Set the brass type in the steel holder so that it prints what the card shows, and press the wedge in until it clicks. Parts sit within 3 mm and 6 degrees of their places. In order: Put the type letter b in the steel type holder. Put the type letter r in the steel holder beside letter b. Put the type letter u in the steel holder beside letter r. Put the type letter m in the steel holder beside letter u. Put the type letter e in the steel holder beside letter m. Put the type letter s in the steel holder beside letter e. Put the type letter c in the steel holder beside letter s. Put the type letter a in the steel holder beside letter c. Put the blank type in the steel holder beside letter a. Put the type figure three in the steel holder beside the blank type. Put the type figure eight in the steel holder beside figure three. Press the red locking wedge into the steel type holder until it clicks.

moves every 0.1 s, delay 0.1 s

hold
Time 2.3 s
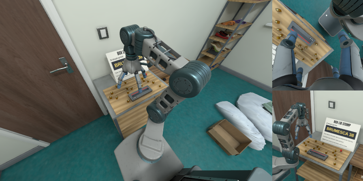C549 R490599360500600500413500450161t500407658i593500658m500593658r407500658e538550309

Ri503500499r497500499
Ri511500495r489500495
Ri518500490r482500490
Ri521500487r479500487
hold
Ri512500491r488500491
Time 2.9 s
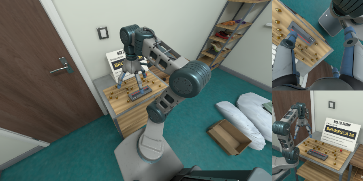C549 R490599360500600500413500450161t500407658i615500646m500593658r385500646e538550308

Ri509500493r491500493
Ri507500494r493500494
Rt500501500m500499500
R497501502t500512500i501500499m500488500r499500499
R492503505500499500500
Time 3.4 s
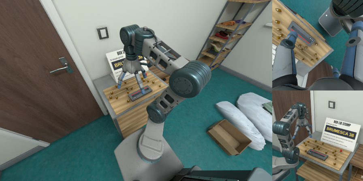C549 R489599360500600500413500450160t500411658i624500638m500590658r376500638e538549309

R482507511500498500500t500511499m500489499
R472512516500496500500t500511499m500490499
R463517521500495500500t500512500m500489500
R459522523500495500500t500513500m500488500
R459526523501495501500t500513500m500488500
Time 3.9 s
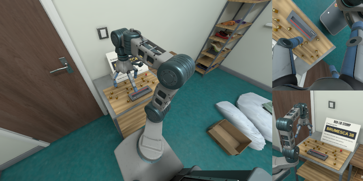C549 R474606369501600499417500444121t500431657i624500638m500571658r376500638e525548319

R460528522501495501500t500512500m500488500
R463530520501495501500t500512500m500488500
R465533519501496501500t500512500m500488500
R468536517501496501500t500512500m500488500
R470538516501496501500t500512500m500488500
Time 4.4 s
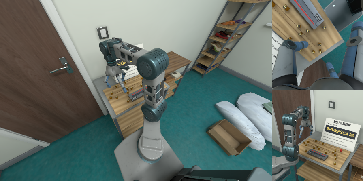C549 R455623379500600499422500437083t500451657i624500638m500553658r376500638e508550332

R473541514501497500500t500512500m500488500
R475543513501497500500t500512500m500488500
R479542511501497501500t500512500m500487500
R483540509t500512500m500487500
R489531506501499501500t500505500m500487500
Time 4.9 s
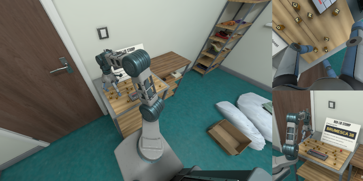C549 R442646386500600500426500433045t500471658i624500638m500535658r376500638e494556342

R493521504t500505500m500489500
R497511502t500504500m500494500
Rt500505499m500494498
R500500500500499500500t500512495i495500504m500482492r505500504
Rt500499500i501500500m500499500r499500500
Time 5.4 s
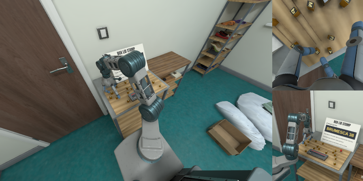C549 R440651387500600500427500432021t500480656i623500639m500520655r377500639e491558344

Rt500496502
hold
R499504500
R499510501
R499514501
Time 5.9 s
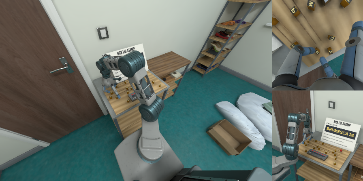C549 R440653387500600500427500432028t500476658i625500638m500523657r376500638e490559344

R500512501
R500510500
R500509500
R500506500
R500503500
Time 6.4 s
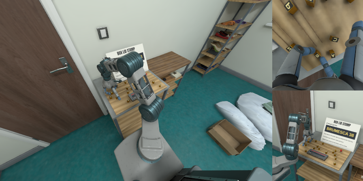C549 R440659387500600500427500432028t500476658i625500638m500523657r376500638e488560346

hold
hold
Rt500502500m500499500
Rt500506500m500495500
hold
Rt500506500m500495500
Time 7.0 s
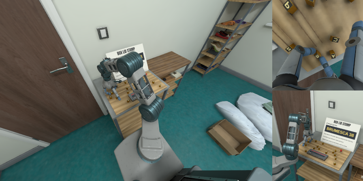C549 R440659387500600500427500432020t500481658i625500638m500520657r376500638e488560346

Rt500502499m500498499
Rt500503498i497500502m500496498r503500502
Rt500504498i496500504m500495498r504500504
R500497500i495500505r505500505
R500493500i493500505r507500505
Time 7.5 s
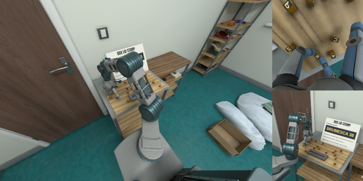C549 R440659387500600500427500432017t500483657i621500641m500519657r379500641e488560346

R500486500i497500503r503500503
R500479500i497500502r503500502
R505477501500504500500i497500502r503500502
R514481502500509500500
R527488504500516500500
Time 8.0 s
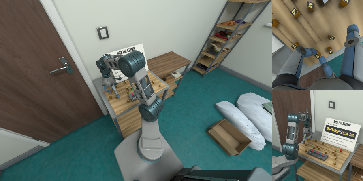C549 R443649388500600500423500437017t500483657i615500646m500519658r385500646e493557343

R539493506500523500500
R547497506500528500500
R549499506499530500500e533494495
R549499506499530500500
R550499507500529500500
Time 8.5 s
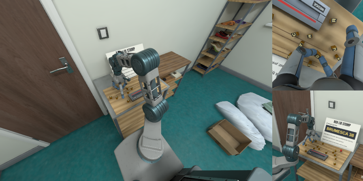C549 R466648391500600500402500482017t500483657i614500646m500519658r386500646e508553340

R549500507500529500500
R549500507500530500500
R549500506499530499500
R549499506499529499500
R549500507500529500500
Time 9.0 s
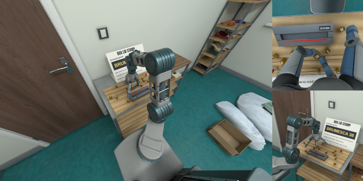C549 R493647394500600500407500536017t500483657i614500646m500519658r386500646e521551336

R550500507500530500500
R549499506500529499500
R548500506500529499500
R541502505500525500500
R530504504500518500500
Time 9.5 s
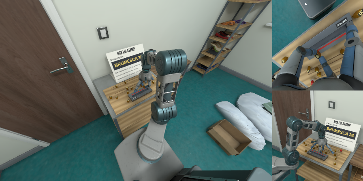C549 R518648398500600500438500578017t500483657i614500646m500519658r386500646e530550334

R517504502500510499500
R506502501
Rt500502500m500494498
hold
hold
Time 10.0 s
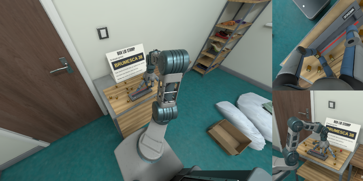C549 R523649398500600500445500584017t500482658i614500646m500518658r386500646e532551335

R500502500
R500507501500498500500
R499510501
R499510501
R500509500
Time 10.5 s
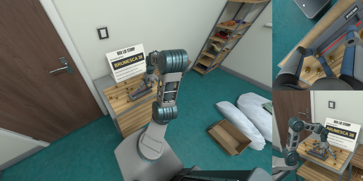C549 R522653399500600500444500583017t500482658i614500646m500518658r386500646e531551337

R501507500
R501505500
R501504501
R501503501
R501502500
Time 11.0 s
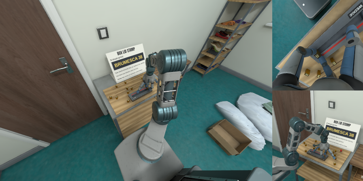C549 R523655399500600500444500583017t500482658i614500646m500518658r386500646e531552338

hold
R500500500
hold
hold
Rm500497499
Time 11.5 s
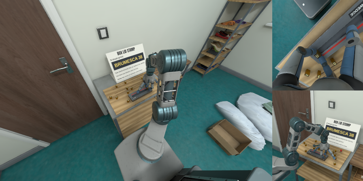C549 R523656399500600500444500583017t500482658i614500646m500518658r386500646e531552339

Rt500501500m500499500
Rt500499500m500501500
Rt500496500m500503500
hold
hold
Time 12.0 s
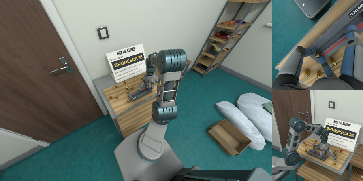C549 R523656399500600500444500583023t500479659i614500646m500521658r386500646e531552338

Ri505500496m500500499r495500496
Rt500500499i507500494r493500494
R500498500t500501499i508500494r492500494
R500490500
R499483499i503500497r497500497
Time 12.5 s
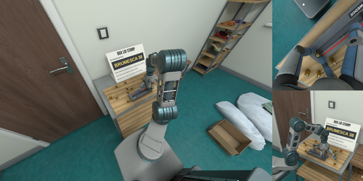C549 R523654399500600500444500583023t500479658i622500640m500520657r378500640e531552337

R492483494500498500500
R483486487500495500500i501500499r499500499
R470492478500492500500e497496482
R461496471500490500500
R458499468499489500500
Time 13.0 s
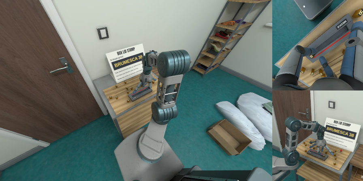C549 R511648390501600501435500576022t500479658i624500638m500520657r376500638e530549329

R457500468499489501500
R457500468499489501500
R458500468499489500500
R457500468500489500500
R460501470500489501500
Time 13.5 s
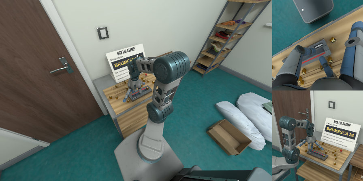C549 R488648373501600501421500562022t500479658i624500638m500520657r376500638e525548321

R469503476499492501500
R480508484499495500500
R490513493
R497515498
R500510500
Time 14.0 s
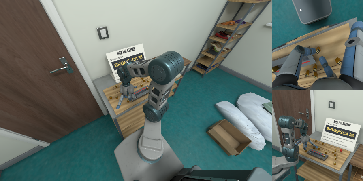C549 R479653366500600500416500555022t500479658i624500638m500520657r376500638e521548322

hold
hold
R501501501
R500507500
R500512500500501500500
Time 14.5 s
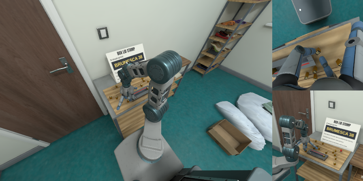C549 R479655366500600500416500555022t500479658i624500638m500520657r376500638e520548323

R499512500
R500509500
R500505500
hold
hold
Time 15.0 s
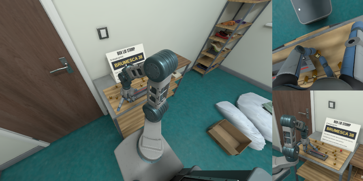C549 R479659366500600500417500555022t500479658i624500638m500520657r376500638e518548325

hold
Rt500505500m500496500
hold
Rt500505500m500496500
Rt500501500m500499500
Rt500503499i499500501m500496499r501500501
Ri497500503r503500503
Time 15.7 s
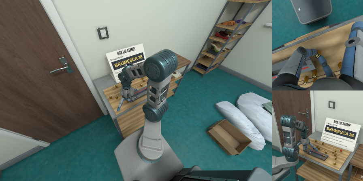C549 R479659366500600500417500555013t500484658i624500638m500517657r376500638e518548325

R500497500i496500503r504500503
R500493500t500503499i496500503r504500503
R500487500i497500503r503500503
R500480500i494500504m500496498r506500504
R504478503500496500500i495500504r505500504
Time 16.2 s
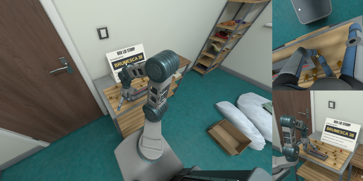C549 R479655366500600500417500555011t500486657i619500643m500516657r381500643e521548323

R511481508500489500500
R522487517499480500500
R532493526499469500500
R539497531500462500500
R542499533501459500500
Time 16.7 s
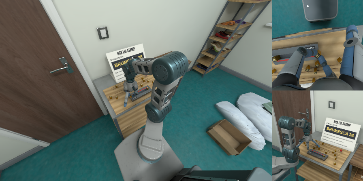C549 R489648374499600499402500522011t500486658i614500646m500516657r386500646e527548323

R542500533501459500500
R542500533501459499500
R537501528501464499500
R527504521501474500500
R515505513501485500500
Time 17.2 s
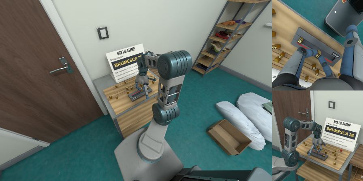C549 R510648390500600499412499453011t500486658i614500646m500515657r386500646e532550330

hold
R501500501
R500499499500500499500
hold
R499500500
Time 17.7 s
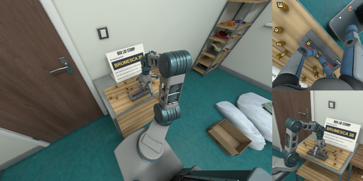C549 R513649392500600500416500445011t500486658i614500646m500516657r386500646e532550331

R499503500500501500500
R499507500500503500500
R499510500500504500500
R500510500
R500509500
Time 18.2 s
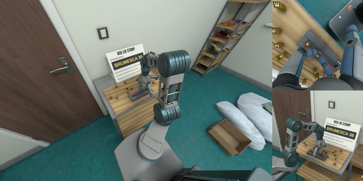C549 R513652393500600500414500449011t500486658i614500646m500516657r386500646e531551333

R500507500
R500505500
R500503500
R500503500
hold
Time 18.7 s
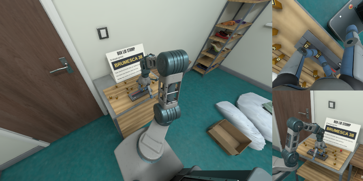C549 R513655393500600500414500449011t500486658i614500646m500516657r386500646e531551335

R500501500
hold
hold
R500500499
hold
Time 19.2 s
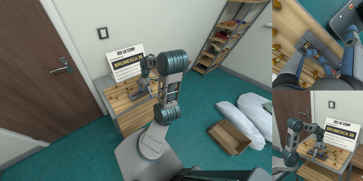C549 R513656392500600500414500449011t500486658i614500646m500516657r386500646e531551335

R500500500t500501499m500498499
Rt500501500m500500499
Rt500498500m500502500
Rt500496500m500504500
Rt500490500i503500498m500508500r497500498
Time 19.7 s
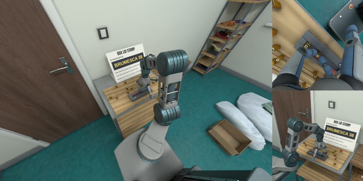C549 R513656393500600500414500449015t500484658i614500646m500518657r386500646e531551335

Rt500492500i506500495m500506500r494500495
Rt500496500i507500494r493500494
Ri506500495r494500495
R500495500i504500496r496500496
R500486500
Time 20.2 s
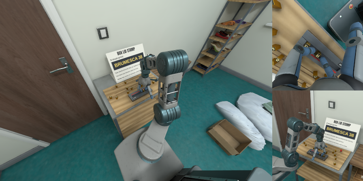C549 R513655392500600500414500449028t500476658i623500639m500524657r377500639e531551334

R496482499500504500500i501500499r499500499
R489484497500511500500r499500499
R479489494500523500500
R469494490500535500500e490499496
R462498488500543500500
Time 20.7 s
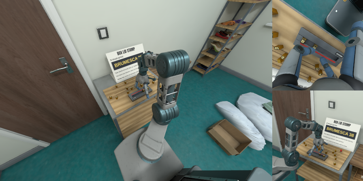C549 R504648390500600500402500479028t500476658i624500638m500524657r376500638e529550330

R459499488500546500500
R458500488500546500500
R459500487500546501500
R459500487500546501500
R459500487499546501500
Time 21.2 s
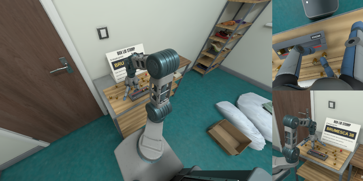C549 R482648383500600501420500560028t500476658i624500638m500524657r376500638e518549330

R459500488499546501500
R460500488500546500500
R460500487500546500500
R459500487500545500500e477501502
R465502490500539501500
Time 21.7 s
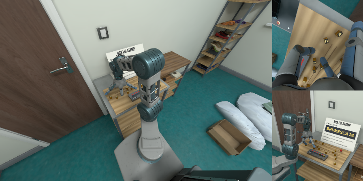C549 R461648377501600500493500600028t500476658i624500638m500524657r376500638e505549330

R475505492500529501500
R485510495500518501500
R494515498
R499514500
hold
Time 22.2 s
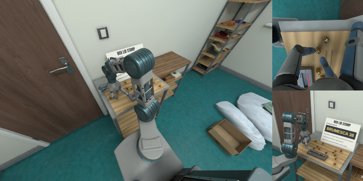C549 R453653374500600500522500597028t500476658i624500638m500524657r376500638e498550332

hold
hold
R500507501500501500500
R499513501
R499513500
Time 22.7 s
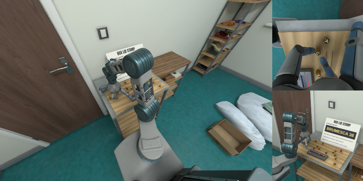C549 R453656374500600500523500597028t500476658i624500638m500524657r376500638e497551334

R500509500
R501505500
hold
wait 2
Rt500505500m500496500
hold
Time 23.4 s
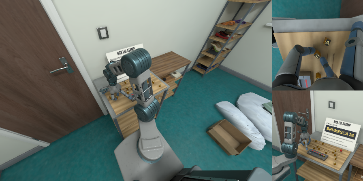C549 R453659374500600500523500597026t500478658i624500638m500523657r376500638e496551335

Rt500505500m500496500
Rt500504500m500496500
Rt500501500m500499500
Rt500503498i499500501m500497498r502500501
R500498500i497500503m500497498r503500503
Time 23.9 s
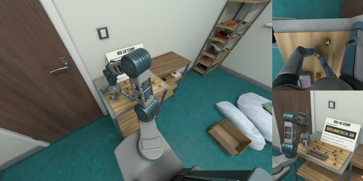C549 R453659374500600500523500597018t500482658i624500639m500519657r376500639e496551335

R500493500t500504499i496500503m500496499r505500505
R500486500t500503500i496500503r506500505
R500480500i497500503r504500503
R504478501500498500500t500502499i495500504m500495498
R511481503500495500500i495500504r503500502
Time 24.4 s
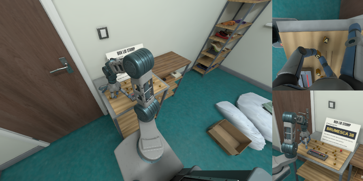C549 R454651375500600500522500598017t500483658i618500643m500519658r383500644e499550332

R523487507500491500500i498500502
R535493510500486499500i498500501r503500502
R543497512500483499500
R545499512500482500500
R546500512500481500500
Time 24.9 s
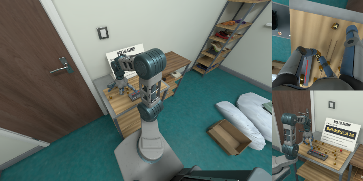C549 R472647380500600500496500600017t500483658i614500646m500519658r386500646e511549329

R546500513500481500500
R545500513500482499500
R545500512500482499500
R545499512500481499500
R545499512500481500500
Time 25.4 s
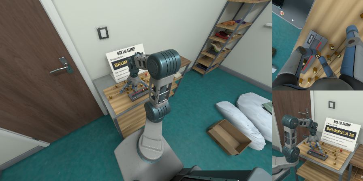C549 R496647386500600500462500592017t500483658i614500646m500519658r386500646e523549328

R539501511500484500500
R528504508500489499500
R516504505500494499500
R507502502
hold
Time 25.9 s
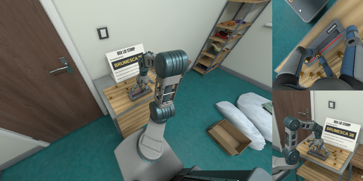C549 R509649390500600500445500584017t500483658i614500646m500519658r386500646e528549329

hold
R499500500
hold
R500501500500499500500
R500505500500498500500
R500509500500498500500
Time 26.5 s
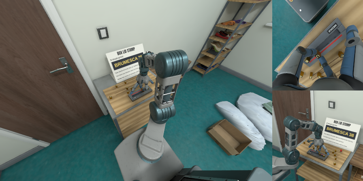C549 R509649390500600500445500583017t500483658i614500646m500519658r386500646e528549330

R500510500
R500509500
R501508500
R502506501
R504504503
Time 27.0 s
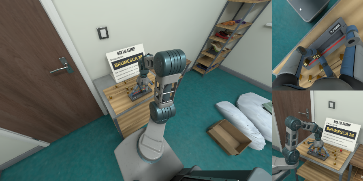C549 R510654390500600500444500583017t500483658i614500646m500519658r386500646e527550332

R506503504
R509502506
R511500507
R511499507
R510500506
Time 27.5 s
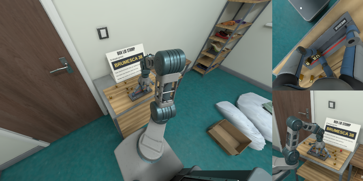C549 R514655393500600500444500583017t500483658i614500646m500519658r386500646e528550335

R508500505
R506500505
R504501503
hold
R500501500
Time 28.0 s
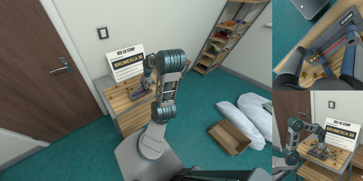C549 R517656395500600500444500583017t500483658i614500646m500519658r386500646e529551336

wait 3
Rt500501500m500497499
Rt500501500m500499500
Rt500498500m500502500
Rt500496500m500504500
Rt500493499i503500498m500506499r497500498
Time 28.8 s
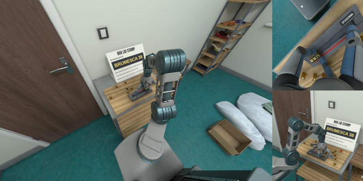C549 R517656395500600500444500583021t500481658i614500646m500521658r386500646e529551336

Ri506500495m500503500r493500495
Rt500497500i508500494r492500494
Ri507500495r493500495
R500495499
R500486499i502500498r498500498
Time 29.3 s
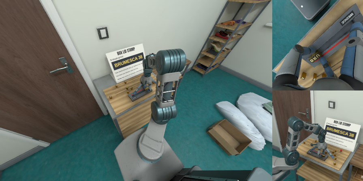C549 R517655395500600500444500583029t500476658i623500639m500524658r377500639e529551336

R497482499500495500500r499500499
R493484500500488500500r499500499e504499493
R486489499500478500500
R479494497500467500500
R473497497500460500500
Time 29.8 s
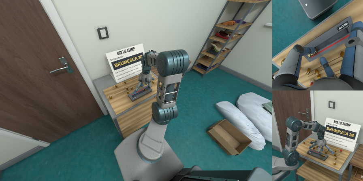C549 R511648394500600500421500561029t500476658i624500639m500524658r376500638e529550332

R472499497500457500500
R473500497500457500500
R472500497500457500500
R472500497500456500500
R473500497500456500500
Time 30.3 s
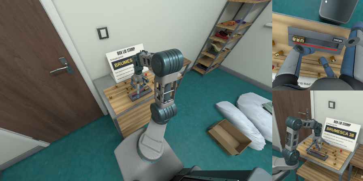C549 R497648393500600500401500485029t500476658i624500639m500524658r376500638e525551334

R473500497500457500500
R472500496500457500500
R472500496500457500500
R473500496500457500500
R476502497500463500500
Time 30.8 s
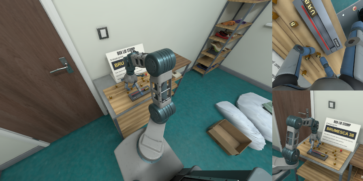C549 R482648391500600500443500418029t500476658i624500639m500524658r376500638e518552337

R483505498500473501500
R490510499500484501500
R496515500
R499514500500499500500
hold
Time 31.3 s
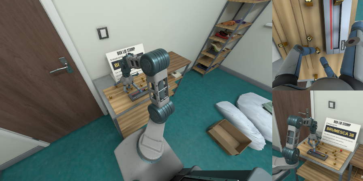C549 R477653390500600500468500405029t500476658i624500639m500524658r376500638e515554340

hold
hold
R500507500
R500513500
R501513500500501500500
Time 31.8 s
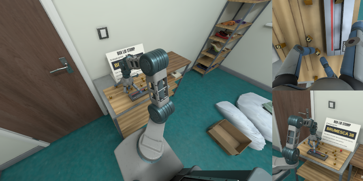C549 R477656390500600500467500405029t500476658i624500639m500524658r376500638e514554341

R500509500
R500504500
hold
hold
Rt500506500m500494500
hold
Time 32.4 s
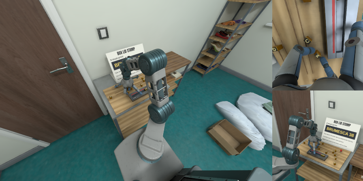C549 R477659390500600500467500406027t500477658i624500639m500523658r376500638e513555342

Rt500506500m500494500
Rt500502499m500497499
Rt500503499i498500502m500495498r502500502
Rt500504499i497500503m500495498r504500503
Rt500504499i496500503r504500504
R500496500i497500503r504500503
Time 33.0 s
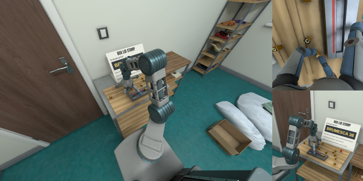C549 R477659390500600500467500406017t500483658i621500641m500518658r379500641e513555341

R500491500i497500503r505500504
R500483500i496500503
R501477500500501500500i498500501r504500503
R504479501500507500500
R509484501500516500500i497500502
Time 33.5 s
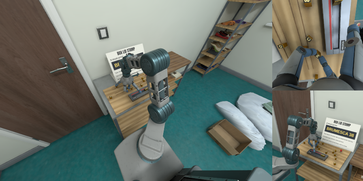C549 R478650390500600500463500407017t500483658i617500644m500518658r385500646e516553338

R516490501500528500500
R522495501500538500500
R525498502500543500500e514499496
R525499502499544500500
R526500501499543500500
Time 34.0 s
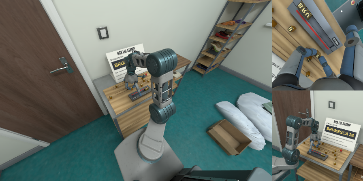C549 R489647391500600500413500451017t500483658i614500646m500518658r386500646e522551335

R525500501500543500500
R524500502500543499500
R525499502500544499500
R525500502499544500500
R525500501500543500500
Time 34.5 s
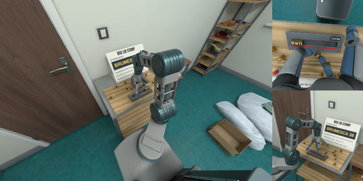C549 R502647392500600500405500530017t500483658i614500646m500518658r386500646e527550332

R525500501500543500500
R523500502500541500500
R519502502500533500500
R513504501500522499500
R506503500500511499500
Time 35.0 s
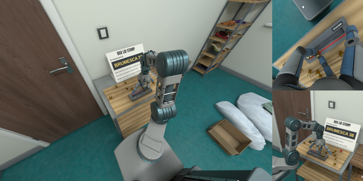C549 R513648393500600500443500582017t500483658i614500646m500518658r386500646e529550331

hold
hold
hold
R499504500500499500500
R499509500500498500500
R499511500
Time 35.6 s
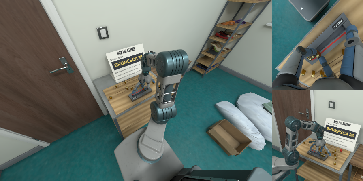C549 R513651393501600500444500583017t500483658i614500646m500518658r386500646e529550332

R500510500
R501508500
R501507500
R502505501
R502503501
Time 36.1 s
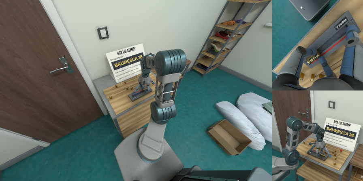C549 R514655393501600500444500583017t500483658i614500646m500518658r386500646e528550334

R501502501
R500502500
hold
hold
hold
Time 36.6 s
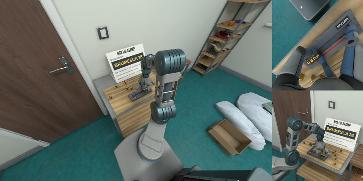C549 R514656393501600500444500583017t500482658i614500646m500518658r386500646e528551335

Rt500501499m500497499
Rt500501500m500501500
Rt500498500m500502500
Rt500496500m500504500
Rt500493500i503500498m500506500r497500498
Rt500495500i506500495m500504500r494500495
Rt500498500i508500494r493500494
Ri507500495r494500495
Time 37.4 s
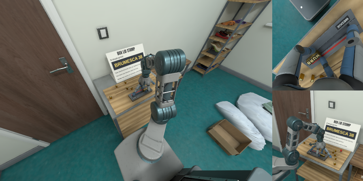C549 R514656393501600500444500583029t500476658i618500643m500524658r382500643e528551335

R500495500
R500486500i502500498r498500498
R505482502500503501500r499500499
R513484506500508501500i501500499r499500499
R526489512500515500500
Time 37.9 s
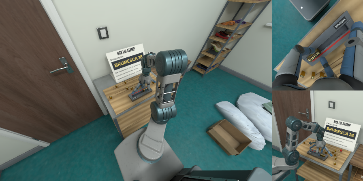C549 R516650394500600500446499584029t500476658i623500639m500524658r377500639e530550332

R539494518500523500500e514503509
R547498521500528500500e516505515
R550500522500529500500e516507517
R549500522500529500500
R550500522500530500500
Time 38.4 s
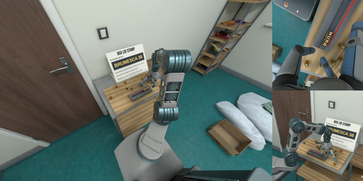C549 R538648404500600500489500599029t500476658i624500638m500524658r376500638e538553339

R544502519500526499500
R531505514500519499500
R518510508501511499500
R507515503
R501514501
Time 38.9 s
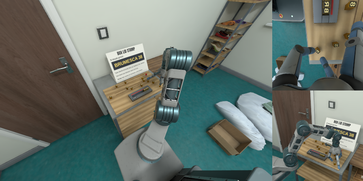C549 R555651411500600500525500597029t500476658i624500638m500524658r376500638e543557347

R499507500
hold
hold
hold
R500506501
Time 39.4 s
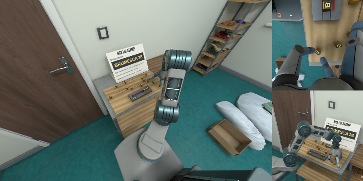C549 R555654411500600500525500597029t500476658i624500638m500524658r376500638e543557347

R500512501
R500513501
R500509500500499500500
R500505500
hold
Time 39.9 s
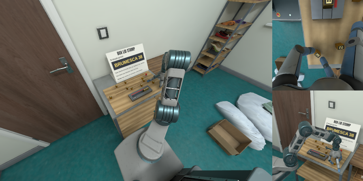C549 R555659412500600500524500597029t500476658i624500638m500524658r376500638e543558350

hold
hold
Rt500506500m500494500
hold
Rt500506499m500494499
Rm500496498
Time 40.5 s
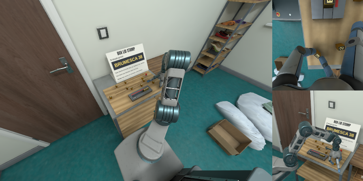C549 R555659412500600500524500597019t500482658i624500638m500519658r376500638e543558350

Rt500503499i498500502m500495498r504500504
Ri496500503r506500505
R500497500t500503499i496500504r506500505
R500493500i496500503
R500487499i495500504r504500503
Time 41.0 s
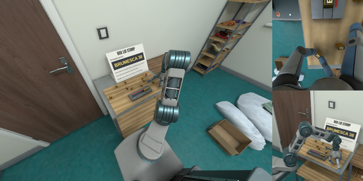C549 R555658412500600500524500597017t500482658i620500642m500518658r382500643e543558349

R500480499r504500503
R497478499500505500500i496500503
R492481497500512500500
R484487493500523500500
R476493489500535500500
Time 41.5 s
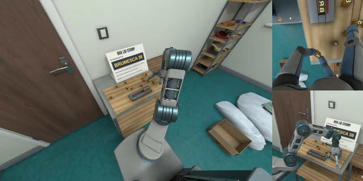C549 R551648410500600500541500591017t500482658i615500646m500518658r386500646e540555344

R471496487500542500500
R469498486499545500500e484493488
R470500485499546501500
R470500486500546501500
R469500486500545500500
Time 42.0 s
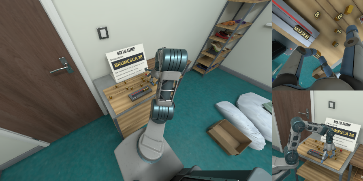C549 R536647403500600500595500532017t500482658i614500646m500518658r386500646e531551338

R469500486500545500500
R470500486500546500500
R470499486499546500500
R470499485499545500500
R470500486500545500500
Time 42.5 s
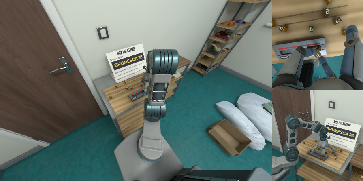C549 R519647395500600500587500450017t500482658i614500646m500518658r386500646e519549331

R474501488500539500500
R480504491499528500500e491499495
R489505495499517500500
R496503498
R499500499500501501500
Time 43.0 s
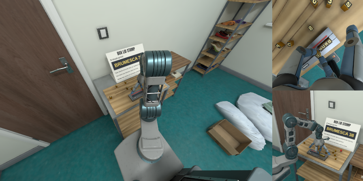C549 R510649391500600499555499417017t500482658i614500646m500518658r386500646e514548329

hold
R501499500500500500500
R500502500
R499507500500498500500
R500510500
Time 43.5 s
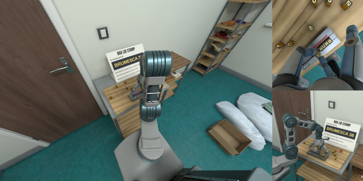C549 R510650391500600499556500417017t500482658i614500646m500518658r386500646e514549329

R500510500
R500509500
R501507500
R501505501
R502504501501500500500
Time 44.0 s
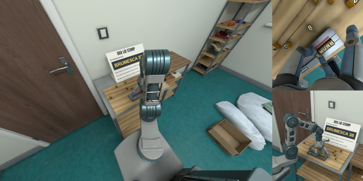C549 R511655391500600499557500418017t500482658i614500646m500518658r386500646e514549332

R502503501
R501502500
R500501500
hold
hold
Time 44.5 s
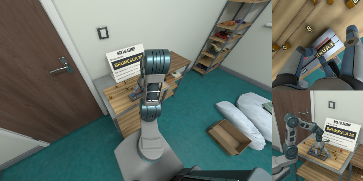C549 R511656391500600500557500418017t500482658i614500646m500518658r386500646e514549332

R500500500t500502499m500497499
Rt500501500m500499500
Rt500499500m500501500
Rt500497500m500503500
Rt500495500m500505500
Rt500495500i505500496m500505500r495500496
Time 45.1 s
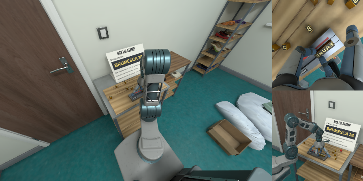C549 R511656391500600500557500418023t500479658i614500646m500521658r386500646e514549332

Ri507500494m500503500r493500494
Ri508500494r492500494
R500499500
R500491500i503500497r497500497
R501483501
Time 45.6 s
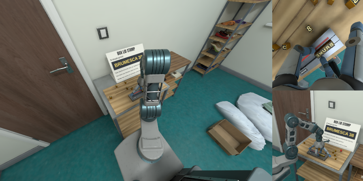C549 R511654391500600500557500418029t500476658i623500639m500524658r377500639e514549331

R506482507500499500500r499500499
R513486515499498500500
R523492526499496500500
R531496534500495500500
R535499538500494500500
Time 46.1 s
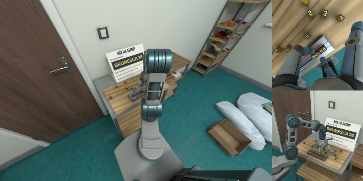C549 R520648402500600499561500421029t500476658i624500638m500524658r376500638e518550338

R535500539501494500500
R534500539501494500500
R533501538501494500500
R526504530501495499500
R518508520501497499500
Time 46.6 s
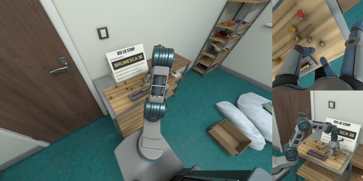C549 R537649421500600499570500428029t500476658i624500638m500524658r376500638e527558354

R508512510
R502515503
R500510500
R499504499
hold
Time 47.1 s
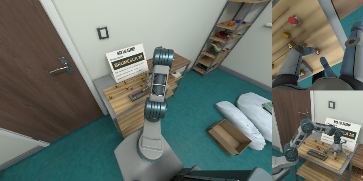C549 R540654423500600500570500429029t500476658i624500638m500524658r376500638e528560358

hold
R500506501
R500512501
R500513500
R500509500
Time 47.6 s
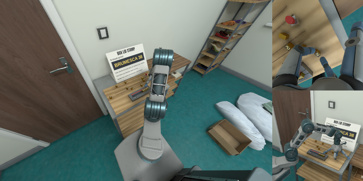C549 R540658424500600500570500429029t500476658i624500638m500524658r376500638e528561359

hold
hold
R499500500
hold
hold
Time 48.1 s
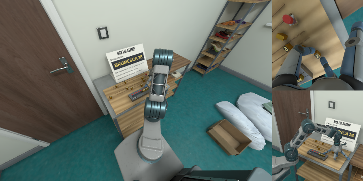C549 R539659424500600500570500429029t500476658i624500638m500524658r376500638e528562360

hold
Rt500506500m500494500
hold
Rt500506500m500494500
Rt500503499m500496499
Rt500503498i498500502m500495497r502500502
Rt500504498i497500503m500494497r503500503
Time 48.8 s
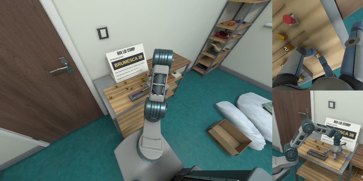C549 R539659424500600500570500429018t500482658i624500638m500519658r376500638e528562360

R500498500i496500503r504500504
R500493500i497500503
R500486500i497500503r502500502
R500480499i495500504m500495498
R497478497500501500500i498500501r501500501
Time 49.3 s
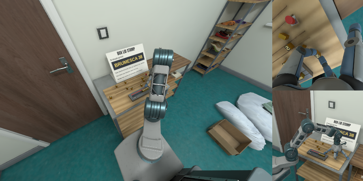C549 R540655424500600500570500429017t500483657i619500643m500518657r381500642e528560358

R492481491500502500500
R484487483499503500500i498500501e495488482
R476492474499504500500e491486476
R472496469500505500500
R469498466500505500500
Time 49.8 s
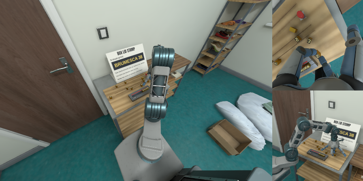C549 R532648415500600500566500425017t500483657i615500645m500518658r381500643e523554347

R469499466499505501500
R469500467499506501500
R469500467499506500500
R469500467499505500500
R474501471499504500500
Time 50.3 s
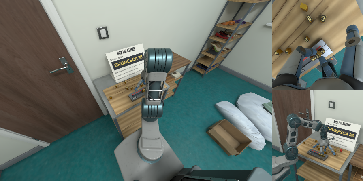C549 R515647397500600500558500419017t500483657i615500646m500518658r382500643e515549331

R481503479499503500500
R489503488499502500500
R495502495
hold
R500500500500500501500
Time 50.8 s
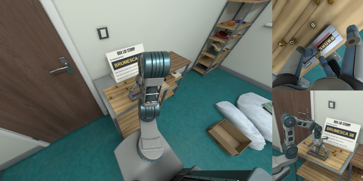C549 R508649389501600500555500416017t500483657i615500646m500518658r382500643e512548326

hold
hold
R501504500500499500500
R500509500500498500500
R500511500
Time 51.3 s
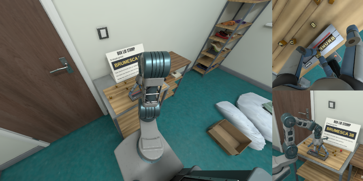C549 R508650389500600500555500417017t500483657i615500646m500518658r382500643e513548327

R500510500
R501508500
R501507501
R501505501
R502503501
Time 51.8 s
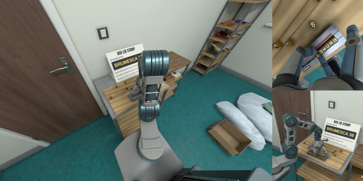C549 R508655389500600500556500417017t500483657i615500646m500518658r382500643e512549330

R502502501
R501502501
R500501500
hold
R500500500
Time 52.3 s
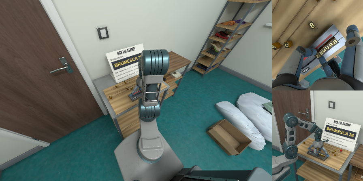C549 R508656390500600500556500417017t500483657i615500646m500518658r382500643e512549331

hold
Rt500502499i499500501m500496498
Rt500501500i500500501m500499500
Rt500499500i501500500m500501500
Rt500497500i500500499m500503500
Rt500495500i502500498m500505500
Rt500495500i504500496m500505500r497500498
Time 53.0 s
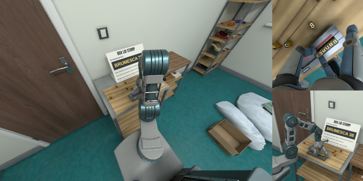C549 R508656390500600500556500417023t500479658i615500645m500521658r382500643e512549331

Ri507500495m500503500r496500496
Ri506500495r496500496
R500499500i505500496r497500497
R500491500r498500498
R499483500500499500500
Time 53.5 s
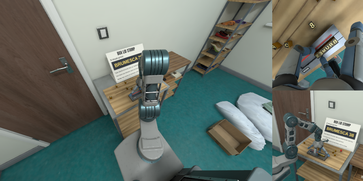C549 R508654390500600500556500417029t500476658i623500639m500524658r377500639e512549330

R497482501500493500500i501500499
R495486503500484500500
R492492505499473500500e505500503
R488496507499464500500e506501509
R487499508499459500500
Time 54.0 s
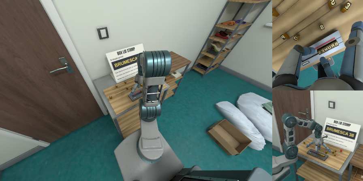C549 R505648392500600499583500444029t500476658i624500638m500524658r376500638e514549329

R486500508499458501500
R486500507499458501500
R486500507499458500500
R486500508499458500500
R486500508499458500500
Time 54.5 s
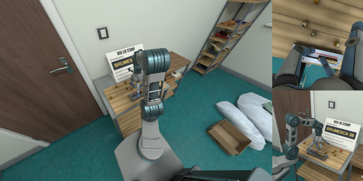C549 R497648396501600497598500519029t500476658i624500638m500524658r376500638e513550335

R486500508499459500500
R486500507500458500500
R486500508500458500500
R486499508500458500500
R486500507499459499500
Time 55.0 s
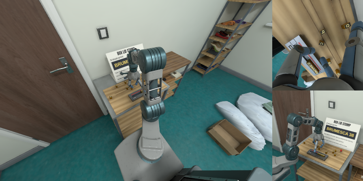C549 R490648400503600498556500583029t500476658i624500638m500524658r376500638e511551340

R487501506499461499500
R490504505500469500500
R493507504500478500500
R496512502500489500500
R498516501
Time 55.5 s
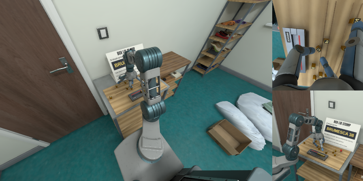C549 R485651402505600499509500600029t500476658i624500638m500524658r376500638e508553344

R500511500
hold
hold
R500507500501499501500
R500513500501499502500
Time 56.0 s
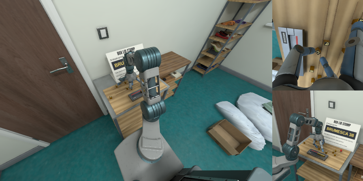C549 R485655402504600500509500600029t500476658i624500638m500524658r376500638e508554345

R501513500500499502500
R501509500
hold
R500501500
R500500500
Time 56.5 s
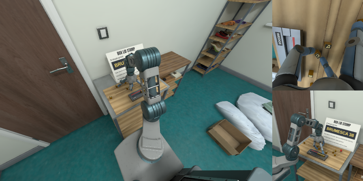C549 R485659402503600500508500600029t500476658i624500638m500524658r376500638e508555347

hold
Rt500505500m500494500
hold
Rt500506500m500494500
Rt500502499m500497499
Rt500503499i498500502m500496498r504500503
Rt500504498i497500503m500494497r506500505
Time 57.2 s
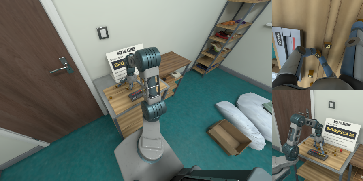C549 R485659402503600500508500600018t500481658i623500639m500518658r377500639e508555347

R500499500i496500504m500495498r506500505
R500496500t500503499
R500490500i498500502r504500503
R500483500r503500503
R500478499500502500500e507496491
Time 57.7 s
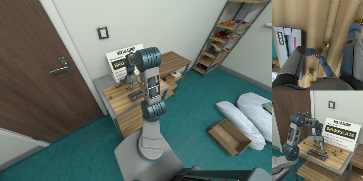C549 R485655402503600500508500600017t500482658i619500642m500518658r384500645e508554345

R502479498500508500500
R505484497500517500500i499500501r499500499
R508490494500529500500r497500497
R511495491499539500500
R514498490500543500500
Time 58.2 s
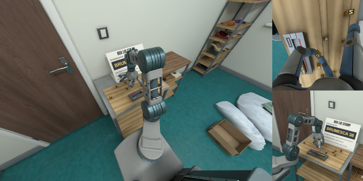C549 R488648400502600499547500588017t500482658i618500643m500518658r383500644e511551340

R514499490500544500500
R513499489500545500500
R513500489499545500500
R513500490499545500500
R514500490499545499500e505498489
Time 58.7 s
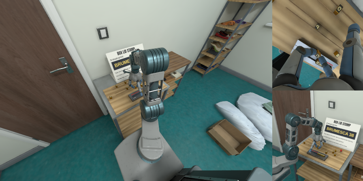C549 R496648394500600497597500524017t500482658i618500643m500518658r382500644e513549334

R514500489500545499500e505498488
R514500489500545500500
R513499490500544500500
R512500490499542500500
R510502492499534500500
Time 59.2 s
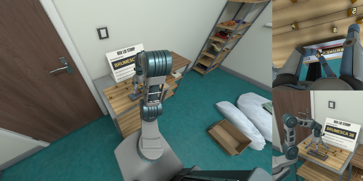C549 R503647388498600497584500445017t500482658i618500643m500518658r382500644e514548327

R507504495500523500500
R503503497500511499500
hold
R500500500500500500500
hold
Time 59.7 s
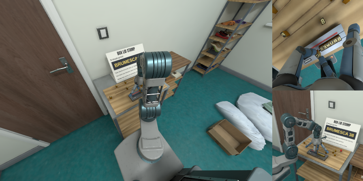C549 R505649387498600498570500428017t500482658i618500643m500518658r382500644e513548326

hold
R500504500500501500500
R500509500500502500500
R500511500500502500500
R500510500
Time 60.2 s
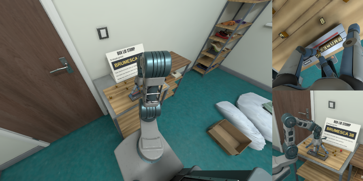C549 R505652387498600498568500427017t500482658i618500643m500518658r382500644e513548328

R500508500
R500507501
R501505501
R502503501
R502502501
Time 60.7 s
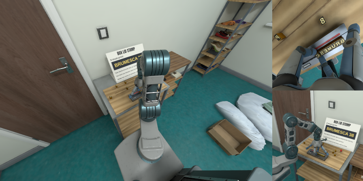C549 R505655387498600498568500427017t500482658i618500643m500518658r382500644e513549330

R501502500
R500501500
hold
hold
R500500500t500501499m500498499
Rt500499500m500499500
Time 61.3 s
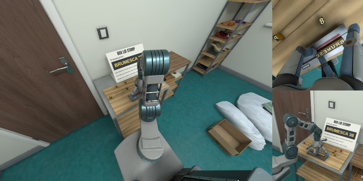C549 R505656388498600498568500427017t500482658i618500643m500518658r382500644e513549331

Rt500498500m500502500
Rt500496500m500505500
Rt500496500m500505500
Rm500504500
Rt500498500
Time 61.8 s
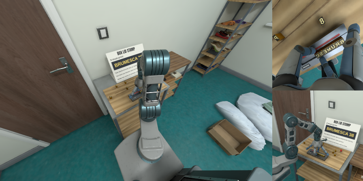C549 R505656388498600498568500427027t500477658i618500643m500523658r382500644e513549331

hold
R500495500
R500486500
R495482499500498500500i502500498r498500498
R486484497500494500500i504500496r496500496
R473489495500488499500i505500496r495500496
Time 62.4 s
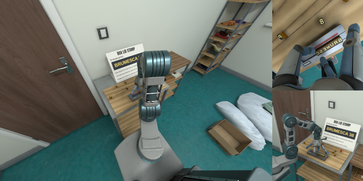C549 R504650387498600498570500428029t500476658i619500643m500524658r381500643e512548326

R459494492501482499500r496500496e490499495
R450497490501477499500i502500498e487500498
R448499490501476500500i502500498
R447500490501476500500r499500499
R447500489501476500500i501500499
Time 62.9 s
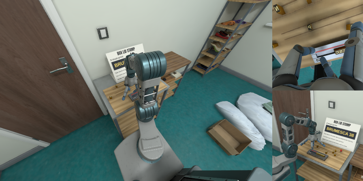C549 R480648383500600499591500458029t500476658i623500639m500524658r377500639e505548325

R447500489501476500500
R447500490501477500500
R447500490501477500500
R448500489501477501500
R455502491501480501500
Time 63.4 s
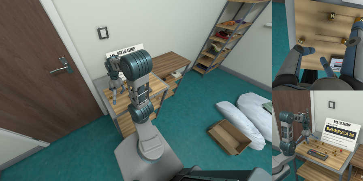C549 R452648377501600501600499501029t500476658i624500638m500524658r376500638e491549328

R467505494501485501500
R480510496501491501500
R492515498
R499514500
R501507501500500500500
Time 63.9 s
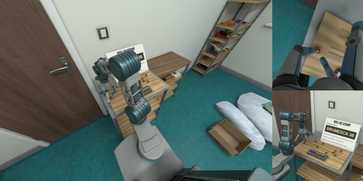C549 R439653375500600502598500521029t500476658i624500638m500524658r376500638e484551330

hold
hold
hold
R501506500
R501512500500501500500
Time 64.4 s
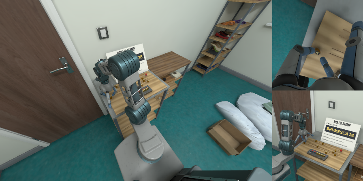C549 R439655375500600502598500521029t500476658i624500638m500524658r376500638e483551331

R500513500
R499509500
R500505499
hold
hold
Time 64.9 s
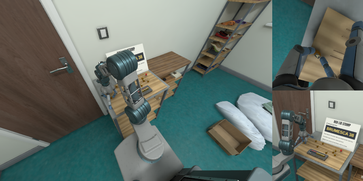C549 R440659375500600502598500520029t500476658i624500638m500524658r376500638e482552332

hold
Rt500505500m500495500
hold
Rt500505500m500494500
Rt500501499m500498499
Rt500503499i498500502m500495498r502500501
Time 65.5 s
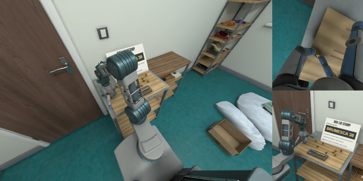C549 R440659375500600502598500520019t500481658i624500638m500519658r376500638e482552332

Ri496500504m500496498r503500503
R500499500r505500504
R500495500i497500503r507500505
R500490500i498500502r505500504
R500483500r504500503
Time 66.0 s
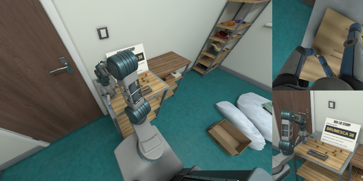C549 R440657374500600502598500520017t500482657i620500642m500518657r383500644e483551331

R501478501500501500500i499500501
R508479502500505500500e515496494
R518484503500510500500
R533490506500517500500
R544495508500524500500
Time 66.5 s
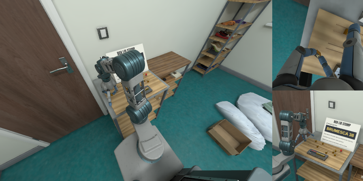C549 R447648376500600503600500505017t500482657i619500643m500518657r385500646e491549327

R549498508500527500500
R550500508500528500500
R549500508500527499500
R550500509499527499500
R550500509499528500500
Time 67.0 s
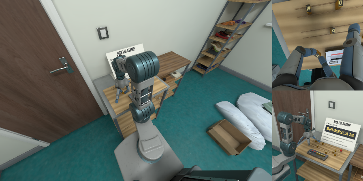C549 R474648380501600502590500456017t500482657i619500643m500518657r385500646e503548323

R550500508500528500500
R549499508500527499500e516500497
R547500508500525499500e515500500
R537502507500520499500
R525504504500514499500
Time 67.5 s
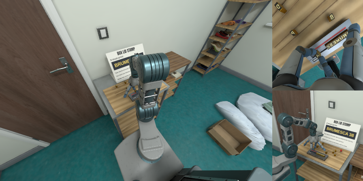C549 R498648385502600501560500420017t500482657i619500643m500518657r385500646e510548322

R512503502500507499500
hold
hold
R499500500
R499501500
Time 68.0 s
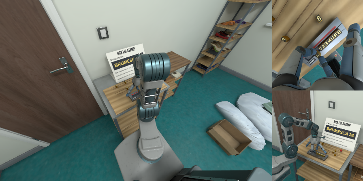C549 R502649385503600501554500416017t500482657i619500643m500518657r385500646e511548322

R500505500500501500500
R500509499500502500500
R500510499
R499509500
R500508500
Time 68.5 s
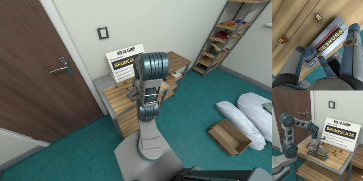C549 R501653385503600501553499415017t500482657i619500643m500518657r385500646e510548325

R501507501
R502505501
R502503501
R501502501t500503498m500498499r501500501
R500502500
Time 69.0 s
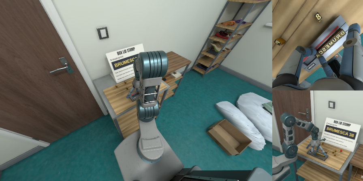C549 R502656385503600501553500415017t500482657i619500643m500518657r386500646e510548327

R500501500
hold
hold
Rt500501500m500498499
Rt500499500m500499500
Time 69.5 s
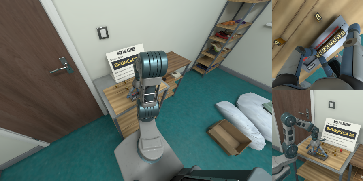C549 R502656385503600501553500415017t500483657i619500643m500519657r386500646e510548327

Rt500498500m500502500
Rt500496500m500504500
hold
Ri501500499m500503500r497500498
Rt500498500i503500497r494500495
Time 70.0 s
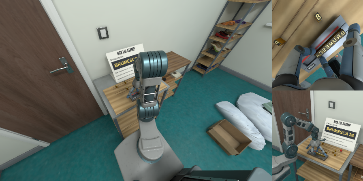C549 R502656385503600501553500415025t500478657i619500643m500523657r385500646e510548327

Ri504500496r493500494
R500495500t500499501i504500496r494500494
R500486500r495500496
R501482505500499500500
R503484513500496501500i501500499
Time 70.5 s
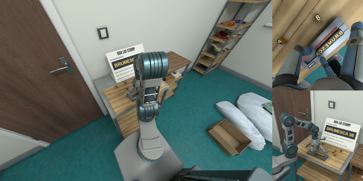C549 R502651386503600502554500416028t500477658i623500639m500523657r376500639e510548325

R506490526499493501500
R509494540499489501500
R510498549499487502500
R510500551499486502500
R511500551499486502500
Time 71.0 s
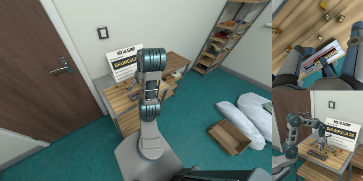C549 R506648407500600499569500428028t500477658i624500638m500523657r376500638e512552342

R511500552499486501500
R511501552499486501500
R510501551499486502500
R509502544499489502500
R507505532500492501500
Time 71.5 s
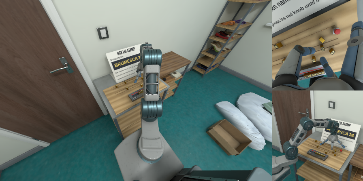C549 R512648433497600495585499447028t500477658i624500638m500523657r376500638e516566366

R504510519501495500500
R501515508
R500514502
R499507500
hold
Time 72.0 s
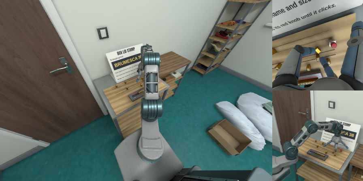C549 R513654438498600495587500451028t500477658i624500638m500523657r376500638e516571371

R500500500
hold
R500501501
R500502503
R500506503
R500510501
R500511500
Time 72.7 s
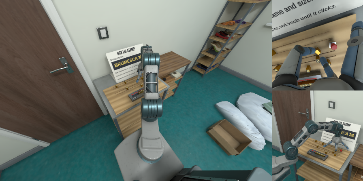C549 R513656439498600495587500451028t500477658i624500638m500523657r376500638e516573372

R499510500
R500508500
hold
hold
hold
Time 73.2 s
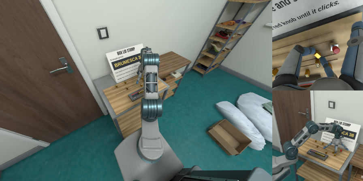C549 R513660439498600496587500451028t500477658i624500638m500523657r376500638e516574373

hold
Rt500506500m500495500
hold
Rt500506500m500495500
Rt500502499m500498499
Rt500503498i497500503m500496498r502500502
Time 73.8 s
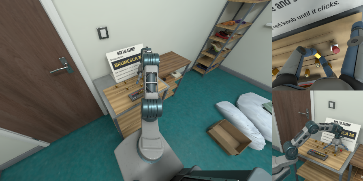C549 R513660439498600496587500451018t500482658i624500638m500519658r376500638e516573373

Rt500504498i496500504m500495498r503500503
R500497500i494500505r504500503
R499493500t500503499i495500504r503500503
R499487500r503500503
R500480500i496500503r505500504
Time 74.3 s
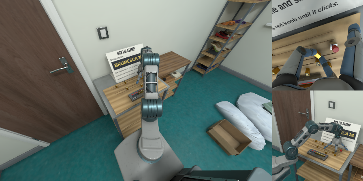C549 R513657439498600496587500451017t500483657i617500644m500519658r381500642e516573372

R500477497500495500500r502500501
R498481492500488500500
R495487483500477500500r502500501e503486486
R493493474500465500500e503481479
R493496468500458500500e501479476
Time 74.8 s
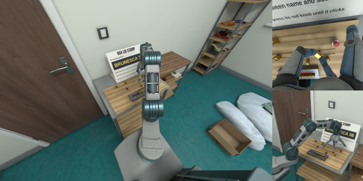C549 R511648432499600496598500482017t500483657i614500646m500519658r385500645e517565365

R491498466499455500500
R491499466499454500500
R492500467499455500500
R491499466500455500500
R491500466500454500500
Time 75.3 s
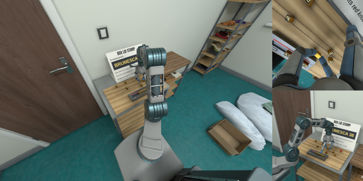C549 R506648414503600497579499562017t500483657i614500646m500519658r385500645e517556350

R492499466499454500500
R491499467499455500500
R491500467499455500500
R492500466499455500500e511493475
R492500467499455500500e513494475
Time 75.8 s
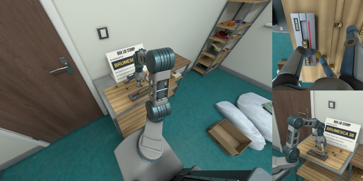C549 R502648396504600500505499600017t500483657i614500646m500519658r385500645e521550336

R492499467499455500500e513495475
R492501471499461500500
R494504479499471500500
R497504488499483500500
R499502495499493500500
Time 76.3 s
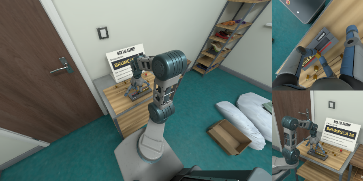C549 R499649383504600503446500584017t500483657i614500646m500519658r385500645e526549326

hold
R500500500
hold
R500502500500500500500
R500507500500499500500
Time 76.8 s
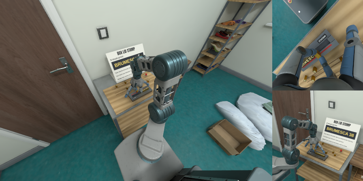C549 R499650383504600502445500584017t500483657i614500646m500519658r385500645e526549326

R500510499500498500500
R500510499
R500508500
R500506501
R501504501
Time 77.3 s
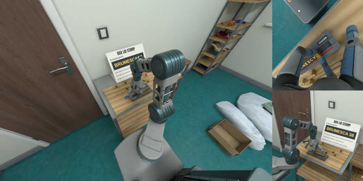C549 R499654383504600502444500583017t500483657i614500646m500519658r385500645e525549329

R503503501
R503502501
R501502501
hold
hold
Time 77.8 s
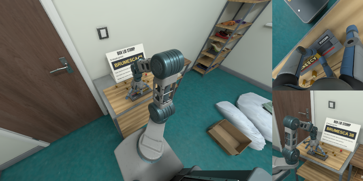C549 R499656383503600502444500583017t500483657i614500646m500519658r385500645e524549330

hold
Rt500501500m500497499
Rt500500499m500499500
Rt500498500m500502500
Rt500496500m500505500
Rt500496500m500505500
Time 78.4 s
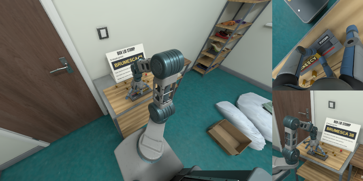C549 R499656383503600502444500583020t500481657i614500646m500520658r385500645e524549329

Rm500504500
hold
Rt500499500
R500495500
R500486500
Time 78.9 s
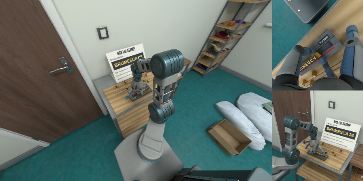C549 R499655383504600502444500583028t500477657i614500646m500524658r385500645e525549329

R502482503500495500500t500499500i504500497r496500497
R506484509500487500500i507500495m500499500r493500495
R512489519500476500500i508500494r493500494
R517494528500464500500i506500495r495500496
R521498534500455500500r497500497
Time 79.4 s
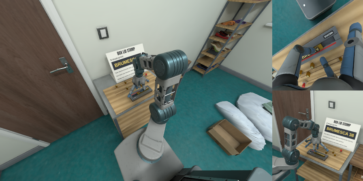C549 R504648391502600503419500559028t500477657i622500640m500524658r378500640e527550330

R522500536501452500500i502500498
R522500536501452500500r499500499
R522500536501452500500
R522500536501452500500
R522500536501452500500
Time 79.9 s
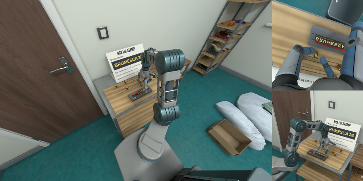C549 R516648410498600504404499473028t500477657i624500638m500523658r376500638e531555343

R522500535501452500500
R522500536501452500500
R520502531501459500500
R514506523501470500500
R508510513501482500500
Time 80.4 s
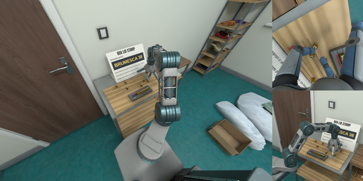C549 R526649427496600501450499413028t500477657i624500638m500523658r376500638e535564357

R503515505501492500500
R500514501
hold
R500501500
hold
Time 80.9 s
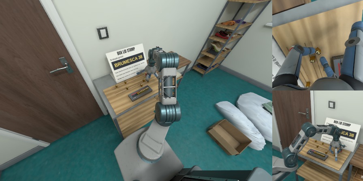C549 R527654428496600502456500410028t500477657i624500638m500523658r376500638e536566359

hold
R499506500500499500500
R500512499
R500513499500499500500
R500509500
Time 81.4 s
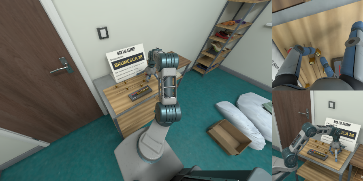C549 R527658428496600502457500410028t500477657i624500638m500523658r376500638e536567360

R500505500
hold
hold
hold
Rt500505500m500495500
hold
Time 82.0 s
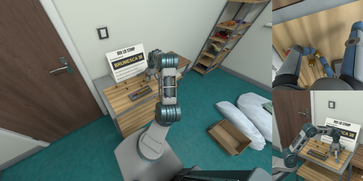C549 R527659428496600502458500409026t500478657i624500638m500522658r376500638e536567360

Rt500505500m500495500
Rt500501499m500498499
Rt500503499i498500502m500496498r502500502
Ri497500503m500495498r504500503
R500498500i496500503r504500504
R500493500i497500503m500496499r504500504
R500486500i497500503r505500504
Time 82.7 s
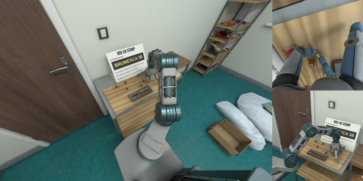C549 R527658428496600502458500409017t500482657i620500642m500518657r380500641e536567360

R500479500i495500504r502500502
R498478497500504500500i498500501
R494482491500511500500r501500501e501492488
R488487483500521500500i498500501r500500499
R484492475500532500500
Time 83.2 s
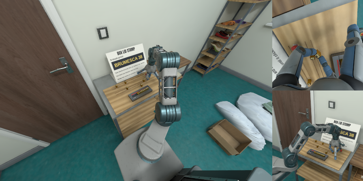C549 R525649426496600503448500415017t500482657i617500644m500518658r383500644e536562354

R479496470500538500500i497500502r501500500
R478499468499541500500r503500503
R479499467499542500500r502500502
R479500467499542500500r503500502
R477500468499542500500r499500499
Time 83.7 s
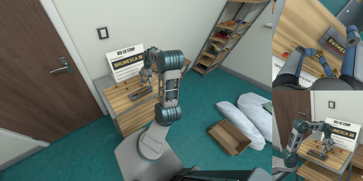C549 R515647409499600505404500471017t500482657i614500646m500518658r385500646e531554340

R478500468499542500500
R478499468499541500500r501500500
R478499468499541501500
R478500468499542501500
R479500468499542500500
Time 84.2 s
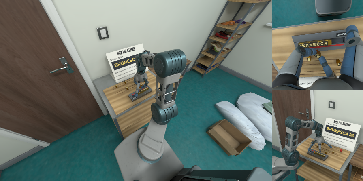C549 R503647392502600505412499547017t500482657i614500646m500518658r386500646e527549329

R482501473499536500500
R486503480499526500500
R492504488499516501500
hold
hold
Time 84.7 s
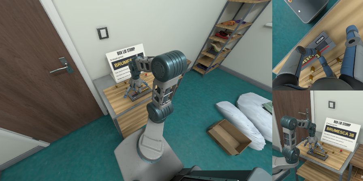C549 R496649381503600503445500584017t500482657i614500646m500518658r387500646e525548325

hold
R500505500500499500500
R500509500500498500500
R500511500
R500509501e500502507
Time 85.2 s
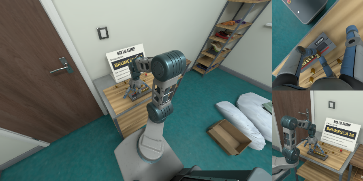C549 R496651381503600502444500583017t500482657i614500646m500518658r387500646e524549326

R501508501
R501506501
R501505501
R502503501
R502502501
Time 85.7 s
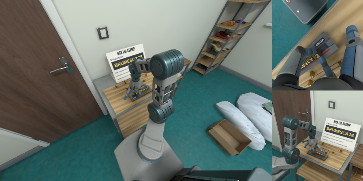C549 R496655382503600502444500583017t500482657i614500646m500518658r387500646e524549329

R501502500
hold
hold
hold
Rt500501499m500498499
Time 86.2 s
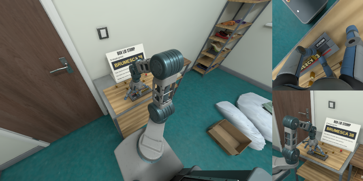C549 R497656382503600502444500583017t500482657i614500646m500518658r387500646e524549329

Rt500501500m500499500
Rt500498500m500502500
Rt500496500m500504500
Rt500496500m500504500
Ri501500500r499500500
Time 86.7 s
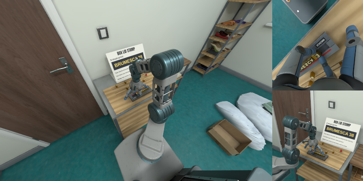C549 R497656382503600503444500583023t500479657i614500646m500521658r387500646e524549329

Ri505500496r495500496
Ri506500496r494500496
R500495500i505500496r495500496
R500486500i503500497r496500497
R502482505500501500500i503500497r497500497
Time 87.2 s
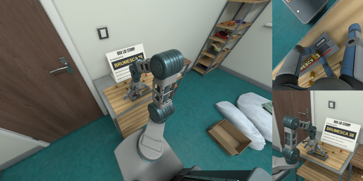C549 R497654382503600503444500583026t500477658i620500642m500522658r381500642e525549327

R505484514i503500497r496500497
R510490526500502499500
R515494539500503499500
R519498548500504499500i501500499r499500499
R520500551500504500500
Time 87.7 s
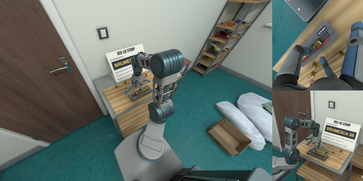C549 R502648395504600502447500585026t500477658i623500639m500522658r376500639e523551336

R517502544501503500500
R513505532501502499500
R507510519
R502516508
R500514502
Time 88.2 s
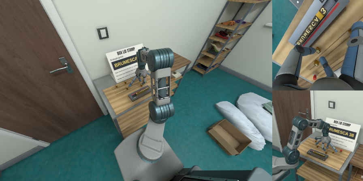C549 R509651412505600502450501587026t500477658i624500638m500522658r376500638e522556348

R500507499
hold
hold
hold
R500506501
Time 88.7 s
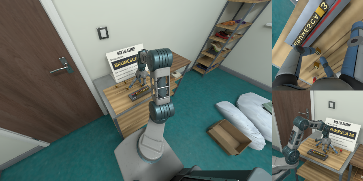C549 R509654413505600502450500587026t500477658i624500638m500522658r376500638e522556349

R500512501500499500500
R500513501
R500510500
hold
hold
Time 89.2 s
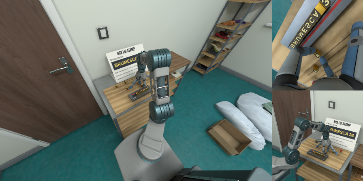C549 R509659413505600502450500586026t500477658i624500638m500522658r376500638e521558351

hold
R500500500t500505500m500494500
hold
Rt500505500m500494500
Rt500503499i499500501m500495498r501500501
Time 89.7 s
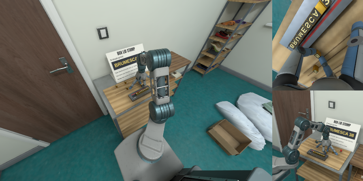C549 R509659413505600502450500586018t500482658i624500638m500518658r376500638e521558351

R500499500i496500504r503500502
R500496500t500504498i495500504m500494497r504500503
R500490500i493500506r505500504
R500483500r505500504
R499478499i496500503
R496479493i497500502r504500503
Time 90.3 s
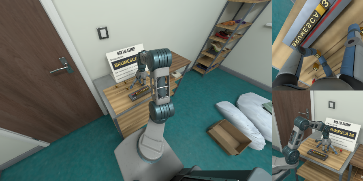C549 R509654413505600503450500586017t500482658i616500645m500517658r382500643e522556348

R493484485500499500500
R488490473
R484494464500498501500
R481498459e505491473
R480499459499498500500e505493474
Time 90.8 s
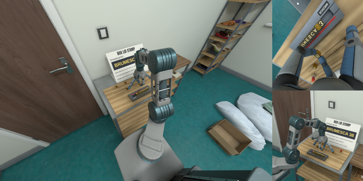C549 R503647400504600504448499585017t500482658i614500646m500517658r385500645e523551335

R481500459
R481500461499498500500
R485502469
R491504480499499501500
R495503490
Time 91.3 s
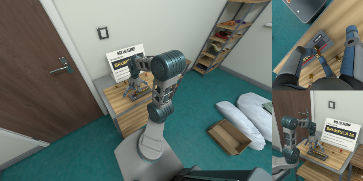C549 R494648381504600504446499584017t500482658i614500646m500517658r385500645e525548325

hold
hold
R500500501499500500500
hold
R500500500
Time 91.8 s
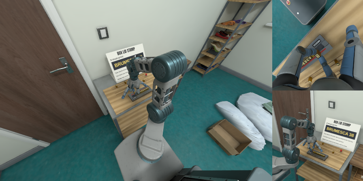C549 R493649379503600502445500584017t500482658i614500646m500517658r385500645e525548325

R500501500
R500505500
R500509500500499500500
R500510500
R501509500
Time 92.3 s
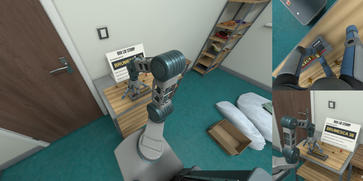C549 R493651379503600502445500583017t500482658i614500646m500517658r385500645e524549326

R501508500
R501507501
R501505501
R502503501
R502502501
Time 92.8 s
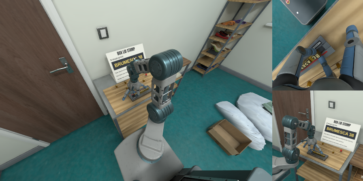C549 R493655380503600502445500583017t500482658i614500646m500517658r385500645e523549328

R501502500
hold
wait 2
Rt500502499m500497499
Rt500499500m500501500
Rt500498500m500502500
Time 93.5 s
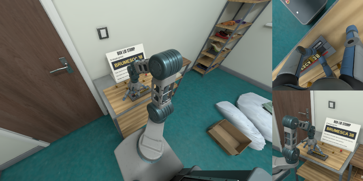C549 R494656380503600502445500583017t500482658i614500646m500518658r385500645e523549328

Rt500496500m500504500
Rt500496500m500504500
Rt500498500
hold
hold
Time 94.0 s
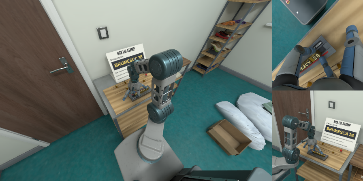C549 R494656380503600502445500583026t500477658i614500646m500522658r385500645e523549328

R500495500
R500487500
R502482505i504500497r496500497
R505483513500501500500i507500494r493500495
R510489525500502500500i508500494r493500494
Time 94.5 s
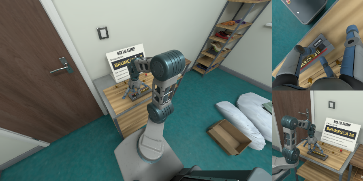C549 R495649382503600502445500583026t500478658i617500644m500522658r382500643e524549327

R515495537500503499500i506500495r495500496
R519498545501504499500i504500497r497500497
R520499547501504499500
R520500547501504500500
R520501548501504500500
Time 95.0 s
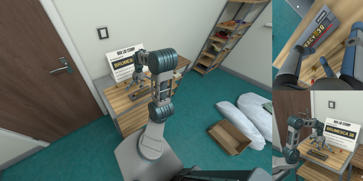C549 R504648405504600502450500587026t500478658i624500638m500522658r376500638e522553341

R520500548501503499500
R520500548501503499500
R520500548502504499500
R520501548502504499500
R519500548501504499500
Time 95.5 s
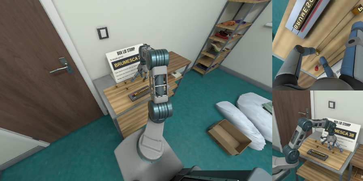C549 R515648430505600502456500590026t500478658i624500638m500522658r376500638e521563360

R519500548501504499500
R516502542502503499500
R512503531502502499500
R506505518
R502508508
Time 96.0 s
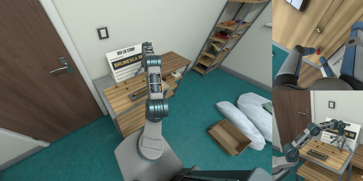C549 R523649449506600502461500592026t500478658i624500638m500522658r376500638e519579376

R500508502
hold
hold
hold
hold
R500506500500502500500
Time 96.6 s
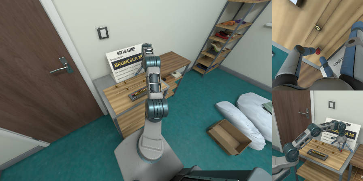C549 R523651450507600503461500592026t500478658i624500638m500522658r376500638e519579376

R499512500
R499513500
R500510500500501500500
R500505500
hold
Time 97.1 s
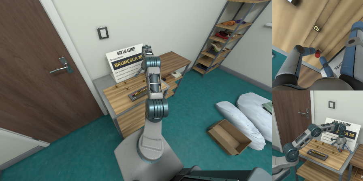C549 R523656449507600503463500593026t500478658i624500638m500522658r376500638e520581377

hold
Rt500505500m500494500
hold
Rt500505500
Rt500503499i499500501m500494498r501500501
R500499500i500500499m500498499r500500499
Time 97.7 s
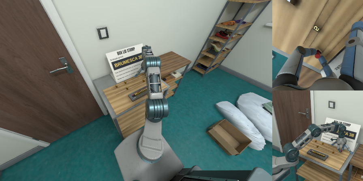C549 R523656450507600503463500593016t500483658i624500639m500517658r376500638e520581377

R500495500
R500490500t500502500i501500499r499500499
R500483500t500502500m500498499
R499478499m500497499
R496480491500499500500t500503500
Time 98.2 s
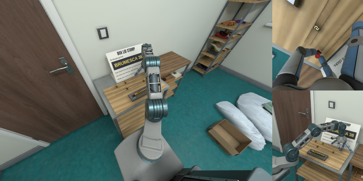C549 R523650449507600503463500593015t500483658i624500638m500517658r376500638e519579376

R491484481500498500500t500503499e504479482
R486489467500497500500m500496498e508470472
R481494457499497500500e505465463
R477498451499496501500
R476499450499496501500m500495498
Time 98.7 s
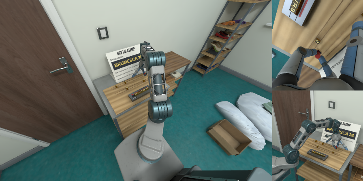C549 R514645432507600504458499591015t500484658i624500638m500517658r376500638e521563360

R478499449499496501500
R477499449499496500500
R477500450499496500500t500502498
R477500451499496501500m500494497
R477500450498496501500
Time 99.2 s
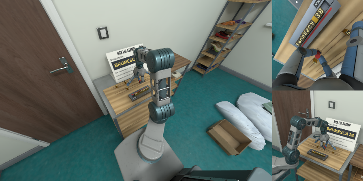C549 R503645405506600505452499588014t500484657i624500638m500517658r376500638e522552339

R476500450498496500500t500503499
R476500451499496500500
R478500453499496501500
R483502463
R488504475499498500500m500494498
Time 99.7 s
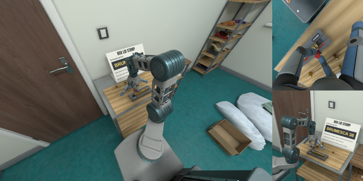C549 R491645381505600505446499584014t500483658i624500638m500516657r376500638e524548324

R493503488t500504499
R497501496
Rt500504498
Rt500504498
R500501500t500504498
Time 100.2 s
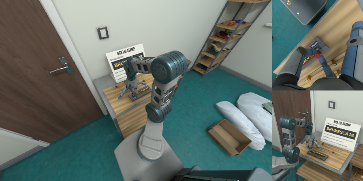C549 R490646377505600504445500584014t500484658i624500638m500517658r376500638e524548323

R500505500499502500500m500493497
R500509500500503500500t500504498
R500510500
R500508500m500493496
R500507500
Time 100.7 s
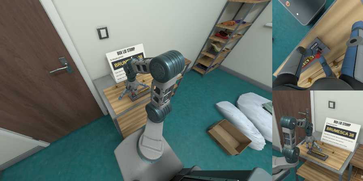C549 R490650377505600504447500585014t500484658i624500638m500516658r376500638e523548325

R500506500
R500505500
R501504501
R501503501m500492497
R500501500t500505498
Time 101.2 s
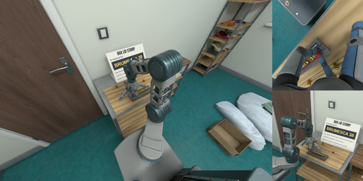C549 R490653377505600504447500585014t500484658i624500638m500516658r376500638e522549326

hold
Rm500492496
hold
Rt500506497i499500501m500490495r501500501
Rt500510495i494500506m500484492r506500506
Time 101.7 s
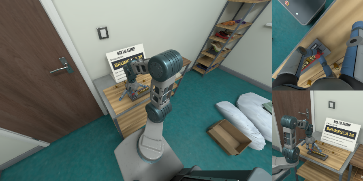C549 R490653377505600504447500585013t500484658i624500638m500516658r376500638e522549326

Rt500515492m500477487
Rt500516491i493500506m500475485r507500506
Ri493500505r507500505
R500502500i493500505r507500505
R500504500t500516491i493500505m500475484r507500505
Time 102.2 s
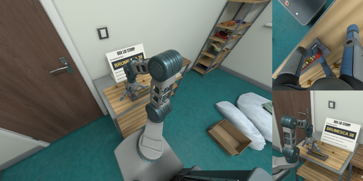C549 R490653377505600504447500585012t500485657i614500647m500516657r386500647e522549326

R500505500i493500505m500474484r507500505
R500506500t500517490i493500505m500473483r507500505
R500507500t500518490i494500503m500472482r506500504
R500509500499500500500t500519489i498500501m500470480r503500501
R500509500t500520488i499500500m500468478r500500499
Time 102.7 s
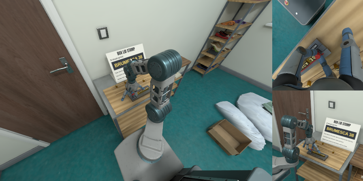C549 R489654378505600504447499585011t500485656i605500653m500515657r395500653e521549327

R501509500t500522487i496500502m500467477r501500500
Rt500523486m500466476r505500503
R501507500i495500502r507500504
R501505500i496500502r505500502
R500502500i496500502r502500501
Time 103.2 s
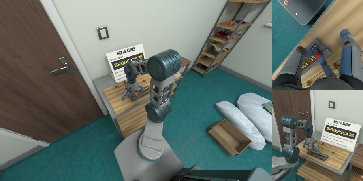C549 R490654378505600504447499585011t500485656i599500655m500515657r401500655e521549327

R500499500r502500500
R500497500
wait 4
R500497500
R500496500
hold
hold
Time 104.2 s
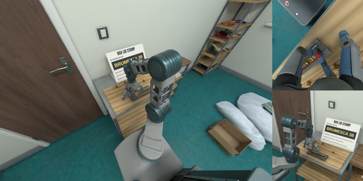C549 R490653377505600503447500585011t500485656i597500656m500515657r403500655e522549326

R500500500
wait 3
Rt500515492m500476486
Rt500504498m500494497
Rt500498500m500502500
Rt500497500m500503500
Rt500494500i503500498m500507500r497500498
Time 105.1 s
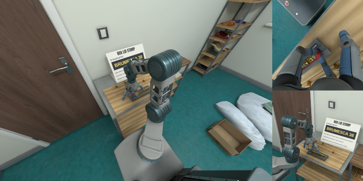C549 R490653377505600503447500585017t500482657i597500656m500517657r403500655e521549326

Rt500491500i515500492m500509500r487500493
Rt500494500i518500490m500507500r480500489
Ri519500487r484500490
R500497499i513500490m500501500r488500492
R500490500t500500501i509500492r492500493
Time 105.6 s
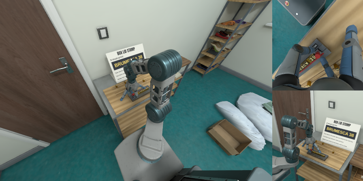C549 R490653377505600503447500585032t500475657i618500643m500526657r383500644e522549326

R501482500r494500494
R505473499i503500497
R510464497
R521457494499500501500
R530454492498500502500r499500499
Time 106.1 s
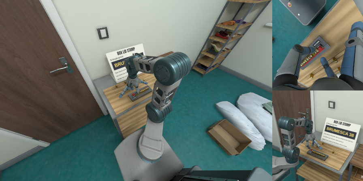C549 R494637376504600503447499585032t500475658i624500639m500526657r377500639e530548317

R537456490498500503500
R537461489498500502500
R532469491498500501500
R523479494498500501500
R511490497
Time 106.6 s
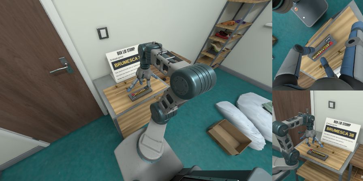C549 R511618371500600501447499585032t500475658i624500638m500526657r376500638e539549304

R503497499
R500500500
hold
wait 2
R500501500
R500502500
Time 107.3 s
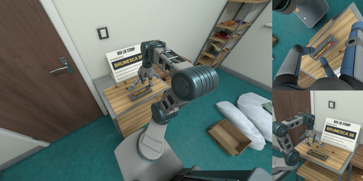C549 R512618371500600500447500585032t500475658i624500638m500526657r376500638e539549304

hold
hold
hold
hold
hold
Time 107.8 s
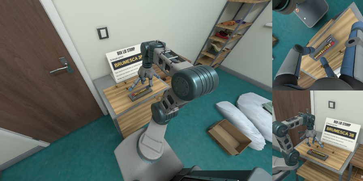C549 R512618371500600500447500585032t500475658i624500638m500526657r376500638e539549304

hold
hold
hold
hold
hold
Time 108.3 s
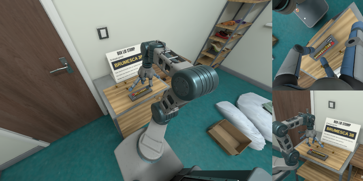C549 R512618371500600500447500585032t500475658i624500638m500526657r376500638e539549304

done
